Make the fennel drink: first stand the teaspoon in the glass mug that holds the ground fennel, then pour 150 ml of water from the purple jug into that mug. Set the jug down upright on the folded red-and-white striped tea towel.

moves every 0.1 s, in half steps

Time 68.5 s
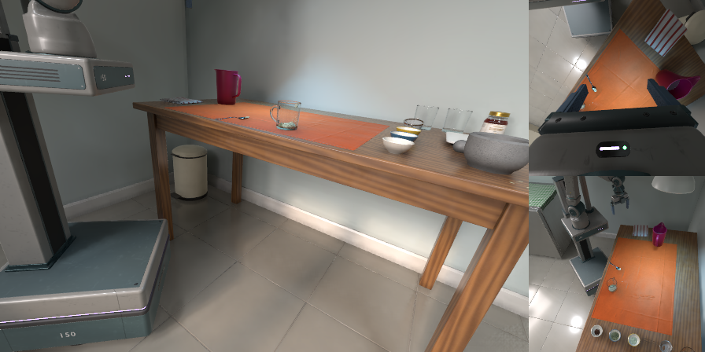C523 R425448513501600501483500599110e368366450

R500500500500500500460
R506510492500498498460
R517528484500496498460
R530550470501496496460
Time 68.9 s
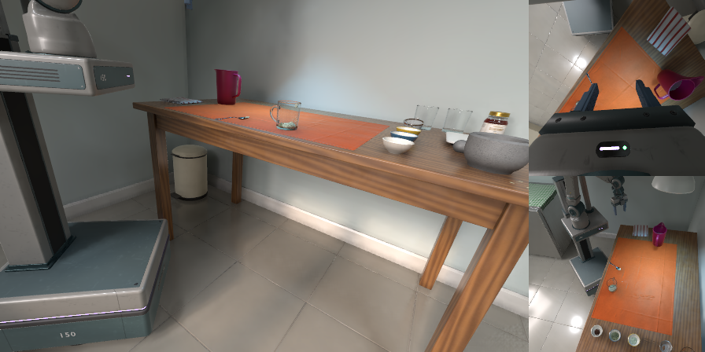C523 R426450512501600500482500598068e368366450

R541568459502494491500
R548578451501492489500
R550582451503490489500
R550584451503490489500
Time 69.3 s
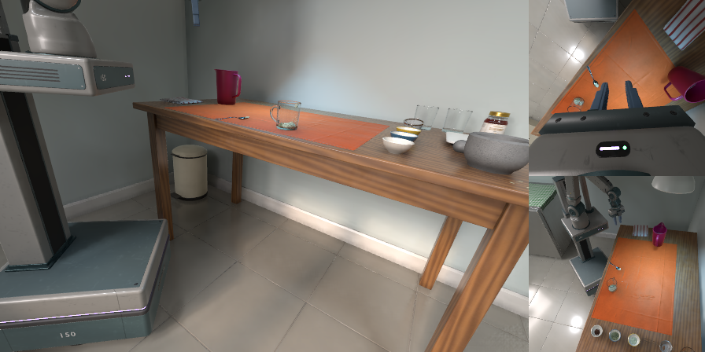C523 R437467502509600503475499597030e371367451

R550584451503492487500
R550582451503492487500
R550582451503490487500
R550582451503490489500
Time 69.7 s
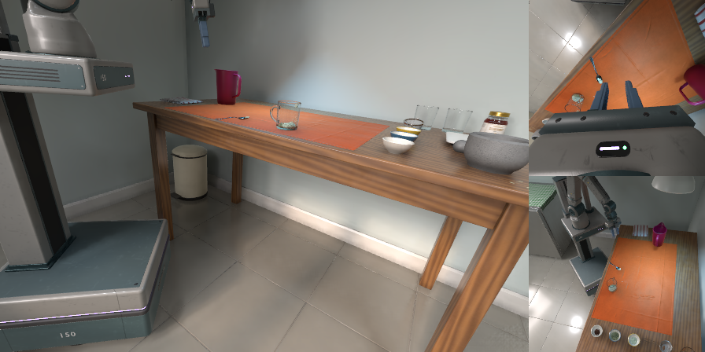C523 R447485491517598505469500595030e379369454

R550582451503490489500
R550582451503492489500
R550582452505492488500
R546584453505492488500
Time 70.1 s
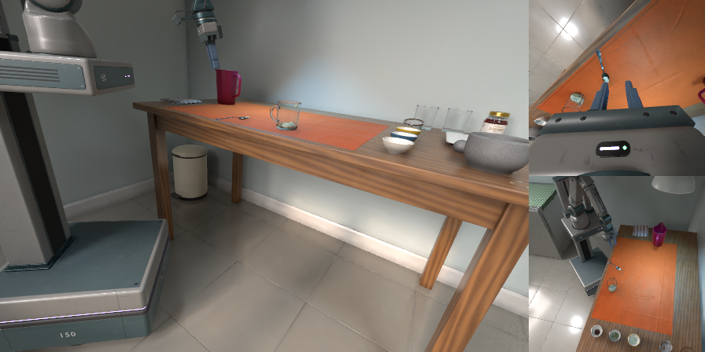C523 R457502482524597510463500593030e393373456

R546584453503492489500
R541588459504492491500
R538590464504492491500
R530588470504494493500
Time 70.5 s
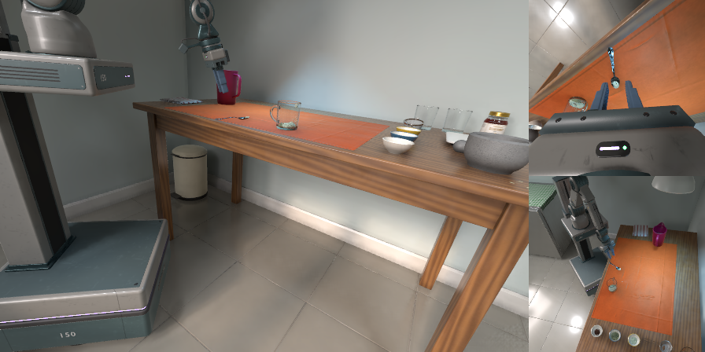C523 R465518474529595513459500591030e413383452

R520580481503496495500
R510566491
R503550497
R500530498
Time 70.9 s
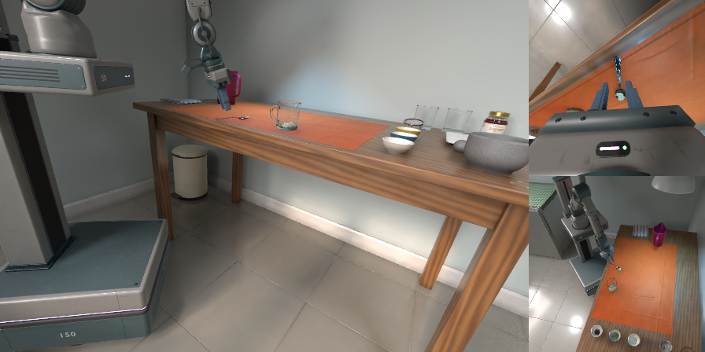C523 R468533472530594515457500590030e425393451

hold
R500502500
hold
hold
R498502500
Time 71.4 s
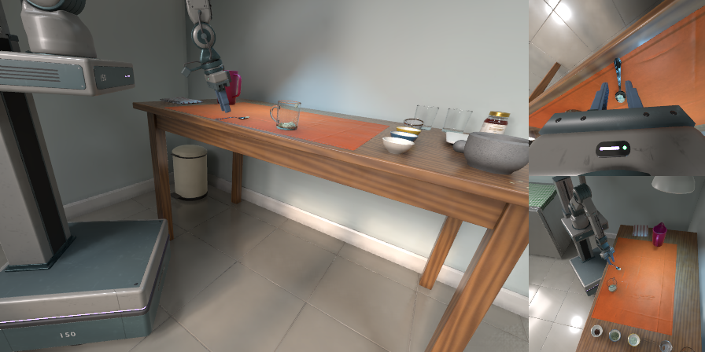C523 R468534472531594515457500590030e427395451

R496506499
R496510499
R496512499
R496512499
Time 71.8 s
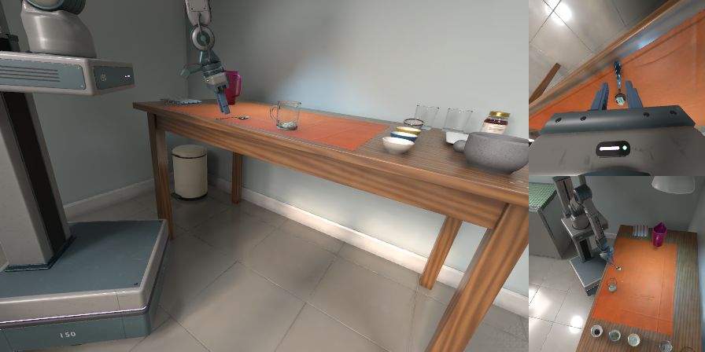C523 R467535471530594515457500590030e428396451

R496510499
R496510501
R494512501
R494512500
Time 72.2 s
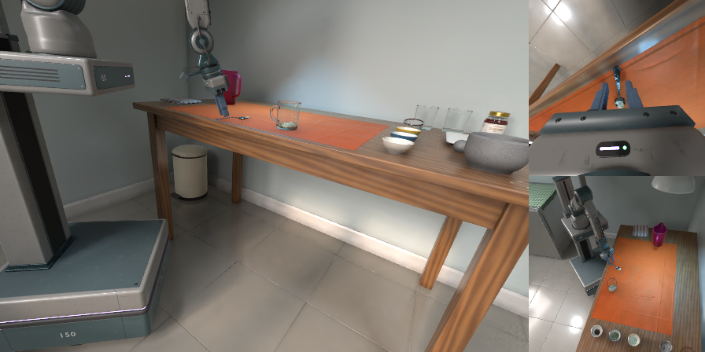C523 R466538472531594515457500590030e429397452

R496510499
R500508500
R500508500
R500508500
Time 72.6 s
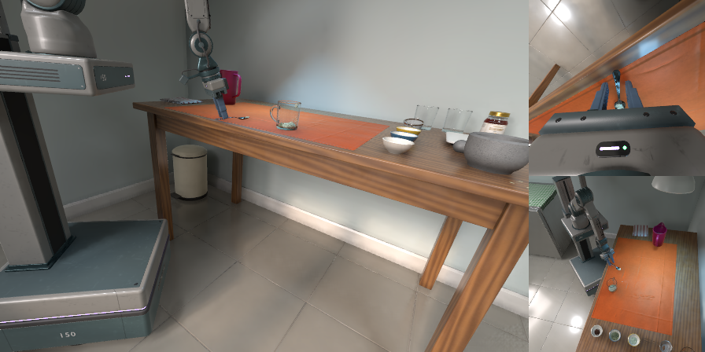C523 R466539472531594515457500590030e430399452

R500508500
R500508500
R500500500
hold
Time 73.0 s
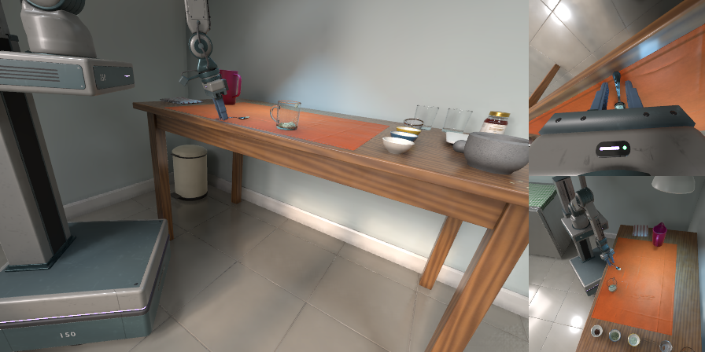C523 R466540471531594515457500590030e431399453

hold
hold
hold
hold
R500500500500502498490
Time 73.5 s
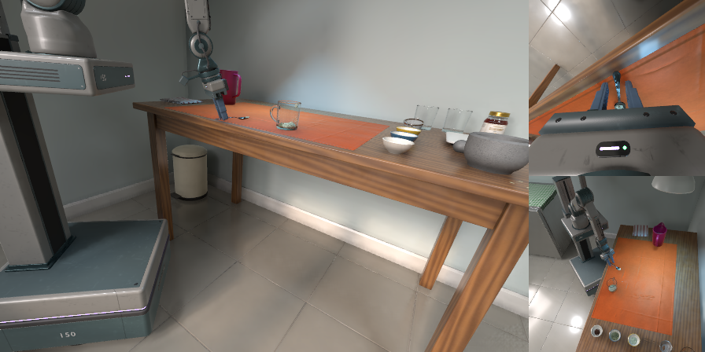C523 R466540471531594515457500590030e431399453

R500500500500502498490
R500498500500500500490
R500500500500500500490
R500500500500500500495
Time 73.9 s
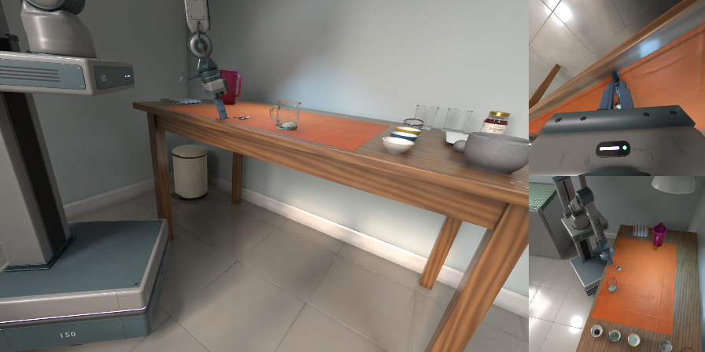C523 R466540471531594514458500591009e431399453

R500500500500500500496
hold
R500496500
R500476500
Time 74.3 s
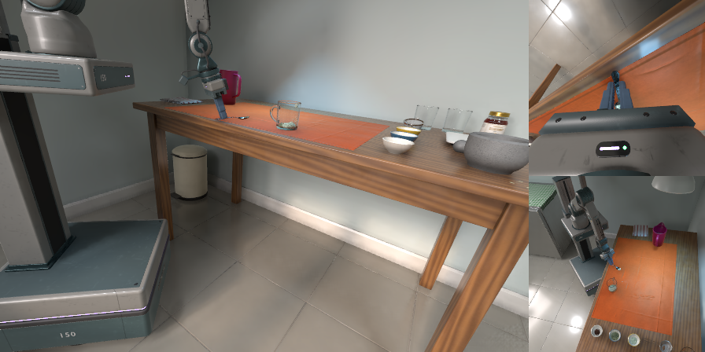C523 R466539471531594514458500591009e430399453

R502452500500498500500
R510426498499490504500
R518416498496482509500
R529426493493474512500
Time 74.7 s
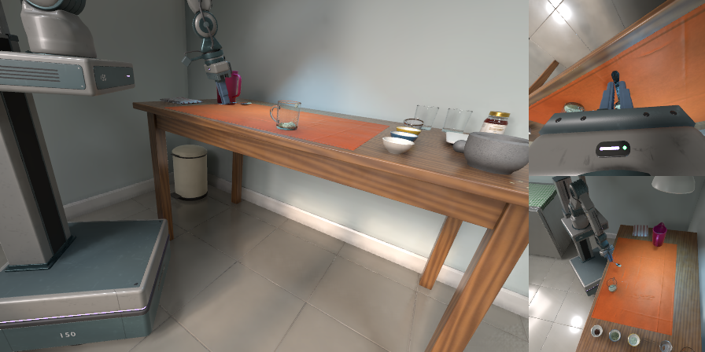C523 R468525471526595515450500587009e422390448

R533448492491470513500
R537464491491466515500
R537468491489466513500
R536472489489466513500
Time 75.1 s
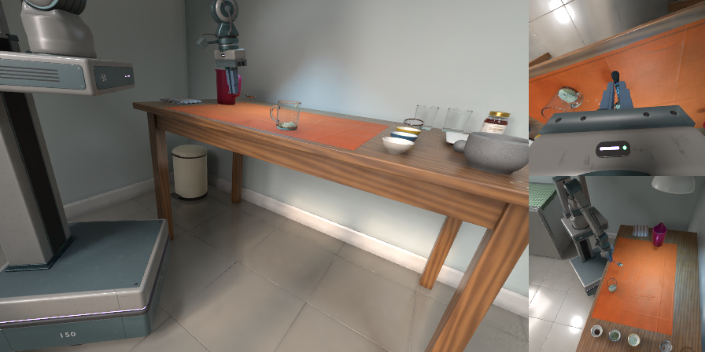C523 R475517469514598512431501573007e420388441

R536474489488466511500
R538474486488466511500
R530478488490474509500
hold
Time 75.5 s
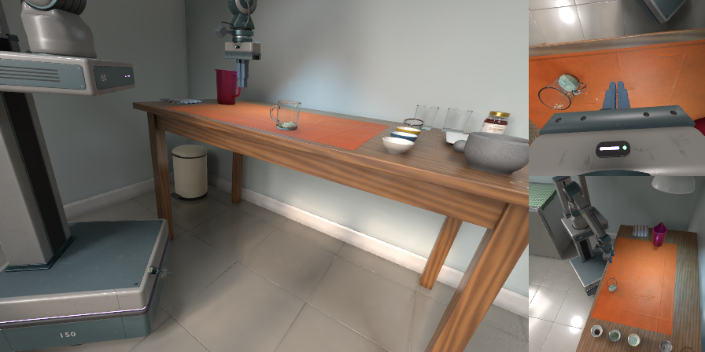C523 R482512467505600507418500557002e423390438

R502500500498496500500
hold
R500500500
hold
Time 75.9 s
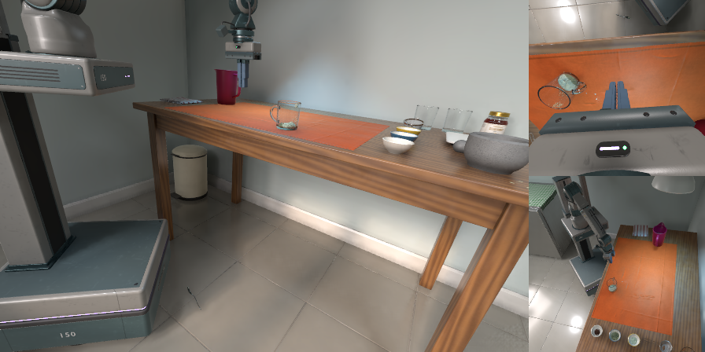C523 R482512467505600506417501556002e423390438

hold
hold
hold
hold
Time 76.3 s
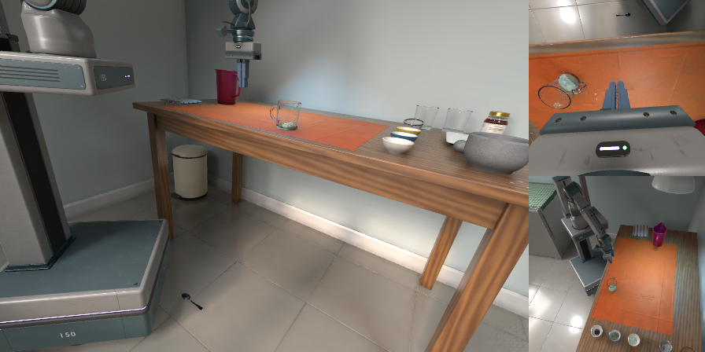C523 R482512467505600506417501556002e423390438

hold
R485502481502492500528
R471504458504482499500
R454506431504472499500
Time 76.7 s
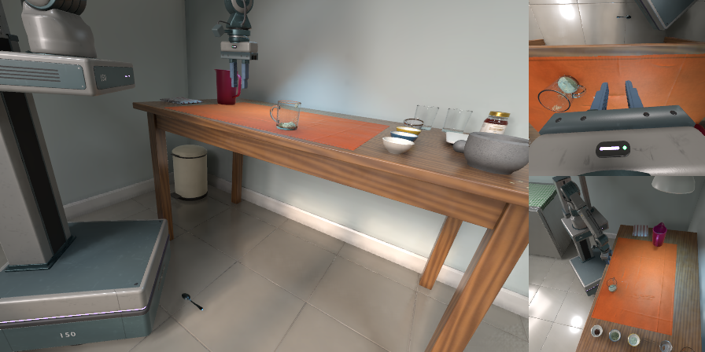C523 R478513461505600508413500550030e422389435

R445508419506466499500
R439510414506462499500
R439514414508462498500
R445522421508462498500
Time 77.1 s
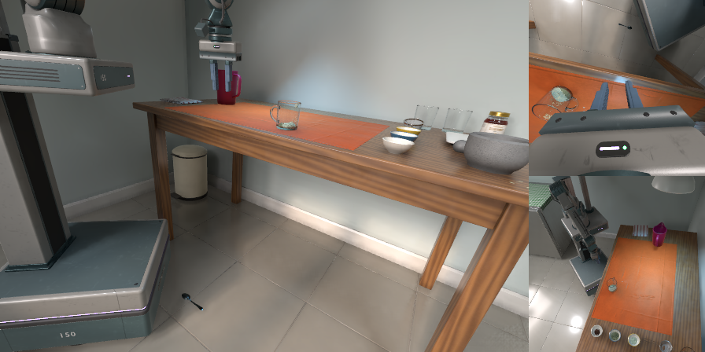C523 R466515444504599513403500525030e416387419

R449534428506462499500
R453546437506460500500
R460554446506460500500
R466566453508462500500
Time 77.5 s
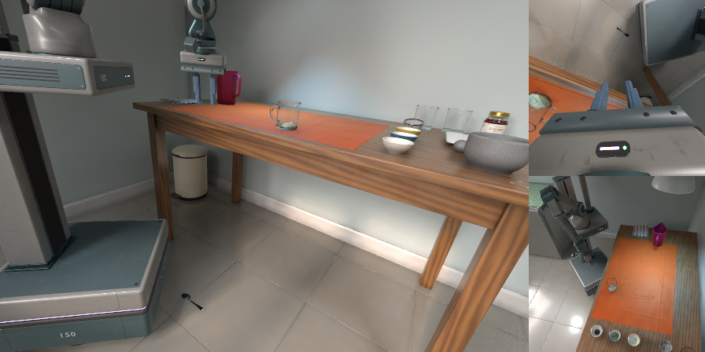C523 R458523432500598518400500501030e414392404

R472578462506462500500
R479590472506462500500
R483600482506462500500
R487608489507462502500
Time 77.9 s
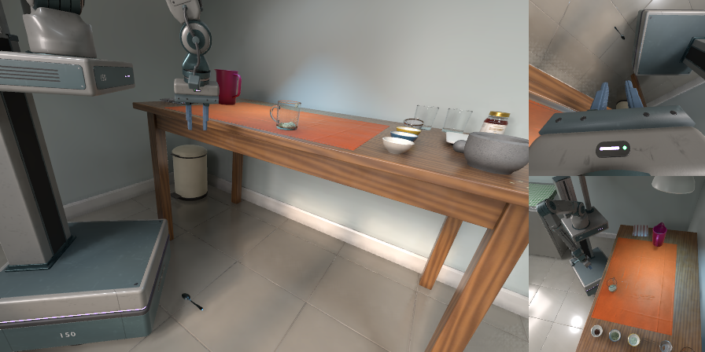C523 R453544426493597522404500471030e421407392

R492612494507464502500
R495612497505464503500
R493612498504464501500
R493612498505466503500
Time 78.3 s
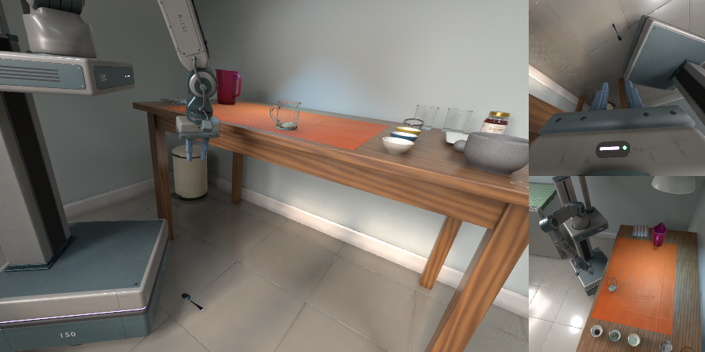C523 R452567425485596523415500447030e431429386

R493614496505466503500
R495612495505464503500
R495610497505464503500
R495600497505468503500
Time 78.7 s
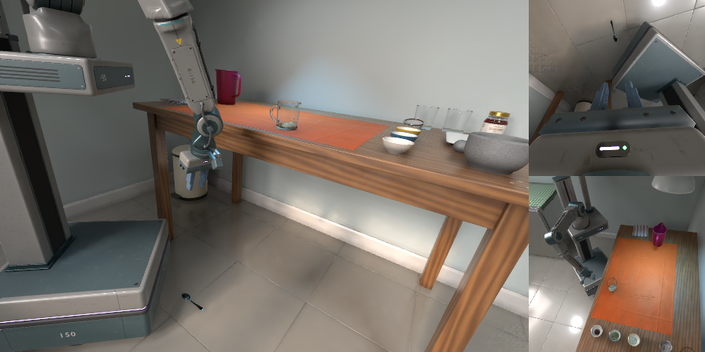C523 R451590424477595522431500428030e436453384

R495588497503474503500
R497566497500480502500
R498546499500484502500
R500524498
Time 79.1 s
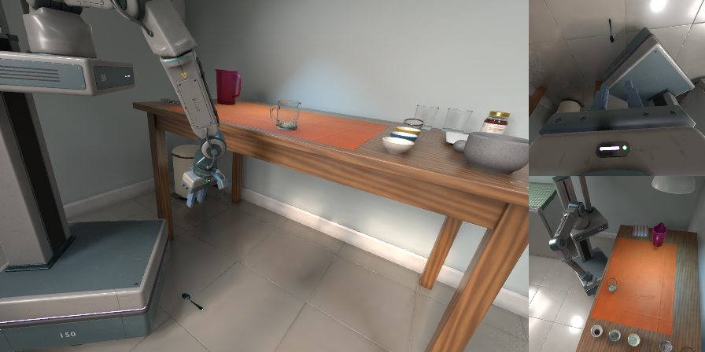C523 R450603424472594520442500419030e437469386

hold
hold
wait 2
R500500500
R500504500
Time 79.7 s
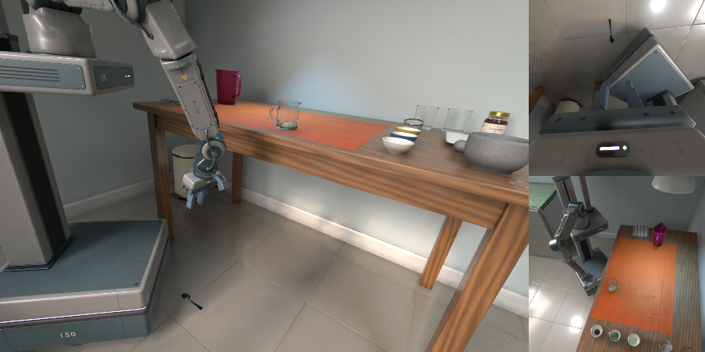C523 R450603423472594520442500419030e437470386

R500510500e500510500
R500516500e500514500
R500522500e500522498
R500528500e500528500
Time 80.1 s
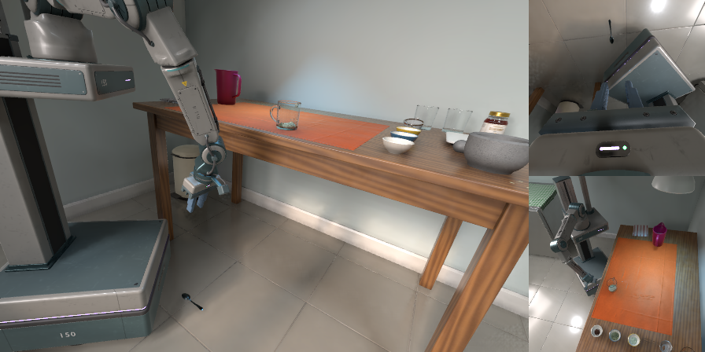C523 R450606423472594520442500419030e437473386

R500536500e500536498
R500542500e500542500
R498550500e500550500
R500554500e500552500
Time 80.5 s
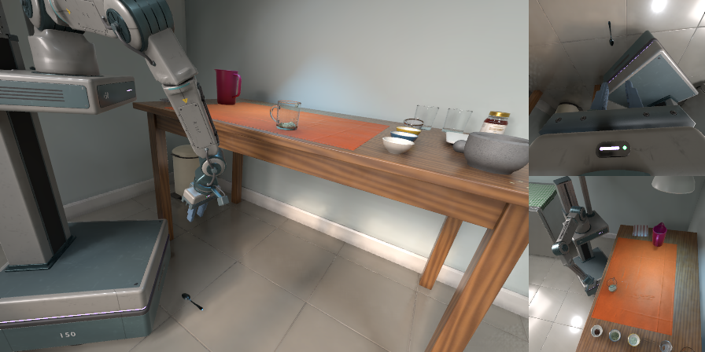C523 R450617423472594520441500419030e437482386

R500558500e500558500
R500556500e500554500
R500550500e500550500
R500546500e500546500
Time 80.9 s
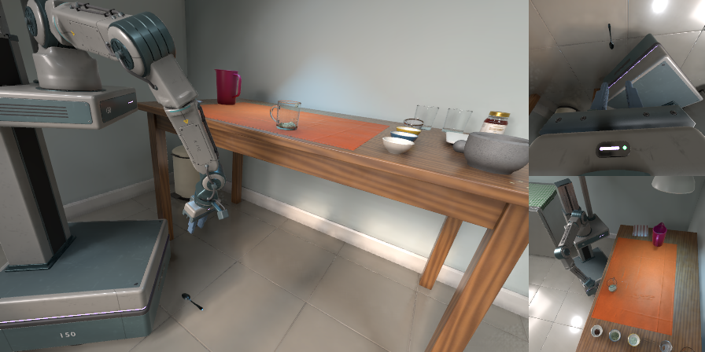C523 R450628423472594520442500419030e437493386

R500544500e500544500
R500544500e500544500
R500546500e500546500
R500544500e500544500
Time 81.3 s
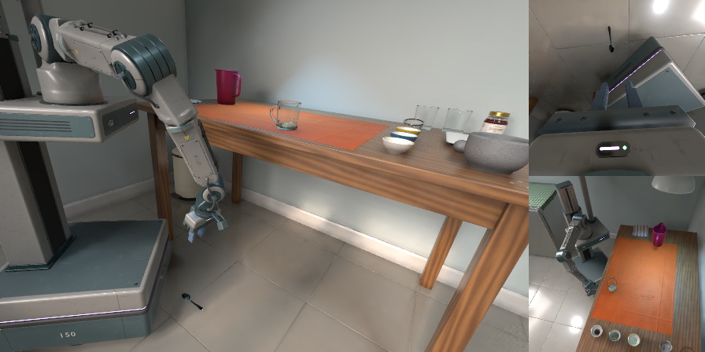C523 R450637423472594520442500419030e437502386

R500542500e500540500
R500542500e500542500
R500544502e500544500
R500546500e500546500
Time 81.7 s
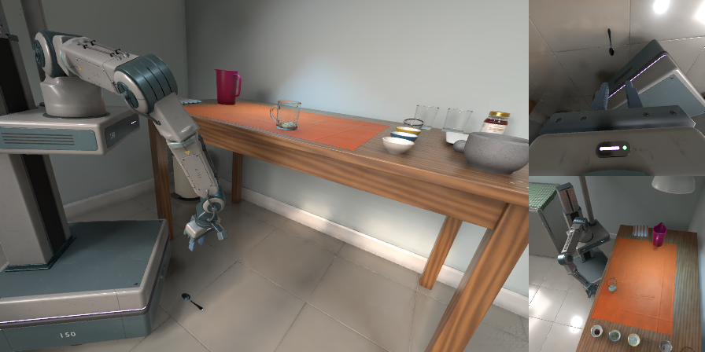C523 R450645423472594520441500419030e437511386

R500544500e500544500
R500544500e500542500
R500542500e500542500
R500542500e500542500
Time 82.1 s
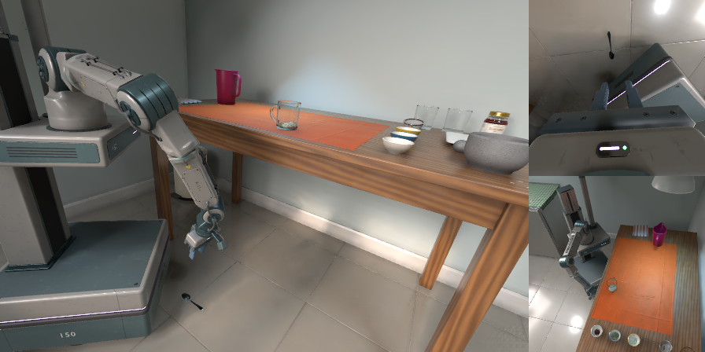C523 R450655423472594520442500419030e437520386

R500540500e500540500
R500542500e500542500
R500542500e500542500
R500542500e500542500
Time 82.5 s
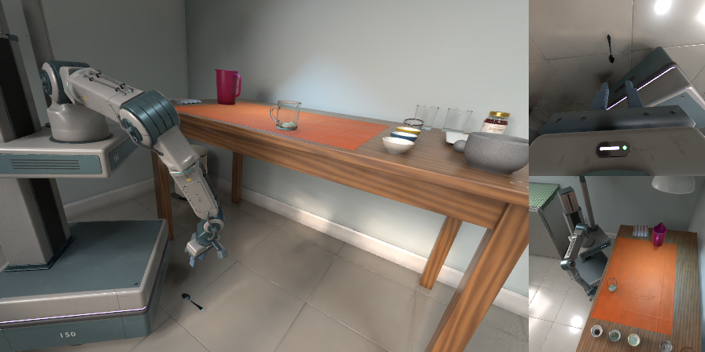C523 R450664423472594520442500419030e437529386

R500540500e500540500
R500540500e500540500
R500540500e500540500
R500540500e500540500
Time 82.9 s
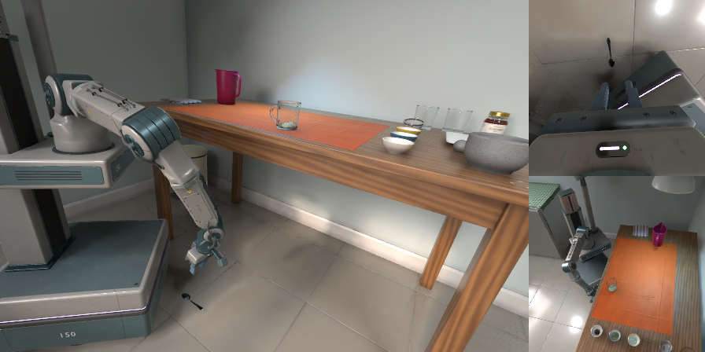C523 R450672423472594520442500419030e437537386

R500538500e500538500
R500538500e500536500
R500540500e500540500
R500542500e500542500
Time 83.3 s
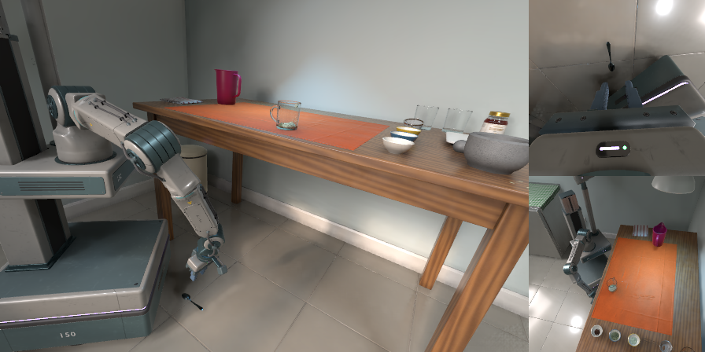C523 R450680423472594520442500419030e437545386

R500542500e500540498
R500542500e500542500
R500540500e500540500
R500540500e500540500
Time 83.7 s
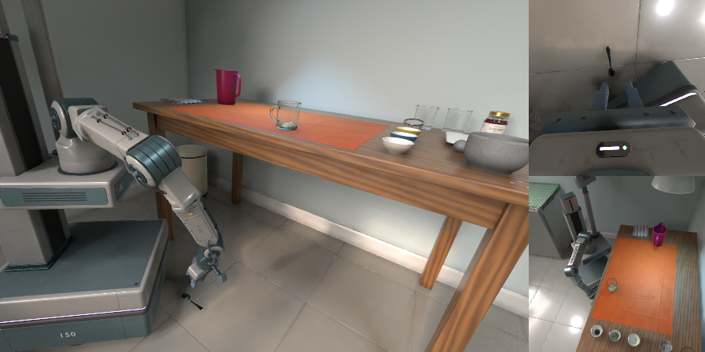C523 R450688423472594520441500419030e437554386

R500542500e500542500
R500542500e500540500
R500542500e500542500
R500540500e500540500
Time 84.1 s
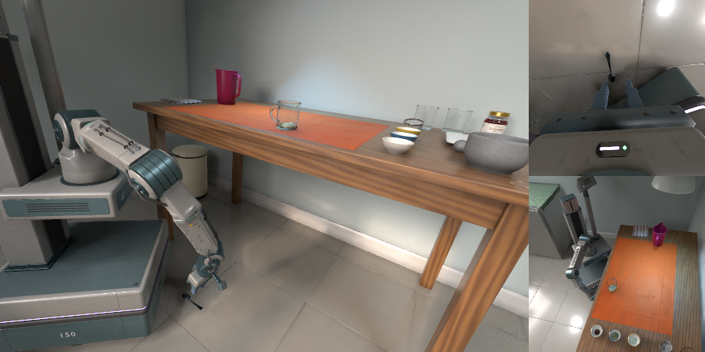C523 R450696423472594520442500419030e437562386

R500536500e500536498
R500528500e499528496
R500522500e500522498
R500514500e500514500
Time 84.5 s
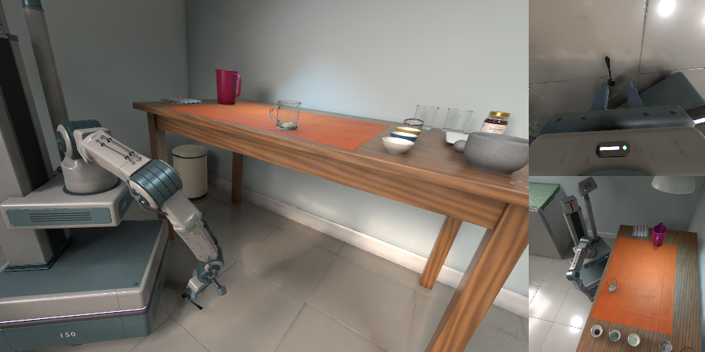C523 R450702423472594520441500419030e437569386

R500508500
hold
hold
R497516513
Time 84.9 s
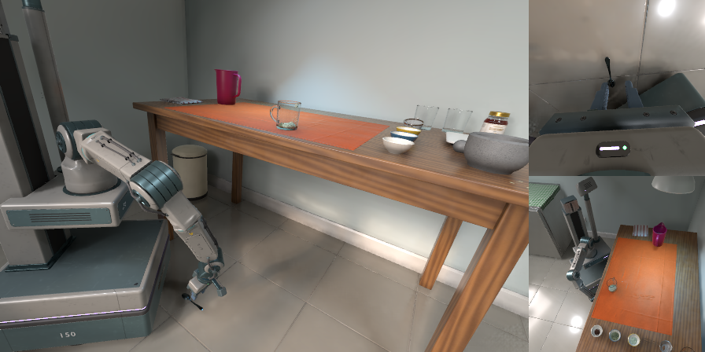C523 R450703423472594520441500419030e437569386

R492532525
R487552538500502500500
R487560540500504498500
R488566534
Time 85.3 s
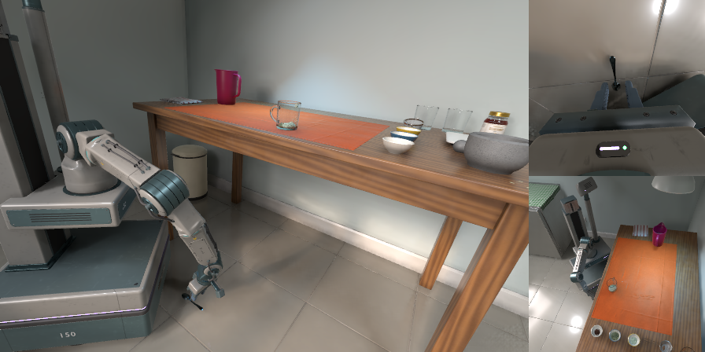C523 R448714431473594520440500420030e439577391

R491560523
R495548512
R499536504
R502520500
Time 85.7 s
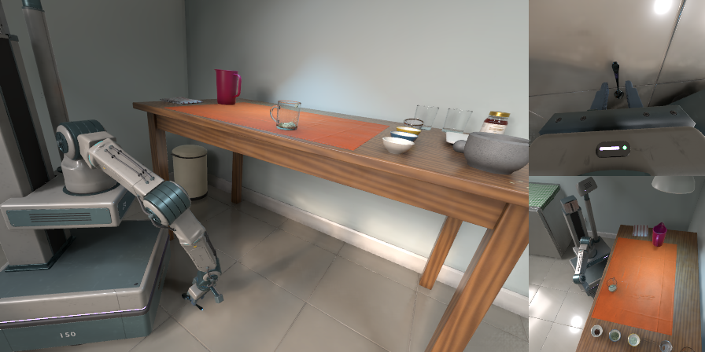C523 R447723433473594520440500420030e439587395

hold
hold
hold
R500504500500500498500
R501508498497500495500
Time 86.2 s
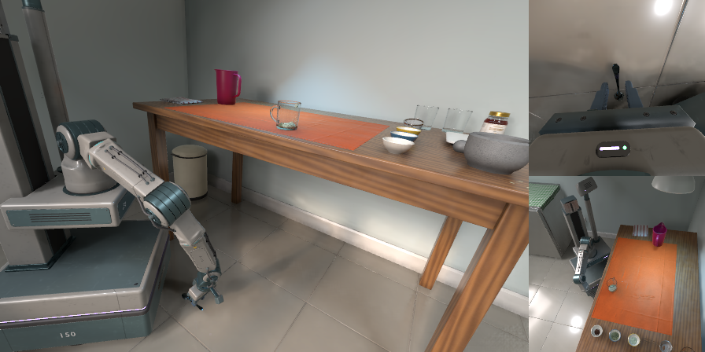C523 R447724433474594520440500420030e438588396

R501512498494500493500
R503512497494500493500
R504512499494502491500
R503514497494500491500
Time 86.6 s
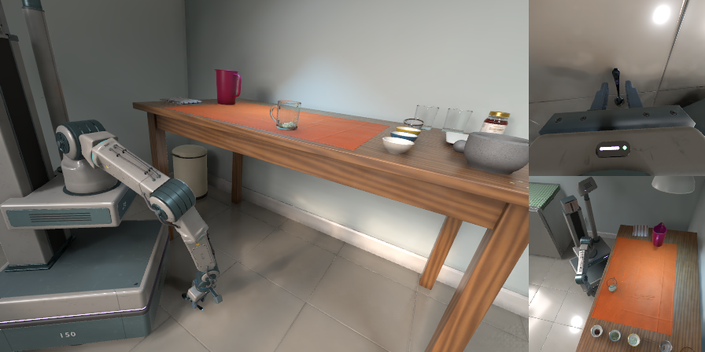C523 R448726433479597516440500420030e441587400

R503514497494500491500
R503514495494500491500
R503512497494500491500
R503512497494500493500
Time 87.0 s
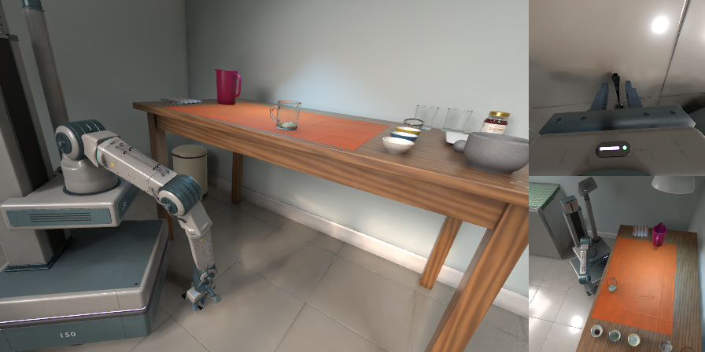C523 R448729432485598512440500420030e444587407

R504510499495500495500
R502508500
R500508500
R500510498
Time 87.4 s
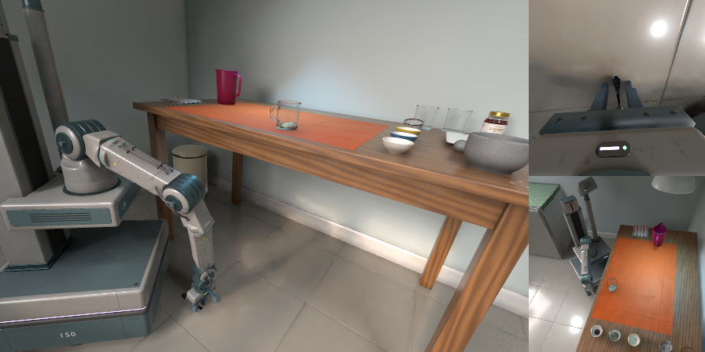C523 R448731432486599510440500420030e445587411

R500510500
R500510500
R500500500
hold
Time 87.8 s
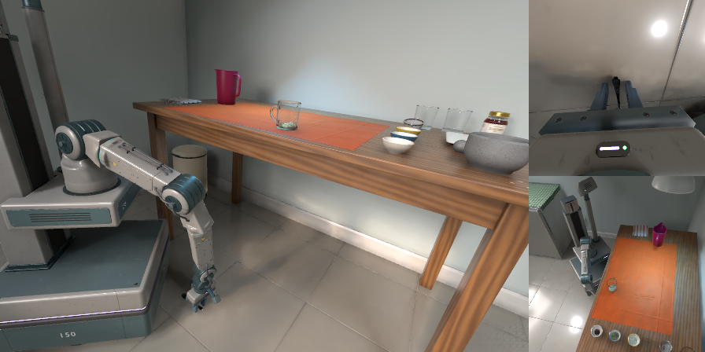C523 R448731432486599510440500420030e445588410

hold
hold
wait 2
R500500500500500500470
hold
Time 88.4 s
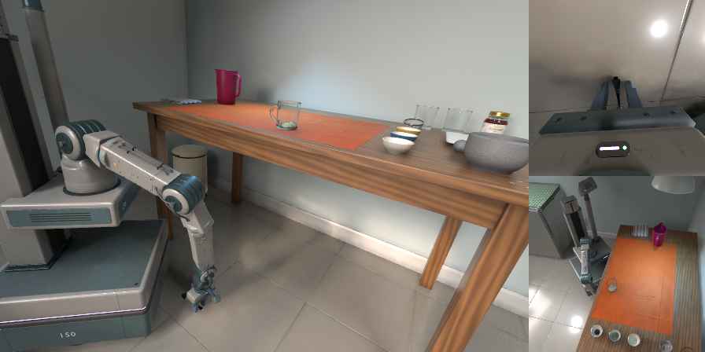C523 R448731432486599510440500420030e445588411

R500500500502502500500
hold
hold
hold
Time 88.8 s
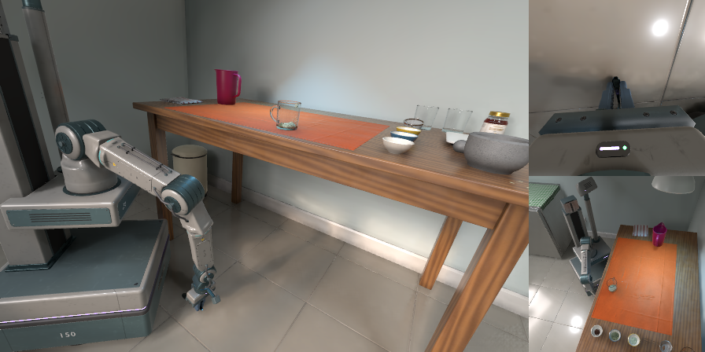C523 R449731432487598511439501421011e445588410

hold
R500496500
R500486500
R500470498
R501454496
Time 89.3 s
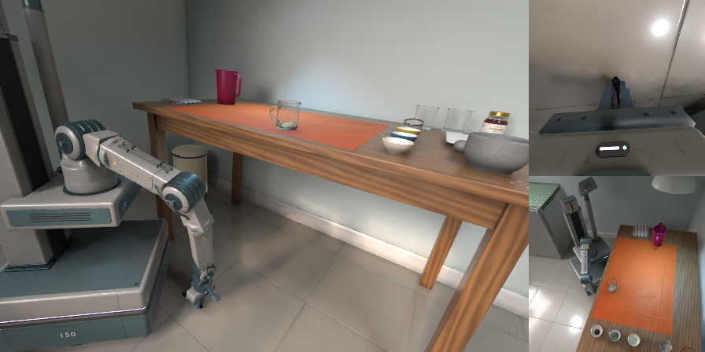C523 R449728432487599511439501421011e446585410

R502444491
R506434484
R506426474
R507428471
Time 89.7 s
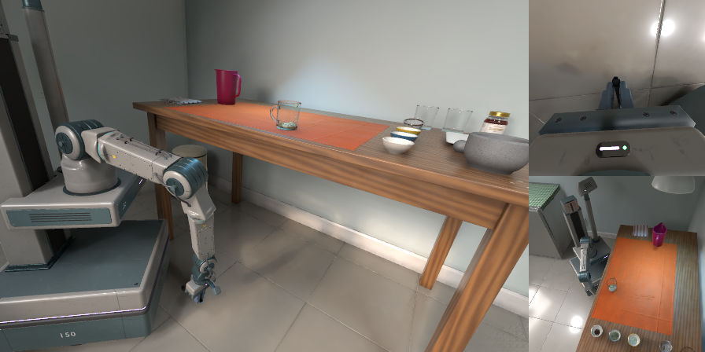C523 R449715429487599511439501421011e448571407

R508438473500500502500
R507452480
R504464484
R500482492
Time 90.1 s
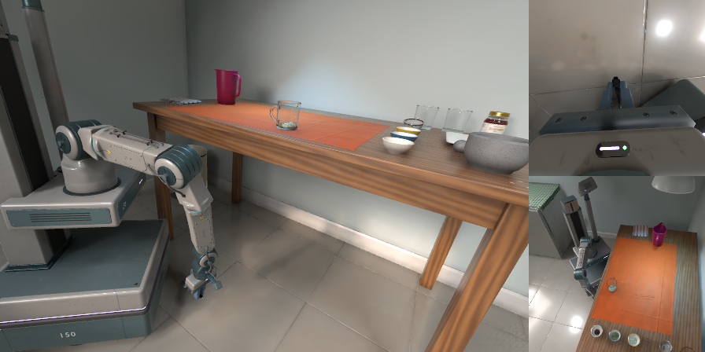C523 R451704424486598511439500421011e446562401

hold
R500500500
hold
hold
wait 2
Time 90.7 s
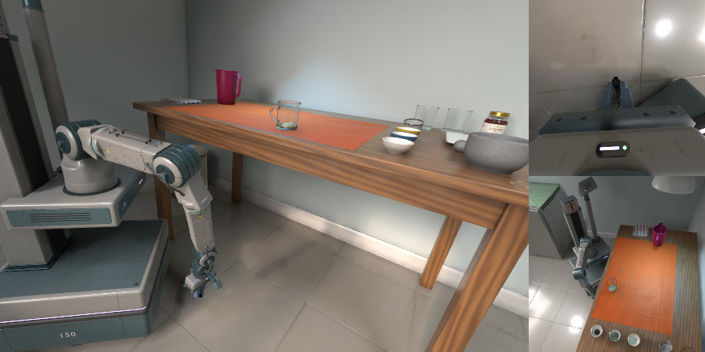C523 R451704424486598511439500421011e446561401

R500494500e503492503
R500486500e503486503
R502478500e502478501
R500474500e500474498
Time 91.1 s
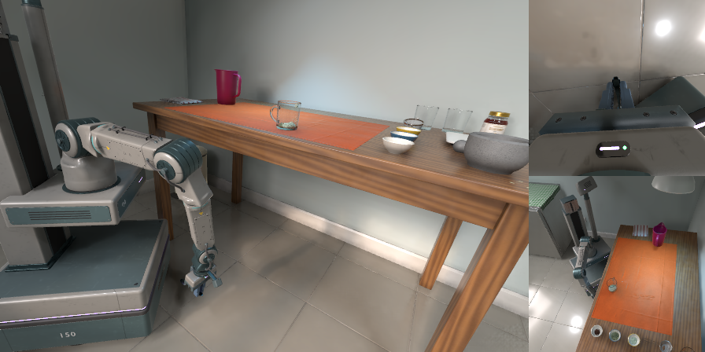C523 R451700424486598511439500421011e446558401

R500468500e500468498
R498460500e500462500
R500454500e500454500
R500448500e500450500
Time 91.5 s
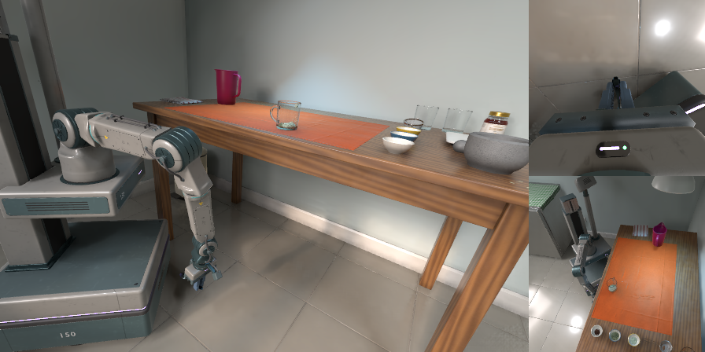C523 R451692424486598511439500421011e446550401

R500448500e500450498
R500452500e500452498
R500456500e500456500
R500454500e500454500
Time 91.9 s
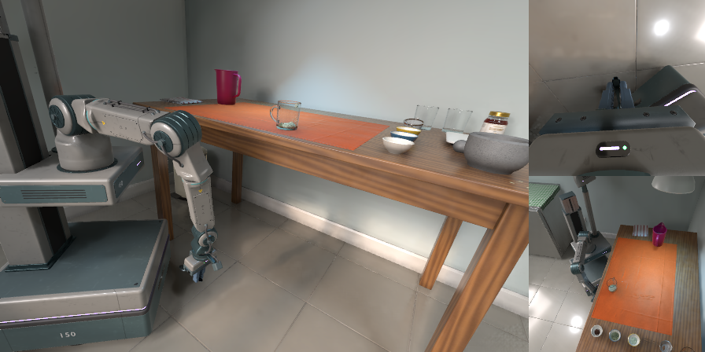C523 R451682424486598511439500421011e446540401

R500454500e500454500
R500454500e500454500
R500454500e500454500
R500454500e500454498
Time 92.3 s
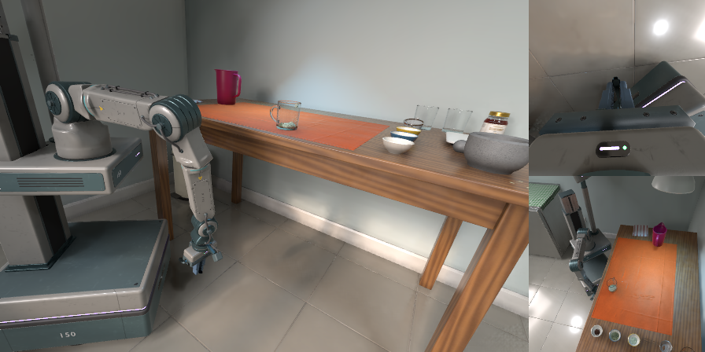C523 R451672424486598511439500421011e446530401

R498454500e500454498
R500452500e500452500
R500450500e500450500
R500450500e500450500
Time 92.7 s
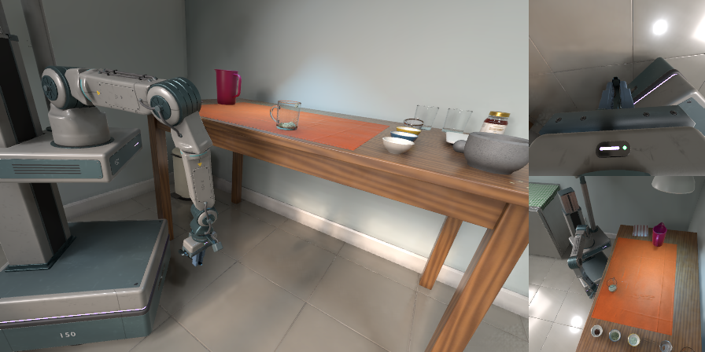C523 R451662424486598511439500421011e446521401

R500454500e500454498
R500454500e500454500
R500452500e500452500
R500452500e500452500
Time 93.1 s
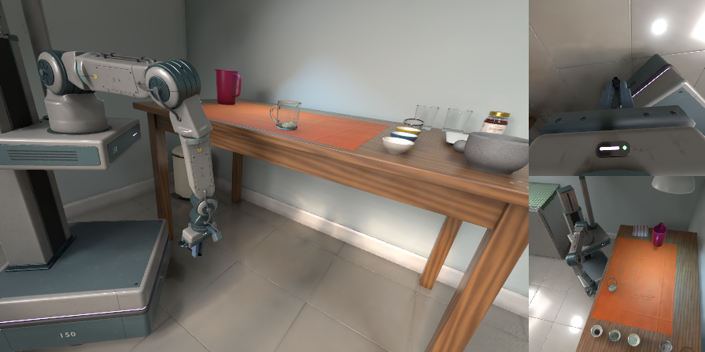C523 R451654424486598511439500421011e446511401

R500452500e500454498
R500452500e500452498
R500454500e500454500
R500454500e500454500
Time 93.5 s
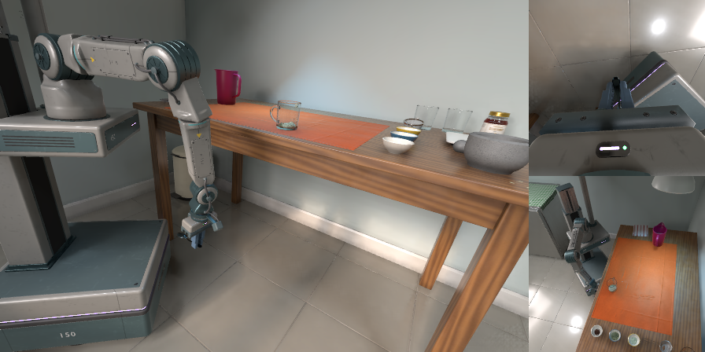C523 R451643424486598511439500421011e446501401

R498456500e500456500
R500458500e500458500
R500462500e500462500
R500460500e500462498
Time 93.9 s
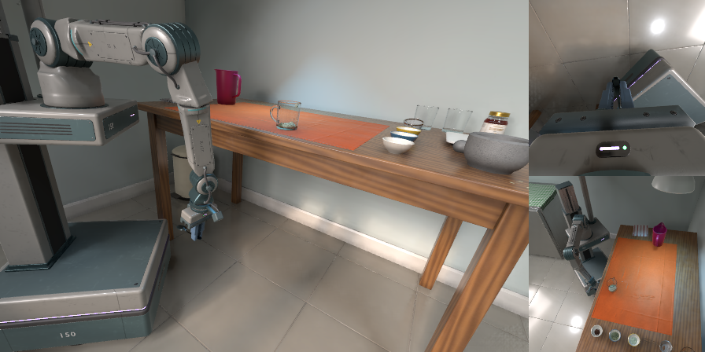C523 R451636424486598511439500421011e446493401

R500454500e500456498
R500454500e500454500
R500456500e500456500
R500458500e500460500
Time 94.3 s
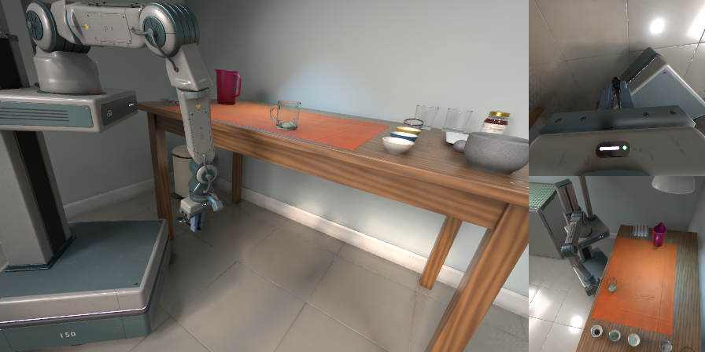C523 R451625424486598511439500421011e446484401

R500462500e500462500
R500464500e500464500
R500464500e500464498
R500456500e500458498
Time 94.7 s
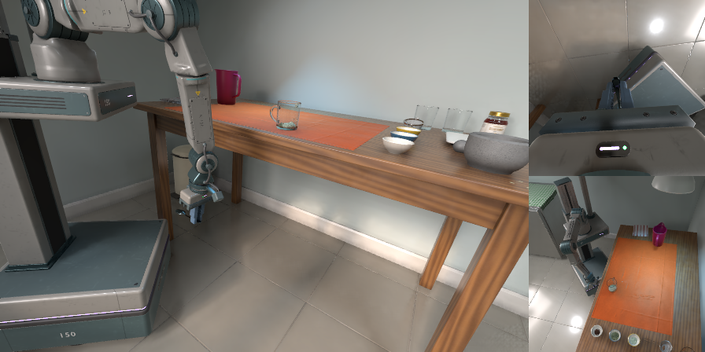C523 R451618424486598511439500421011e446476401

R500452500e500452500
R500452500e500452500
R500458500e500458500
R498464500e500464500
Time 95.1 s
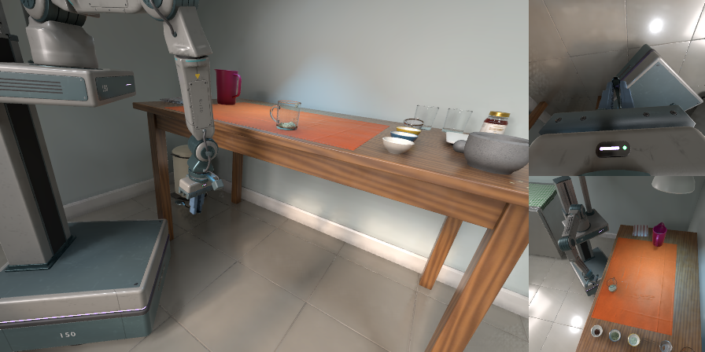C523 R451609424486598511439500421011e446467401

R500470500e500470498
R500476500e500476500
R500484500e500484498
R500492500e500492500
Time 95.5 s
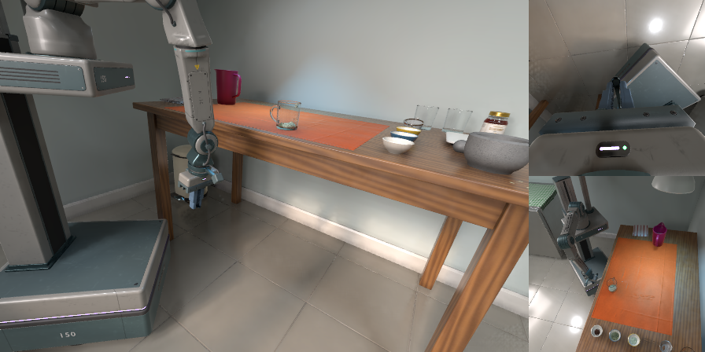C523 R451605424486598511439500421011e446462401

Re500494502
hold
hold
hold
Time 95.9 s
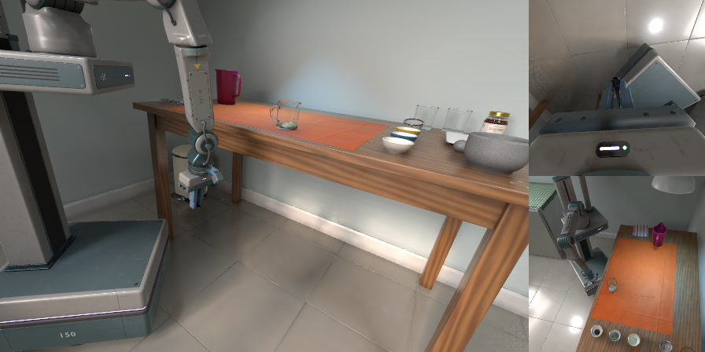C523 R451604424486598511439500421011e446461401

R500496500
R500480500498500500500
R500462500498500499500
R502440501497500497500
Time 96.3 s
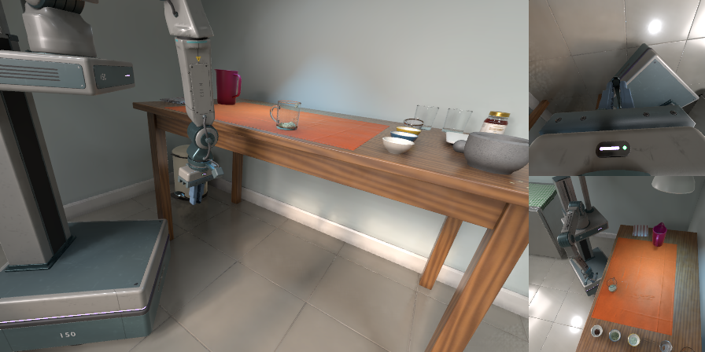C523 R451599424487599510439500421011e446457403

R502424501
R504408501498502499500
R504402499498504499500
R504398501497504497500
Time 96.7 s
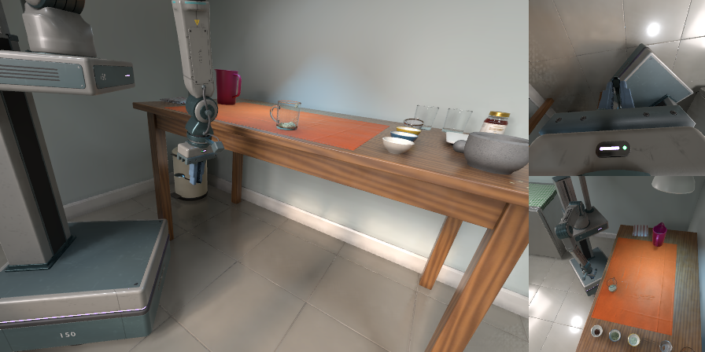C523 R452581424489599508438500422011e445440405

R504400501
R504398501497502497500
R504400499
R502400501497502497500
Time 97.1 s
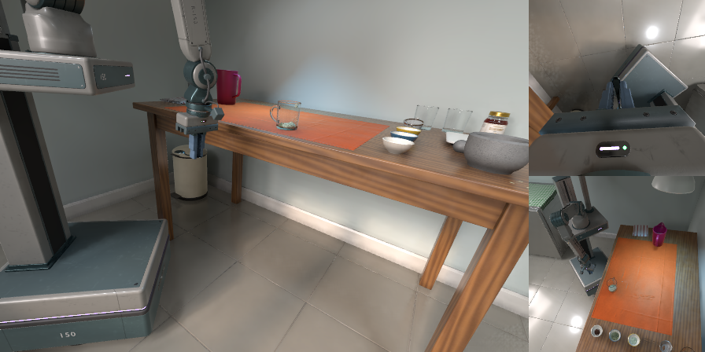C523 R452560424492599507437500423011e438420405

R502400500498504499500
R504398501497504497500
R506398500
R507400502497502497500
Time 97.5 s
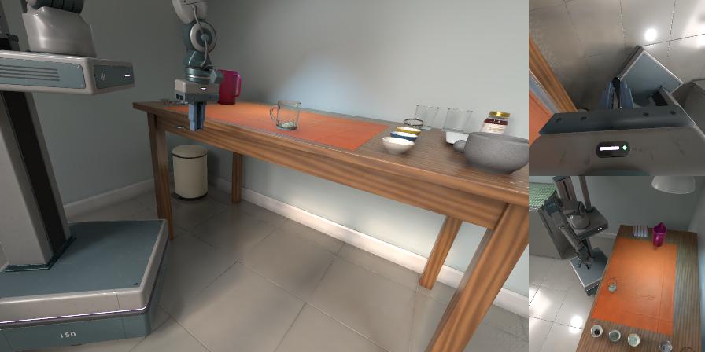C523 R453539424494600505435500424011e426403403

R509402502497504497500
R518404508495506495500
R530406513494508493500
R546414519492510492500
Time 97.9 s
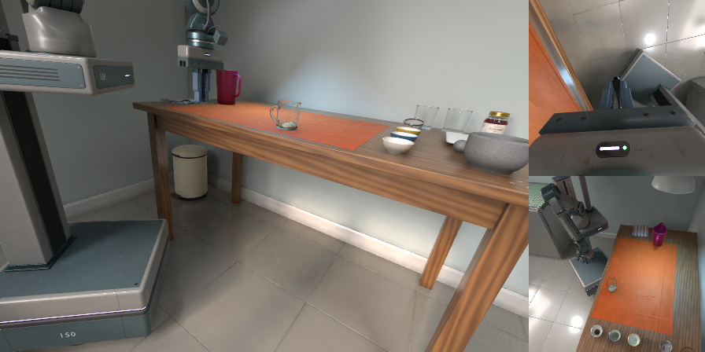C523 R458519426499600501432500427011e413390406

R558424525489512490500
R572438532489512488500
R581452537486514487500
R588466538484516487500
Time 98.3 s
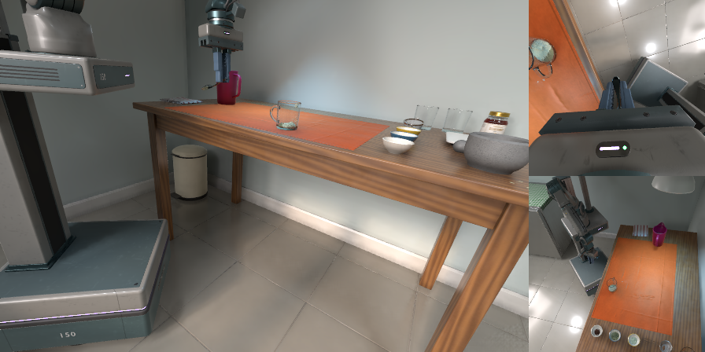C523 R472507433507599492425500434011e412385416

R591474541484516487500
R591478541484516487500
R591478541484516487500e541526550
R591478541483516488500e544530551
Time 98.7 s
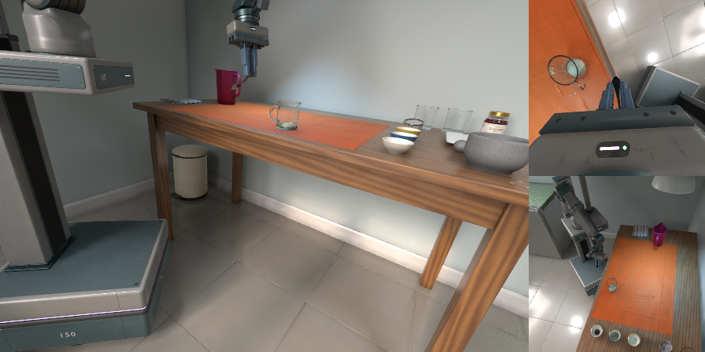C523 R489503440512598482418499442011e420388427

R591480541483516488500e546536552
R590480539483516488500
R588480540483516488500
R579480536483514490500
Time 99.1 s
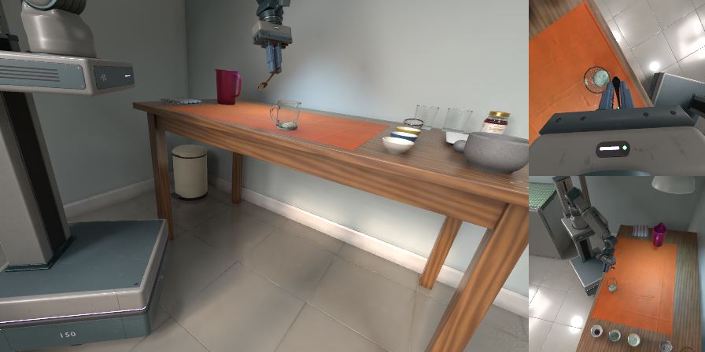C523 R509498449517593467412500453011e429396438

R567482531485512491500
R551486524488508495500
R537490516493506496500
R519496510
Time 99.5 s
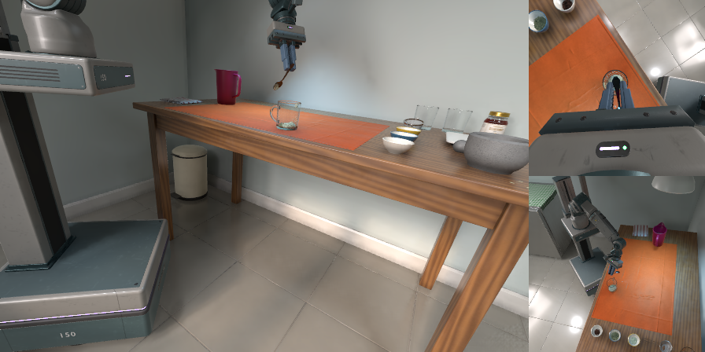C523 R519496454518590459409500459011e435404446

R507498502
hold
hold
R507496488493500498500
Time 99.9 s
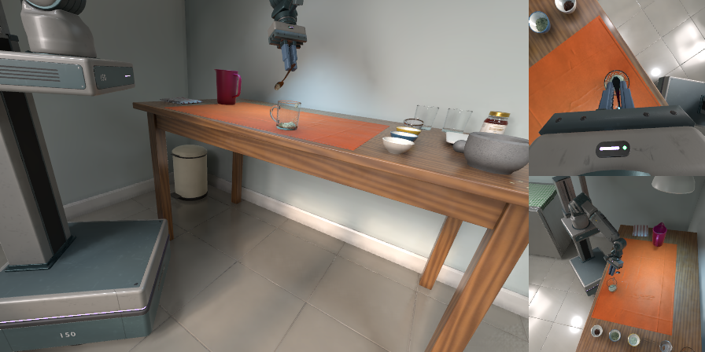C523 R519496454519589459409500459011e436405447

R516492473484500494500
R527488458475500490500
R531490451470500487500
R526508456469500485500
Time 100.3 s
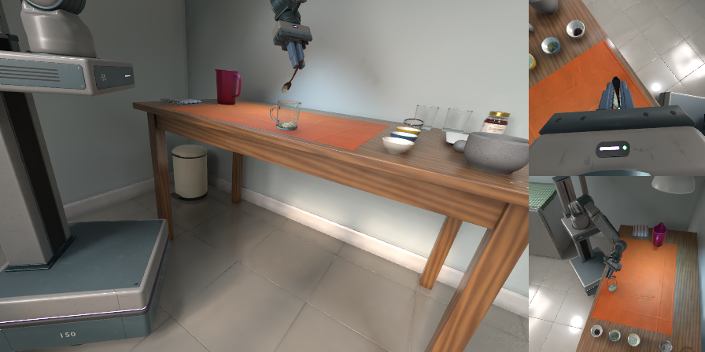C523 R524494445525579444409500459011e437406450

R519530470470500487500
R510552489477500489500
R501562504484500492500
R494562510490500494500
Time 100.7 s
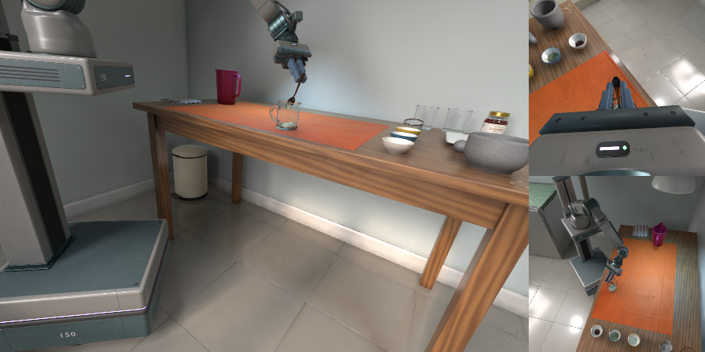C523 R526504444530568433409500459011e440414457

R494556510495498497500
R496548507498498499500
R495540505498500500500
R497530505
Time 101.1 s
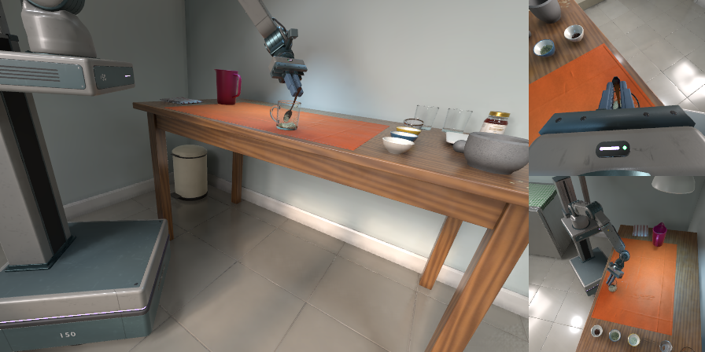C523 R525514445530567432409500459011e442420461

R499524502
R500512500500500498500
hold
R499502502
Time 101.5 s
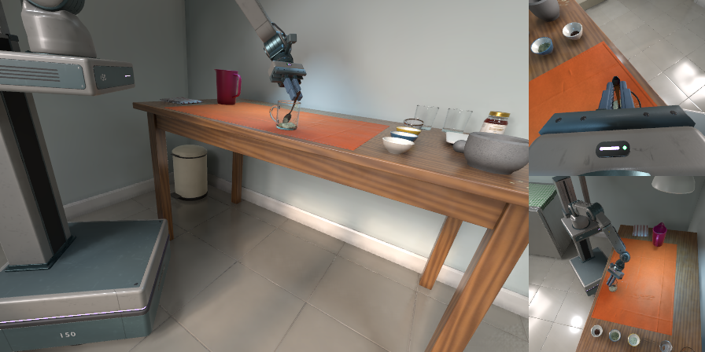C523 R525516445531566432409500459011e443422462

hold
hold
hold
hold
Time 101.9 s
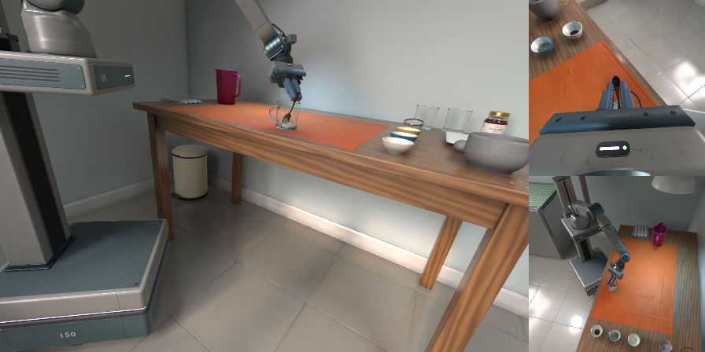C523 R525516446531566432409500459011e443422462

hold
hold
hold
hold
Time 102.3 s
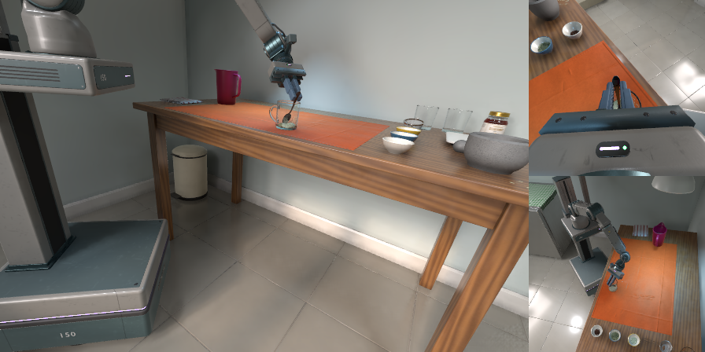C523 R525516446531566432409500459011e443422462

R500500500500500500517
hold
hold
hold
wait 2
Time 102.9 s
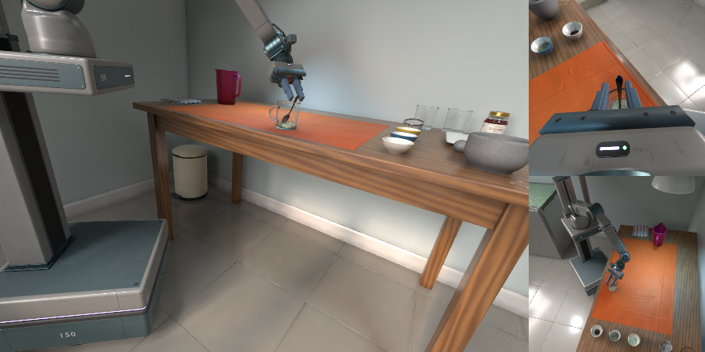C523 R525516446531566432409500459028e443422462

hold
hold
R500498500
R497482505e496488493
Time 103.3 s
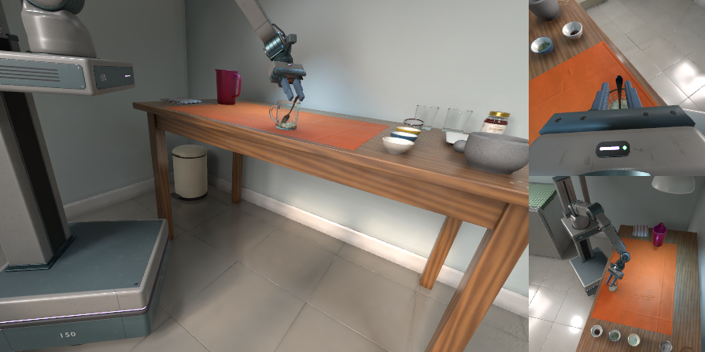C523 R525516446531566432409500459028e443422462

R494460516
R489432523
R487410532502500501500
R480418552512496505500
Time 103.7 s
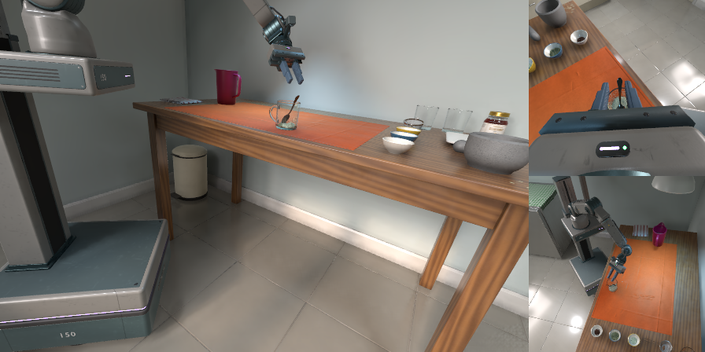C523 R523501451531567433409500459028e439414462

R468446580524492513500
R461476598531490517500
R460492605533490518500
R460500603533490518500
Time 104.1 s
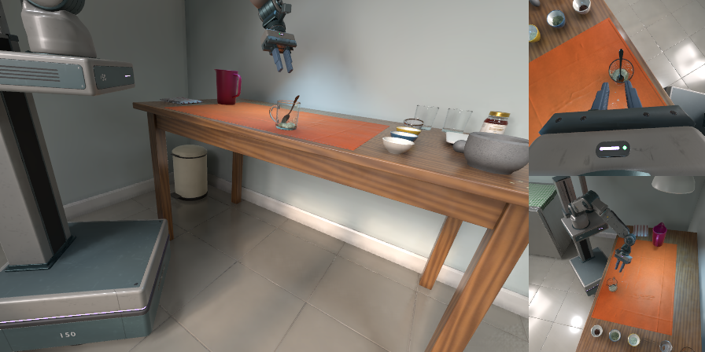C523 R515497471527583451412500452028e434406460

R460502605533490518500
R460502605533490518500
R458500605534490520500
R458500603532490523500e509510487
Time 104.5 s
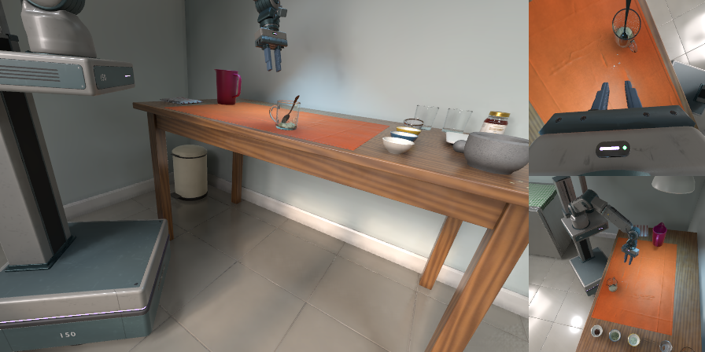C523 R506497492517595473416500446028e433404459

R458500603532490523500
R458500603532490523500
R456498604532490523500
R456496606531488523500
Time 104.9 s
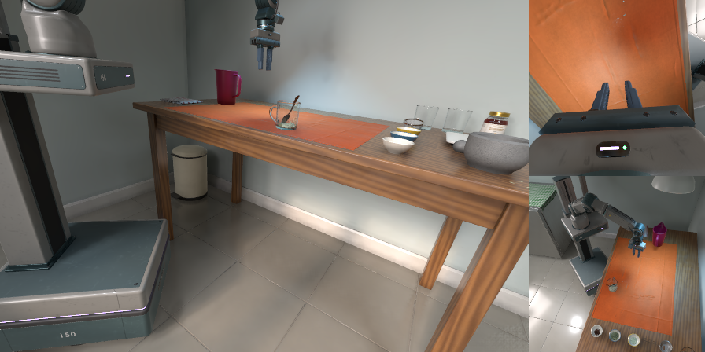C523 R499496511505600493420500440028e436408459

R456498604531488523500
R456498604531490523500
R456496604531490525500
R456494604529490526500
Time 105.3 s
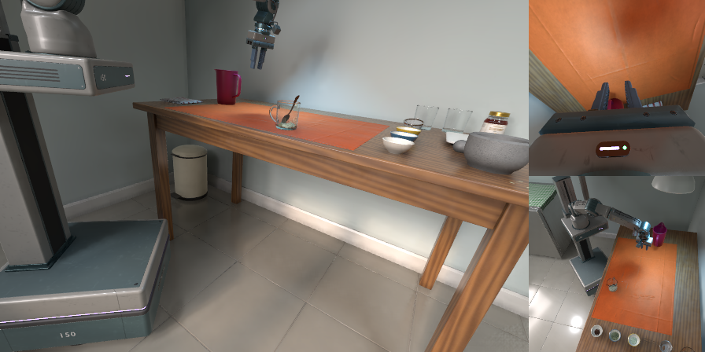C523 R489495535485598516426500433028e440415462

R455494602527490526500
R453494602527490526500
R453496602528488528500
R454504596525490525500
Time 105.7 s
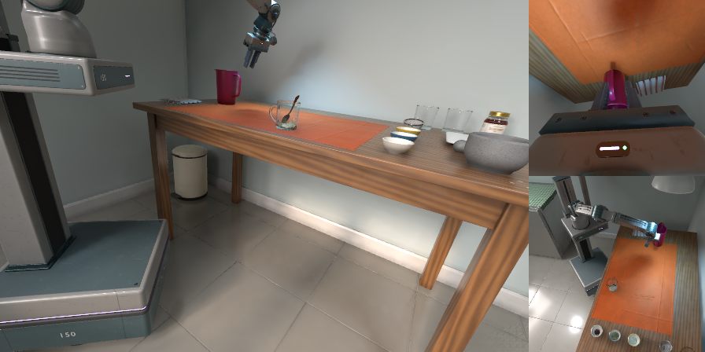C523 R479494556465588532431499427028e443427470

R457514585520492522500
R464520561514496513500
R472526538508498506500
R483518516
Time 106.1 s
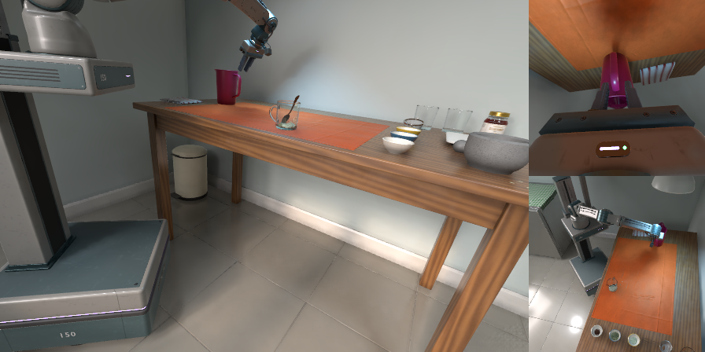C523 R472499567457582538434500425028e443436477

R493510506
hold
hold
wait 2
R497512505500500500516
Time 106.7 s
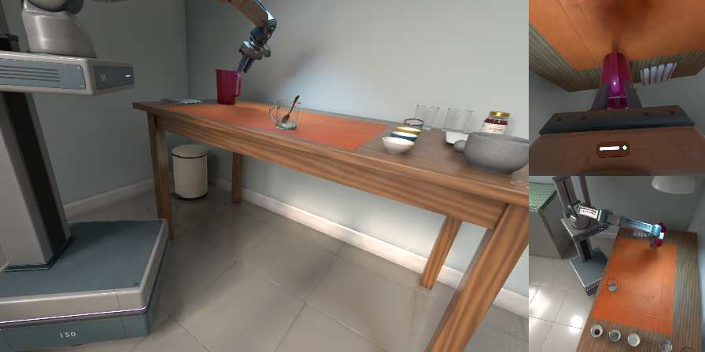C523 R472499568457582538434500425028e443437477

R493526514
R487542522
R484550527
R480550526
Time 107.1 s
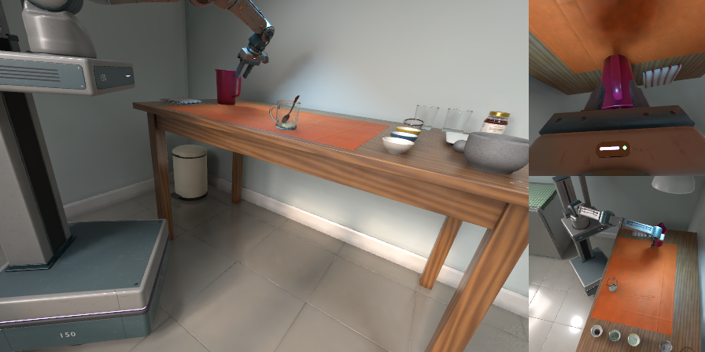C523 R470507571457582538434500425044e443441481

R479546524
R480540517
R481536515
R484532512
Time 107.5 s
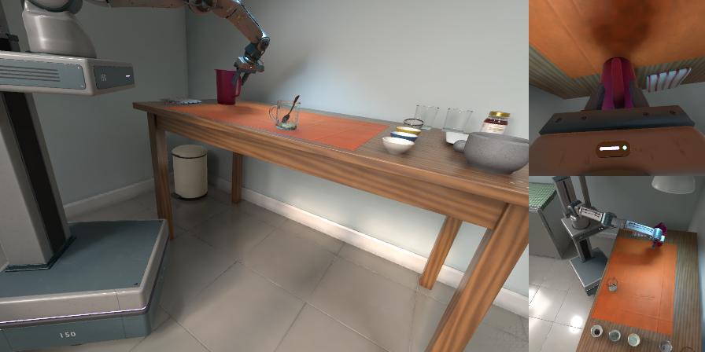C523 R466516576457582538434500425044e442446484

R486526512
R488520509
R492516508
R495508503
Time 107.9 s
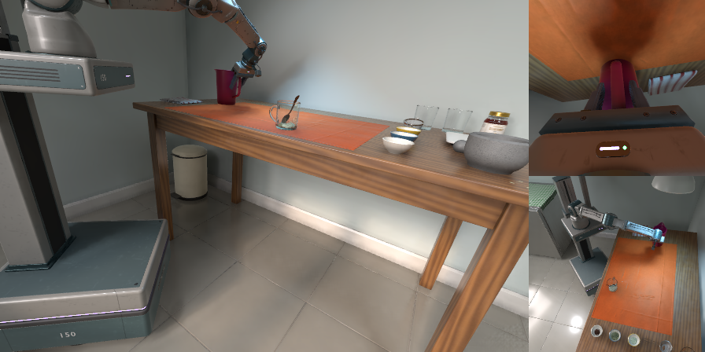C523 R464520578457582538434500425044e442448485

hold
hold
R500500500
R500500500500500500460
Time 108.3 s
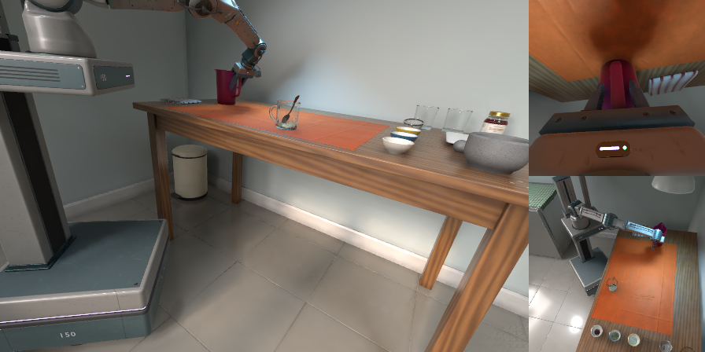C523 R463520578457582538434500425044e442448485

R500500500500500500460
R500500500500500500476
hold
hold
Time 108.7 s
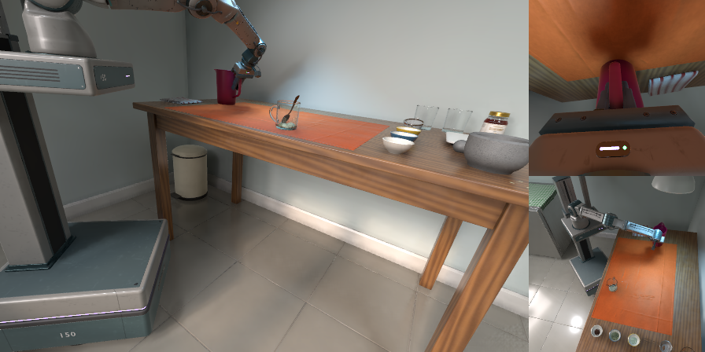C523 R463521578457582538434500425016e442448485

hold
hold
hold
R500496500
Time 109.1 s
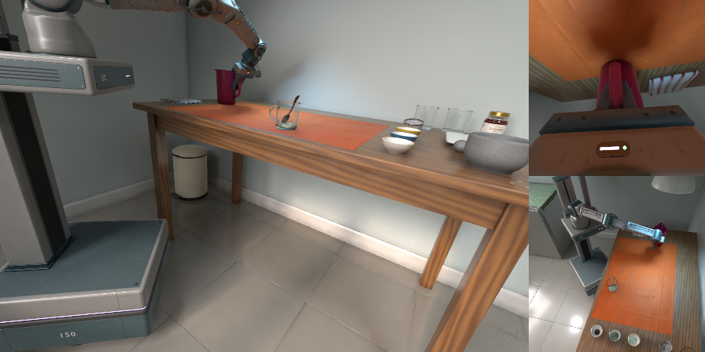C523 R463521578457582538434500425016e442448485

R500484500
R500466500
R497444497e502472485
R493428489503502503500
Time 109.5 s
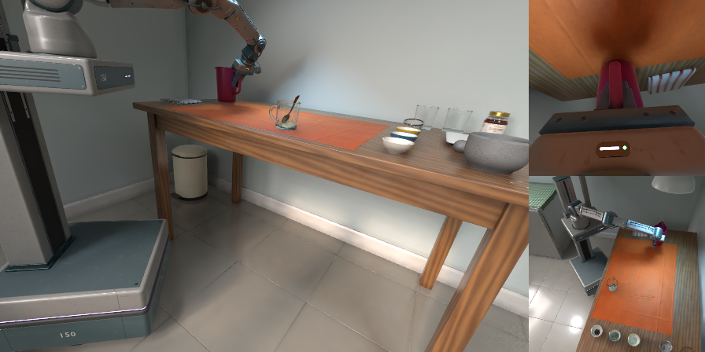C523 R463516578458583536434500425016e442444485

R490418476505506505500
R483416463505510503500
R478422444503516503500
R479436431500522502500
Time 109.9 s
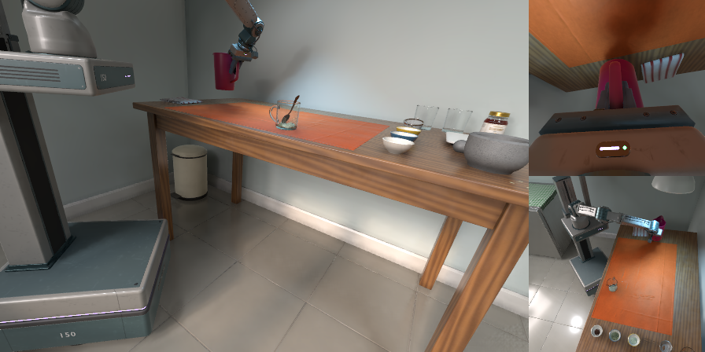C523 R460501571461583540429500430016e443429473

R488454419500528502500
R495468413500532502500
R500482409501534504500
R502488411500534502500
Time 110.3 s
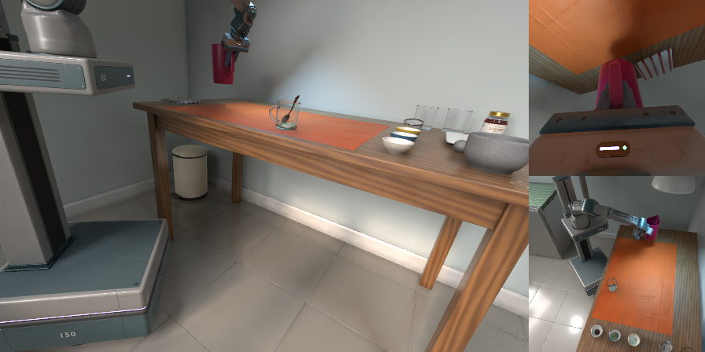C523 R458494554471583547415500448016e439411454

R505492412500534502500
R507494412502534501500
R507494412502534501500
R507494412502534501500
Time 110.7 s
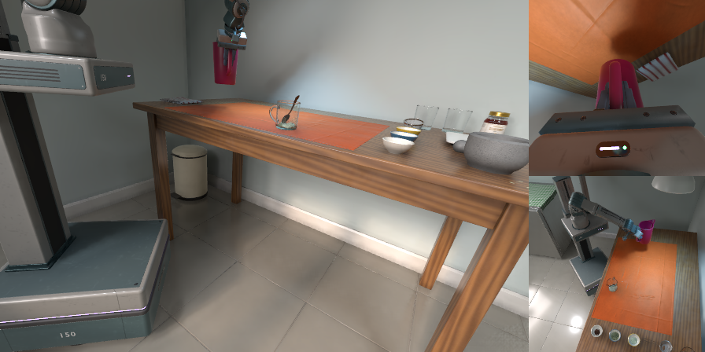C523 R459494538482583552405500468016e433400439

R505494414500534502500
R505496412500534502500
R505494412502532501500
R505494412502532501500
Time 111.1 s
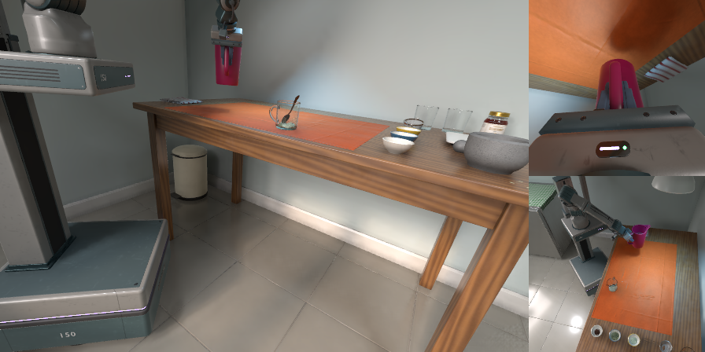C523 R461494518497584555400500495016e424392427

R507494412502534501500
R507496412500536500500
R507496412502534500500
R507500412502534500500
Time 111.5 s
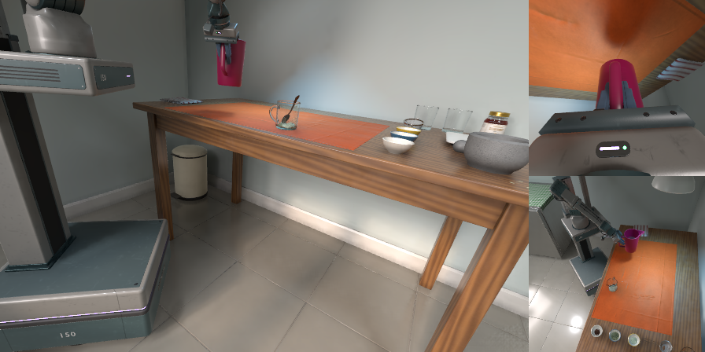C523 R462494500510584553402500520016e414386419

R509502413502534501500
R509506413500534500500
R512510415502534500500
R512512415502534500500
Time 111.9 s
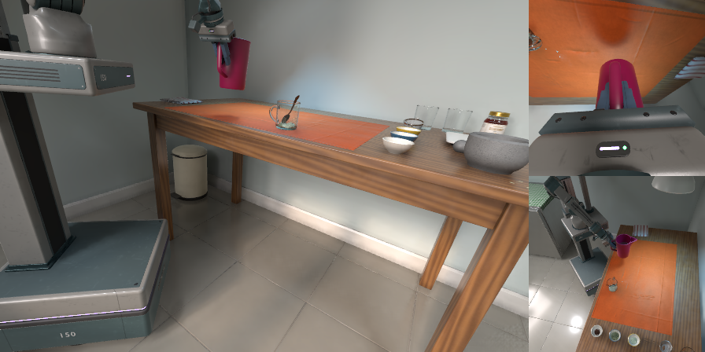C523 R464495484521585549408500540016e406382413

R514516414502534500500
R514516416502534500500
R514518416502534500500
R516518414502534500500
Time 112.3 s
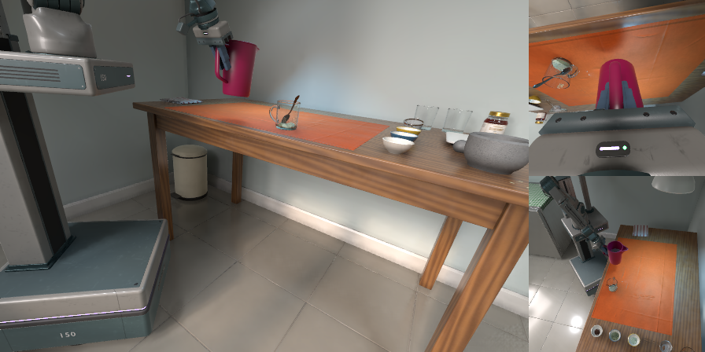C523 R467499467532585542421500562016e402382408

R514520414500534500500
R514518416500534500500
R514516416500534500500
R517516418499534502500
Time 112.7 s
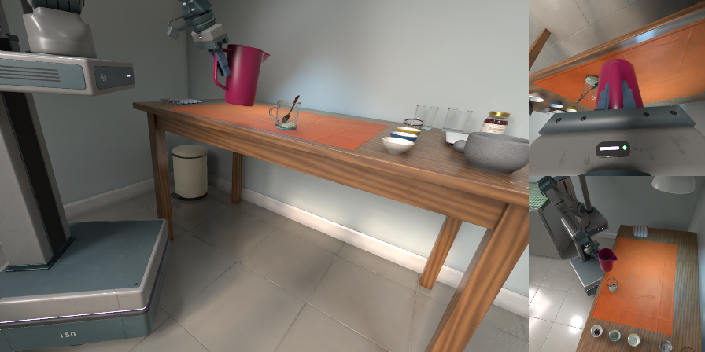C523 R470504449540586532439500579016e401382405

R517516428496530507500
R521512443491524515500
R518504465490516519500
R518496483489510521500
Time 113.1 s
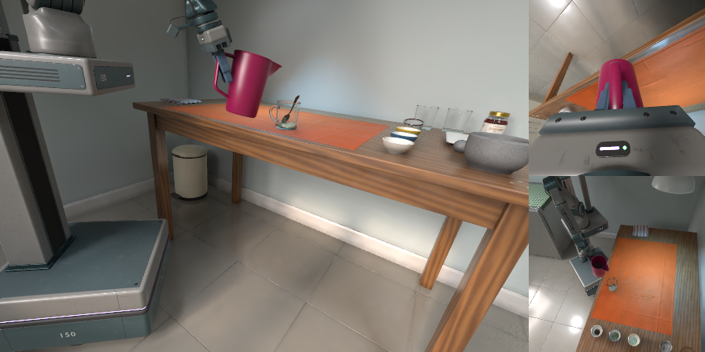C523 R474508435537591519456499590016e405381415

R516492498490504519500
R516490506492500516500
R512492507493500514500e518504549
R509492504495500512500
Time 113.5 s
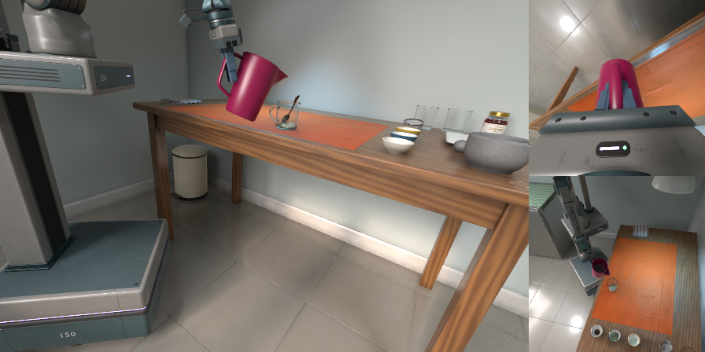C523 R477507434521597510459499591016e410381429

R505492505496500509500
R504492501498500507500
R502492501
hold
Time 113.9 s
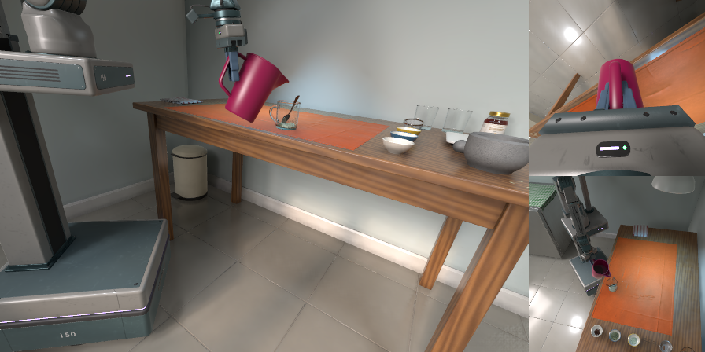C523 R478507435515599508459499591016e412382433

hold
R500496500500500498500
R500496500
hold
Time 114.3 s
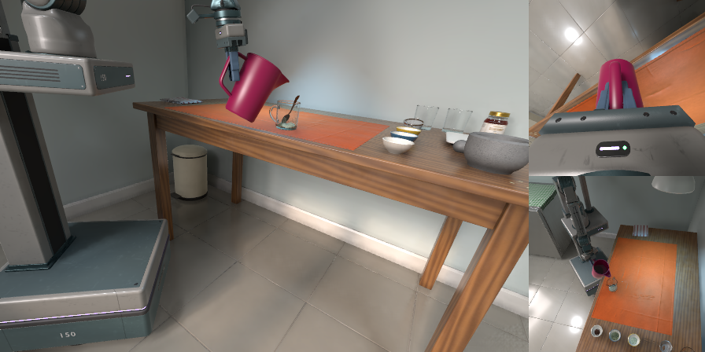C523 R478507435515599507459500591016e412382434

hold
hold
hold
hold
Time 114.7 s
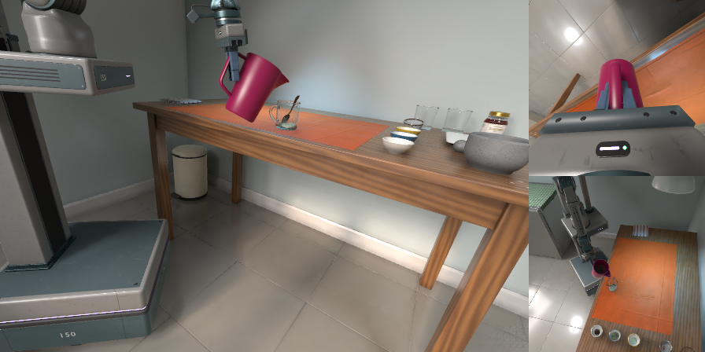C523 R478507435515599507459500591016e412382433

hold
hold
hold
hold
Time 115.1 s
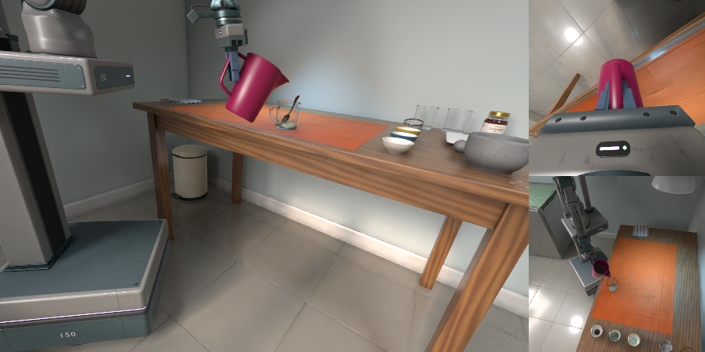C523 R478507435515599507459500591016e412382433

hold
hold
hold
hold
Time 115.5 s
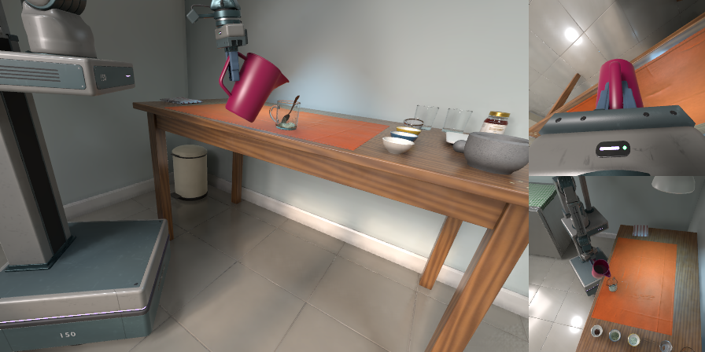C523 R478507435515599507459500591016e412382433

hold
hold
R498494500500500502500
R496492499499500504500
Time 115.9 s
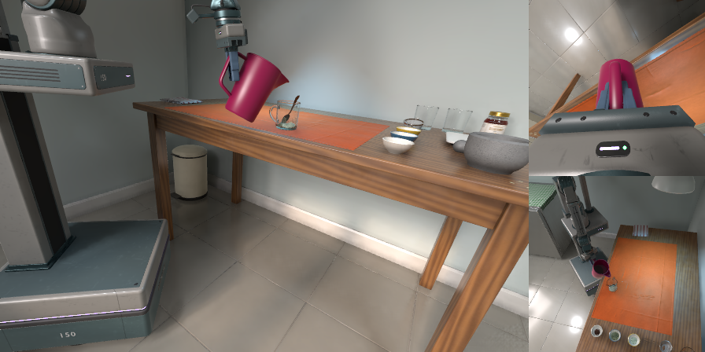C523 R478507435514599507459499591016e412382434

R493490498496498509500
R493488498495498512500
R498488499493500514500
R500488500493500514500
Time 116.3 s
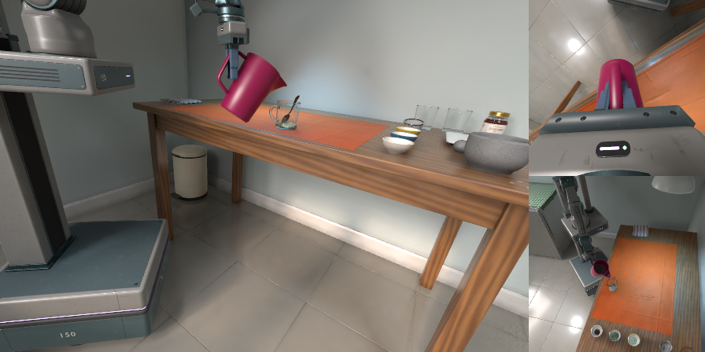C523 R477505434504600503459499591016e414383437

R502488501493500514500
R502488501495500514500
R502488501495500512500
R502490501493500512500
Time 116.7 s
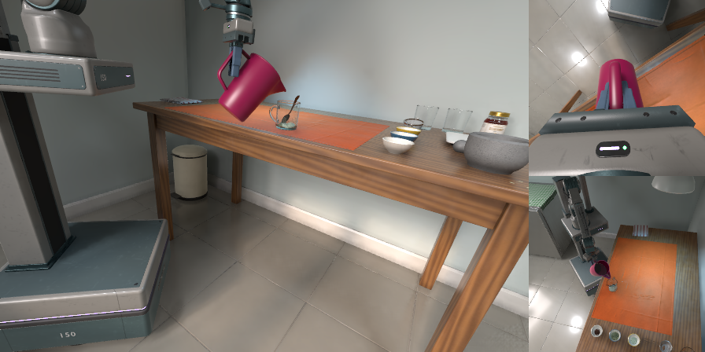C523 R477504434493600498459499591016e417385440

R505488503495500512500
R505486503496500509500
R504484501496500509500
R504484501496500509500
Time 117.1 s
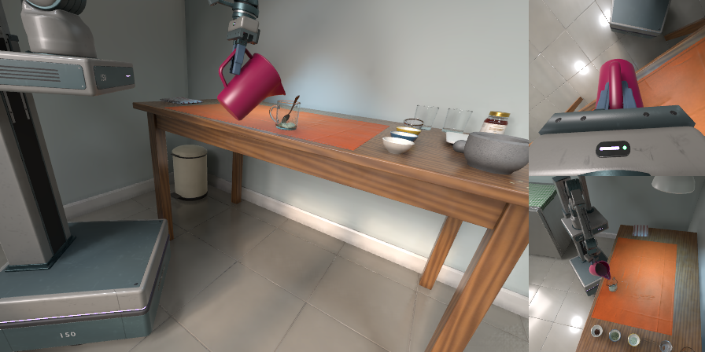C523 R478502435484599494459499591016e420387442

R505484503496500507500
R504484501497500505500
R502484501497500505500
R502486501497500505500
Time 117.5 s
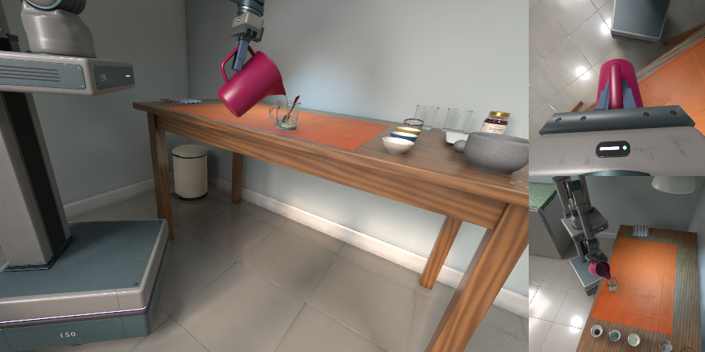C523 R478499435479597491459500591016e422389443

R503490503499500504500
R503488503499500502500
hold
R500494500
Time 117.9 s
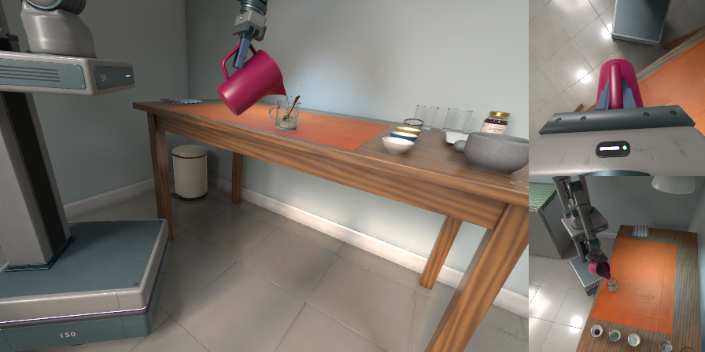C523 R479498435476597489459500591016e422390444

hold
hold
hold
hold
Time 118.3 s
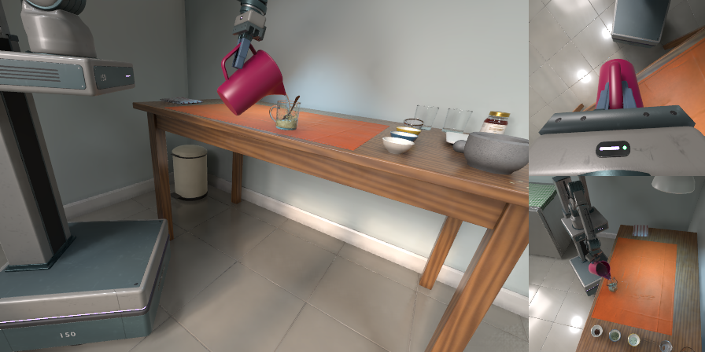C523 R479498435476597489459500591016e422390444

hold
hold
hold
R500496500500500498500
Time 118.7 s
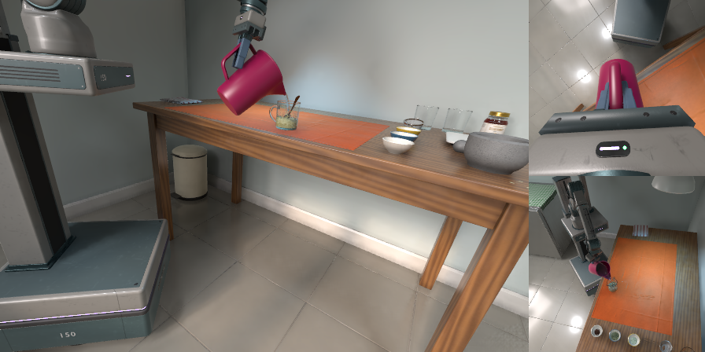C523 R479498435476597489459500591016e422389444

hold
hold
hold
hold
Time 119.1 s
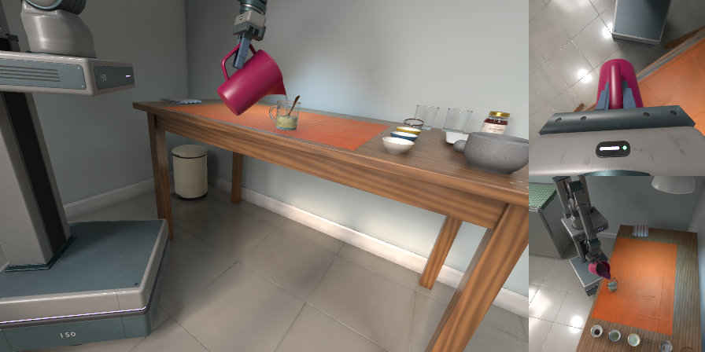C523 R479498435477597489459500591016e422389444

hold
hold
hold
hold
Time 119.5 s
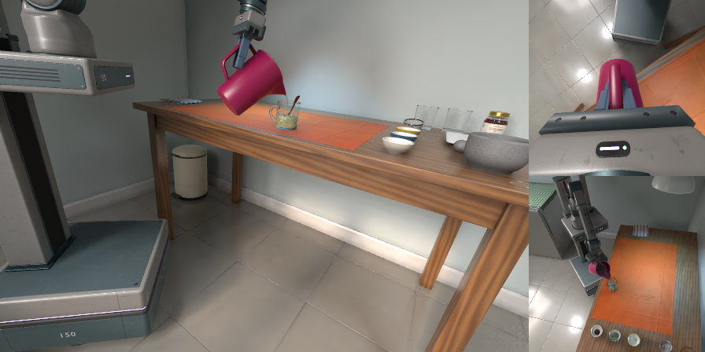C523 R479498435477597489459500591016e422389444

hold
hold
hold
hold
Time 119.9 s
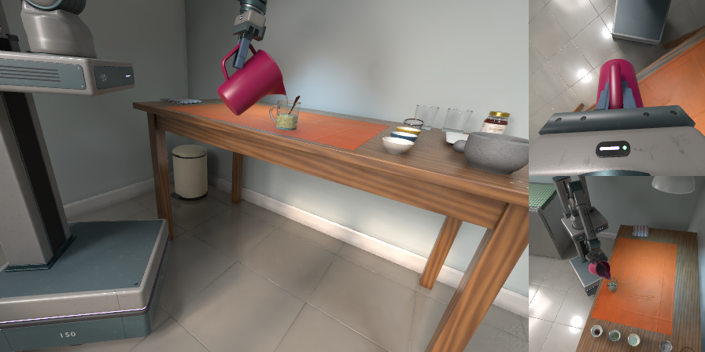C523 R479498435477597489459500591016e422389444

hold
hold
hold
hold
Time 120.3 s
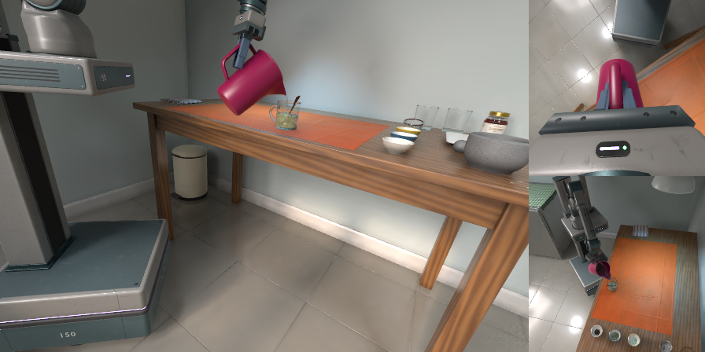C523 R479498435477597489459500591016e422389444

hold
hold
hold
hold
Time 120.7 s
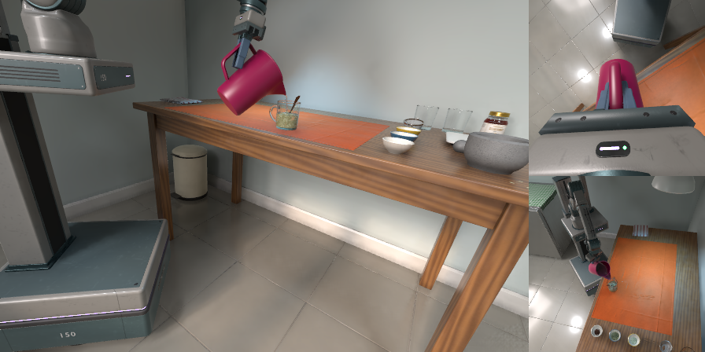C523 R479498435477597489459500591016e422389444

hold
R500498500501500498500
R496508499505500488500
R491520496509500479500
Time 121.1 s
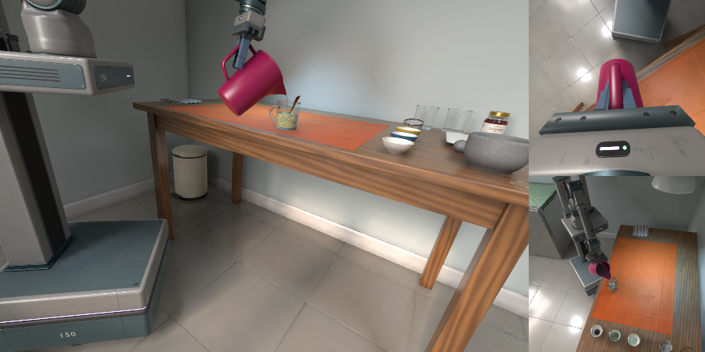C523 R479499435478597490459500591016e421388443

R488526495514500472500
R490524494514500472500
R493518498513500470500
R494510500513500470500
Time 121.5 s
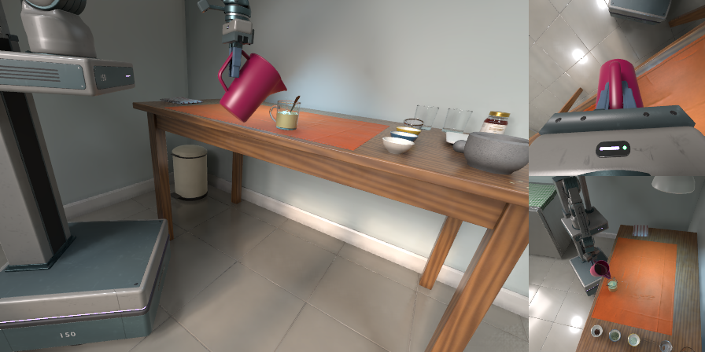C523 R477504434497600499459500591016e415384439

R493508498515500469500
R491506496515500469500
R488506495515500469500
R484502496513500470500
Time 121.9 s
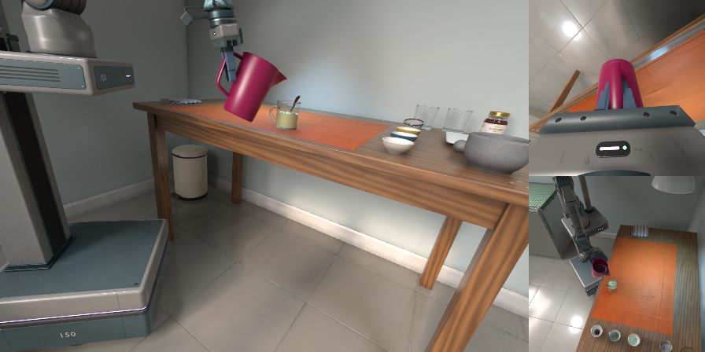C523 R476507434522597510459500591016e409380429

R483502498513500470500
R481500507513500470500
R478498534514498474500
R477496565513496476500
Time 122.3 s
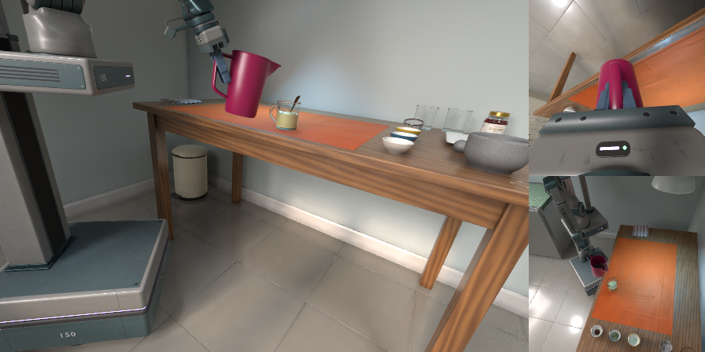C523 R472508436541589518459501591016e403381412

R479496588508494484500
R480496594504494493500
R485494597503494497500
R485494597503494497500
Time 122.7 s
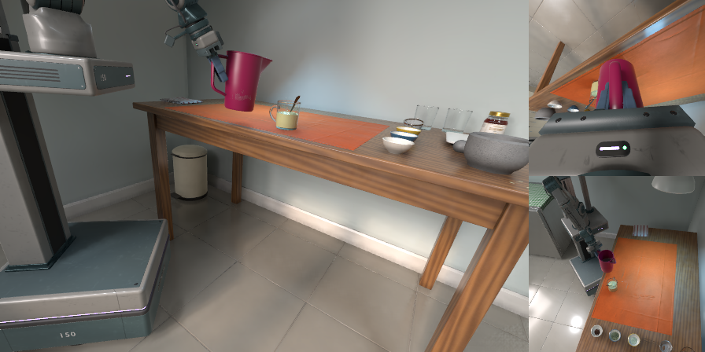C523 R468508454546586522456500590016e405382414

R484494595503494495500e522502546
R482496593501494496500e522500548
R478496592501494498500e516500549
R473494591503492497500e511502553
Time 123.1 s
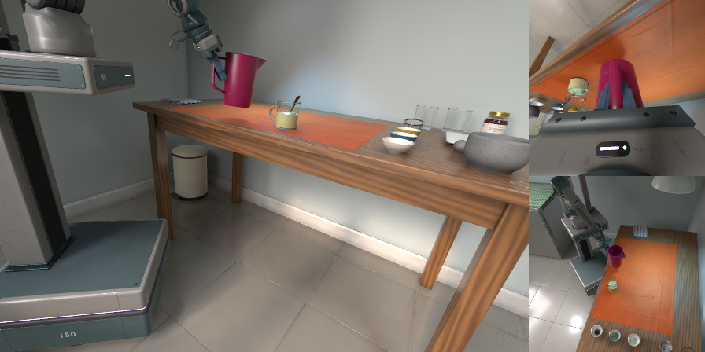C523 R464508473546585524452501588016e410381426

R468494588e509500551
R464494587503494495500e509500551
R457494585501494498500e504502549
R455494583503492497500e503502547
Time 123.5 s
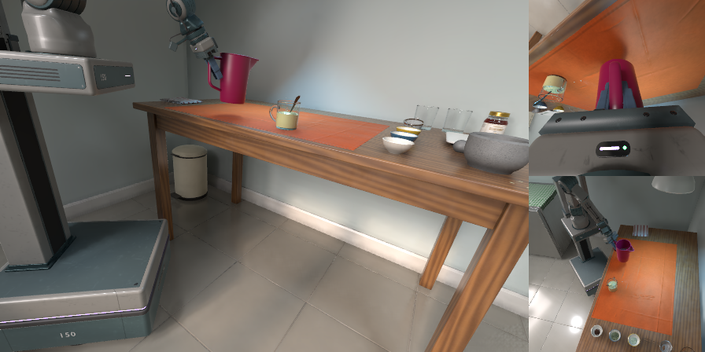C523 R457507491546584527449500586016e411381438

R452494580503492497500e499502548
R450494580503494497500e502504549
R448494581501494498500e498504550
R448492581501494496500e500506551
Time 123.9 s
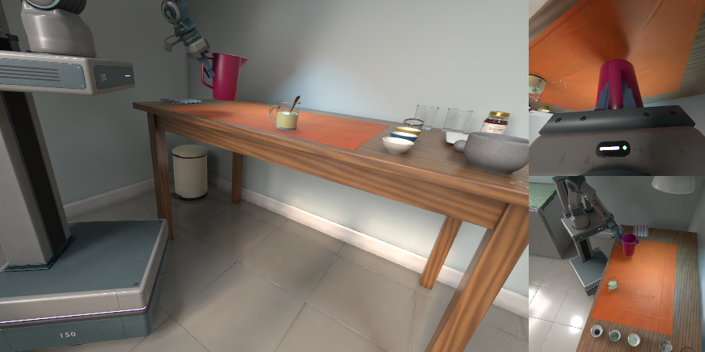C523 R447507508545584530445500584016e411381449

R450494579503494495500e499508552
R448494579503494497500e499510552
R445496578503492497500e497510552
R443494576503492497500e494510551
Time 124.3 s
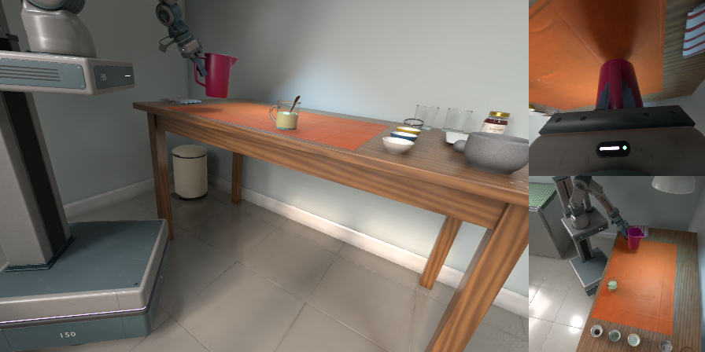C523 R437507522545584532442500582016e411383460

R437494571503494497500e492510549
R434494568503494497500e490512550
R429494563503494497500e487512549
R428494559501494498500e485512549
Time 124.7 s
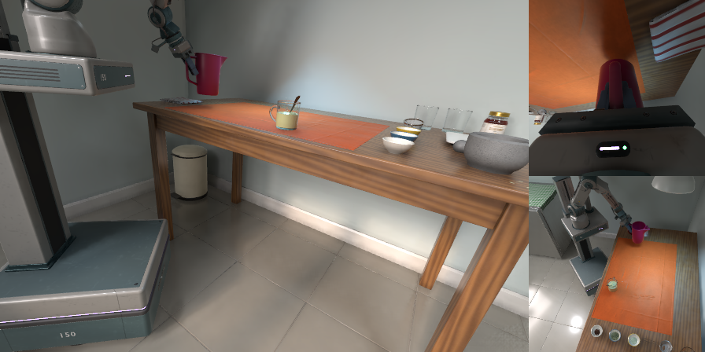C523 R425507537544583534439500579016e409385470

R425494556501494498500e483512549
R423492554503494497500
R422494552503494497500
R426496549503494497500
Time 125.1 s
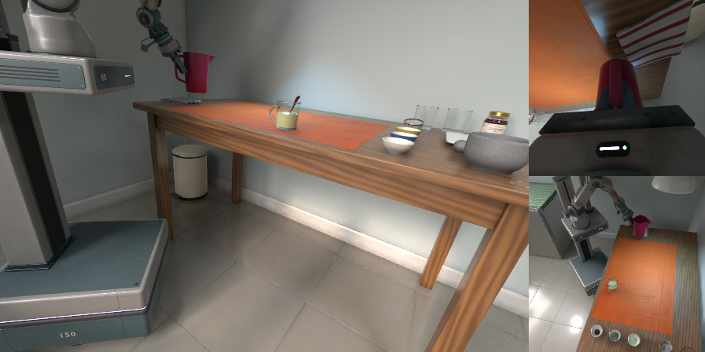C523 R409506548544582536436500577016e405388481

R431498546
R438502540503496497500
R447508536503496497500
R454514530502496500500
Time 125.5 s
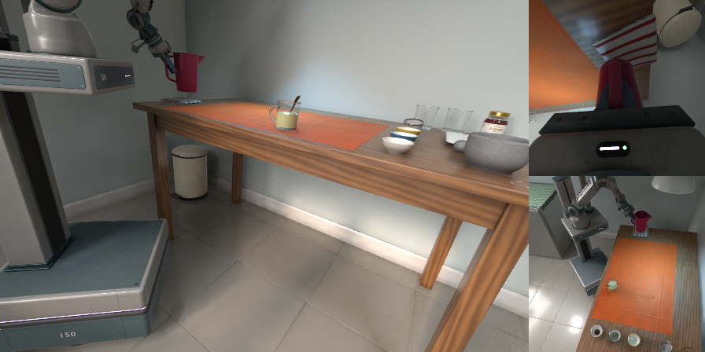C523 R394507558543582538433500575016e401392491

R467520523502498500500
R479526514501498498500
R491526504
R496520501e511522518
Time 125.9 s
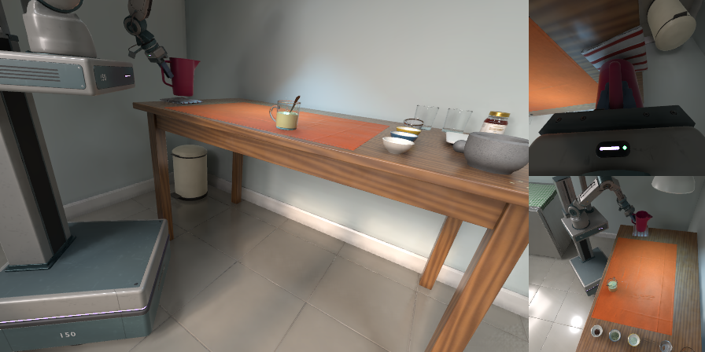C523 R389512562542582538432500574016e401397497

R500510498e510514508
Re503506503
hold
hold
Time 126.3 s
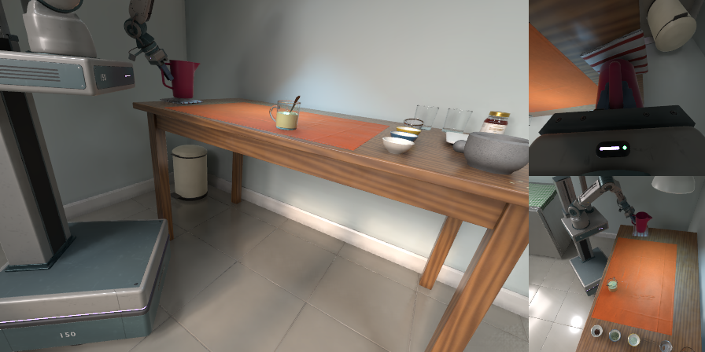C523 R389515562542582538432500574016e403399499

hold
hold
hold
R500494500
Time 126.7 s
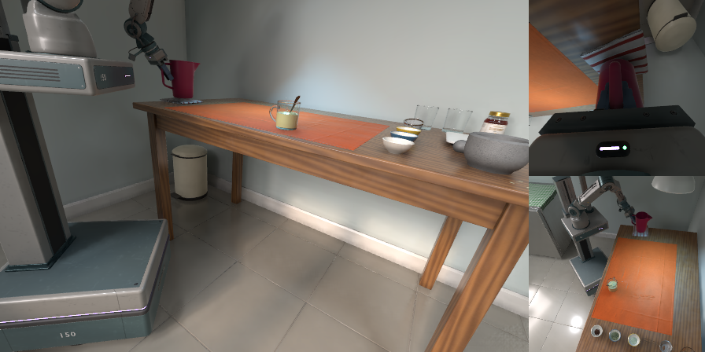C523 R389515562542582538432500574016e403399499

hold
hold
hold
hold
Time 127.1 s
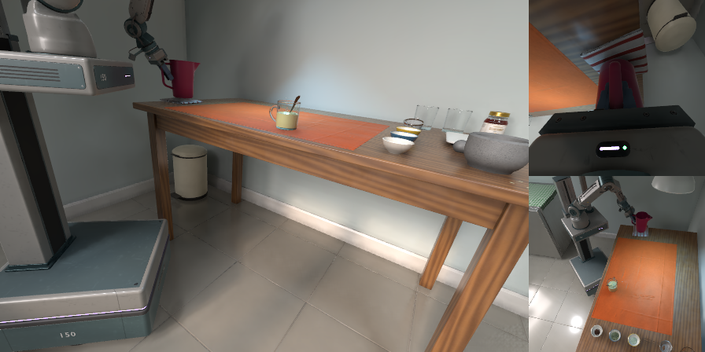C523 R389515562542582538432500574016e403399498

R500500498
R500504498
R500508498
R500506500
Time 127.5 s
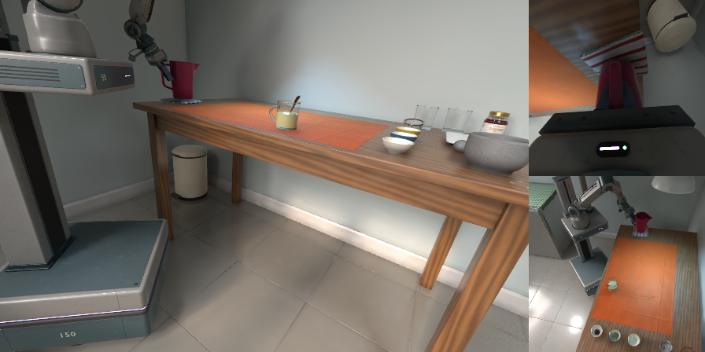C523 R389516562542582538432500574016e403400499

R500506500
R502506500
R500496498
hold
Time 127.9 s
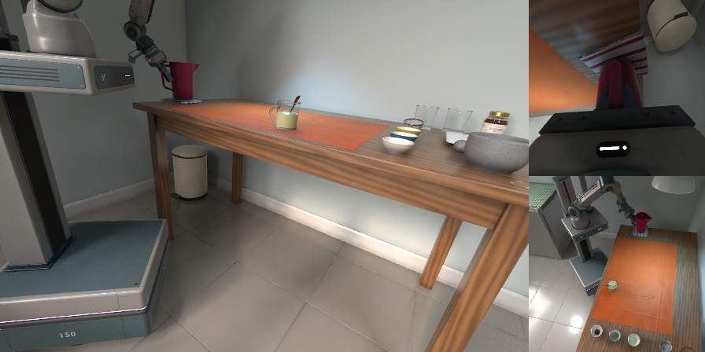C523 R389517562543581539432500574016e403400500

hold
hold
hold
hold
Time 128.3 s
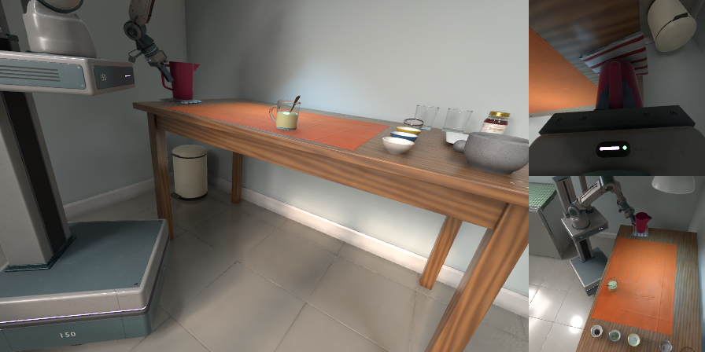C523 R389517562542582539432500574016e403400500

R502498500
R502500500
hold
hold
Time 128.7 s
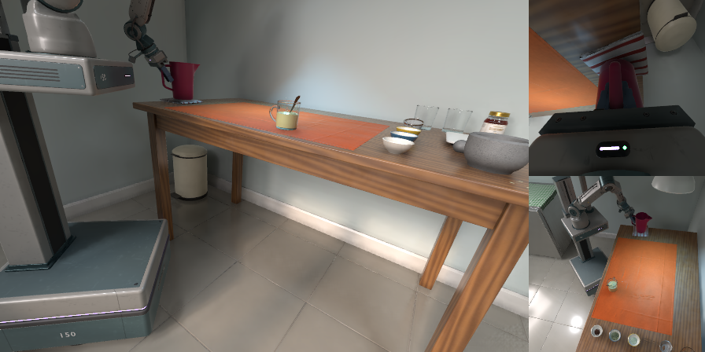C523 R389517562542582539432500573016e403400500

hold
R500496500501500498500
hold
hold
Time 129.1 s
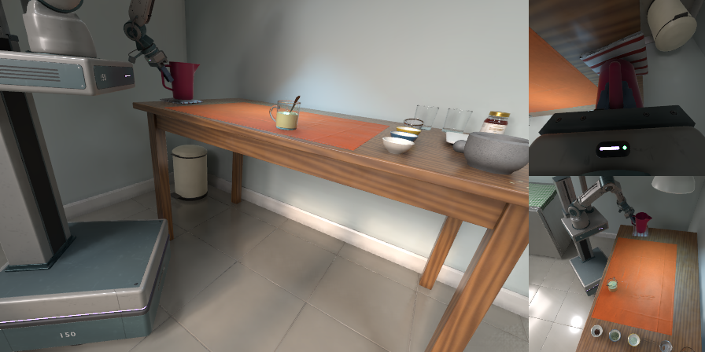C523 R389517562543581539432500573016e403400500

hold
R500502500498502500539
R502502500499502502500
hold
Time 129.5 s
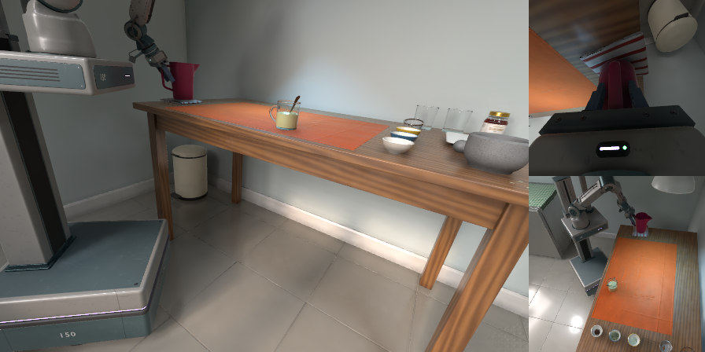C523 R389517562542582538433500574054e403400500

R499498496500500500500
R489482490
R480462484
R473440476
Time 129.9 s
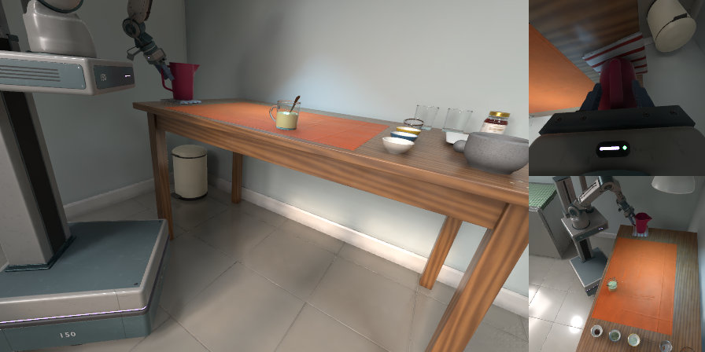C523 R387513560542582538433500574055e401397498

R468424471
R470422472
R474430478e470450448
R482448484
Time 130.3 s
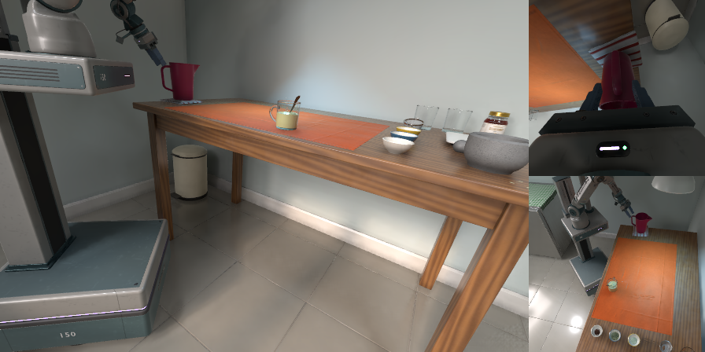C523 R382500555542582538433500574055e394385487

R489464488
R494480493
hold
hold
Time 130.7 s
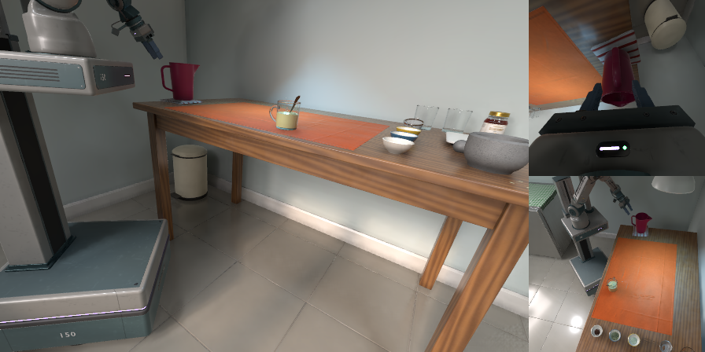C523 R379493553542582538433500574055e391381483

hold
hold
hold
hold
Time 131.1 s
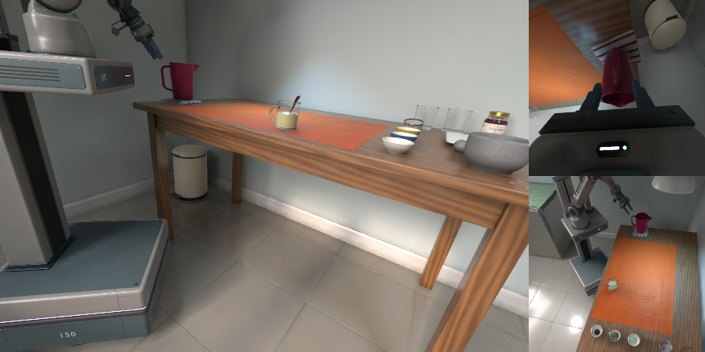C523 R380494553542582538433500574055e391382483

hold
hold
hold
hold
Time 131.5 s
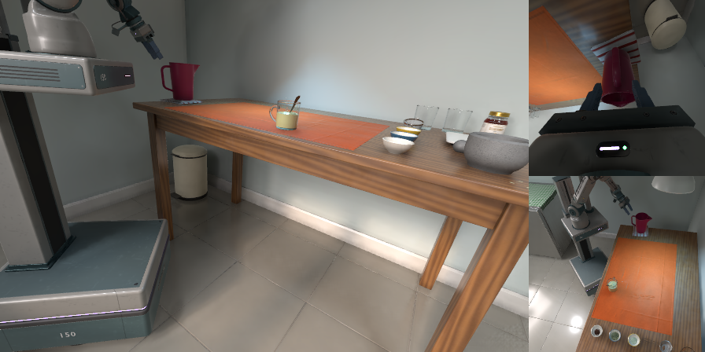C523 R380494553542582538433500574055e391382483

hold
hold
hold
hold
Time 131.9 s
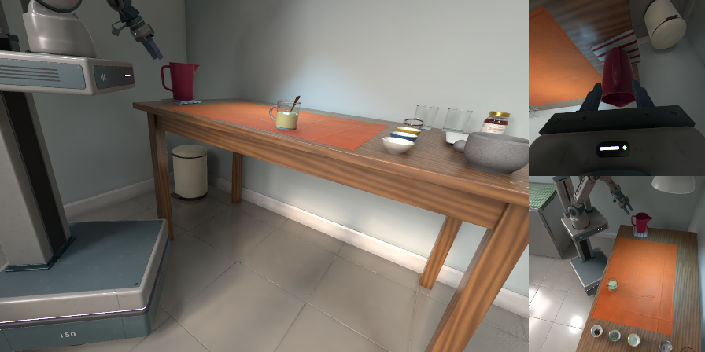C523 R380494553542582538433500574055e391382483

hold
hold
hold
hold
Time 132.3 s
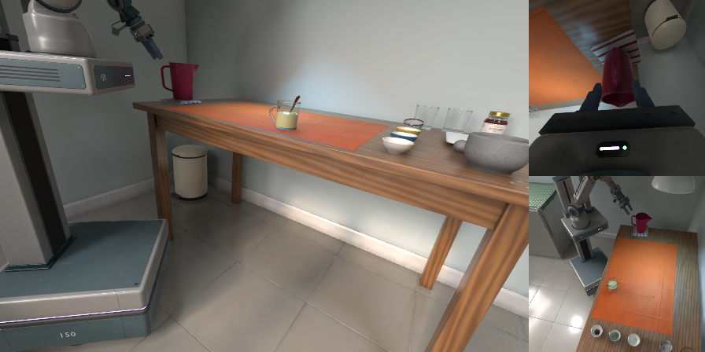C523 R380494553542582538433500574055e391382483

done
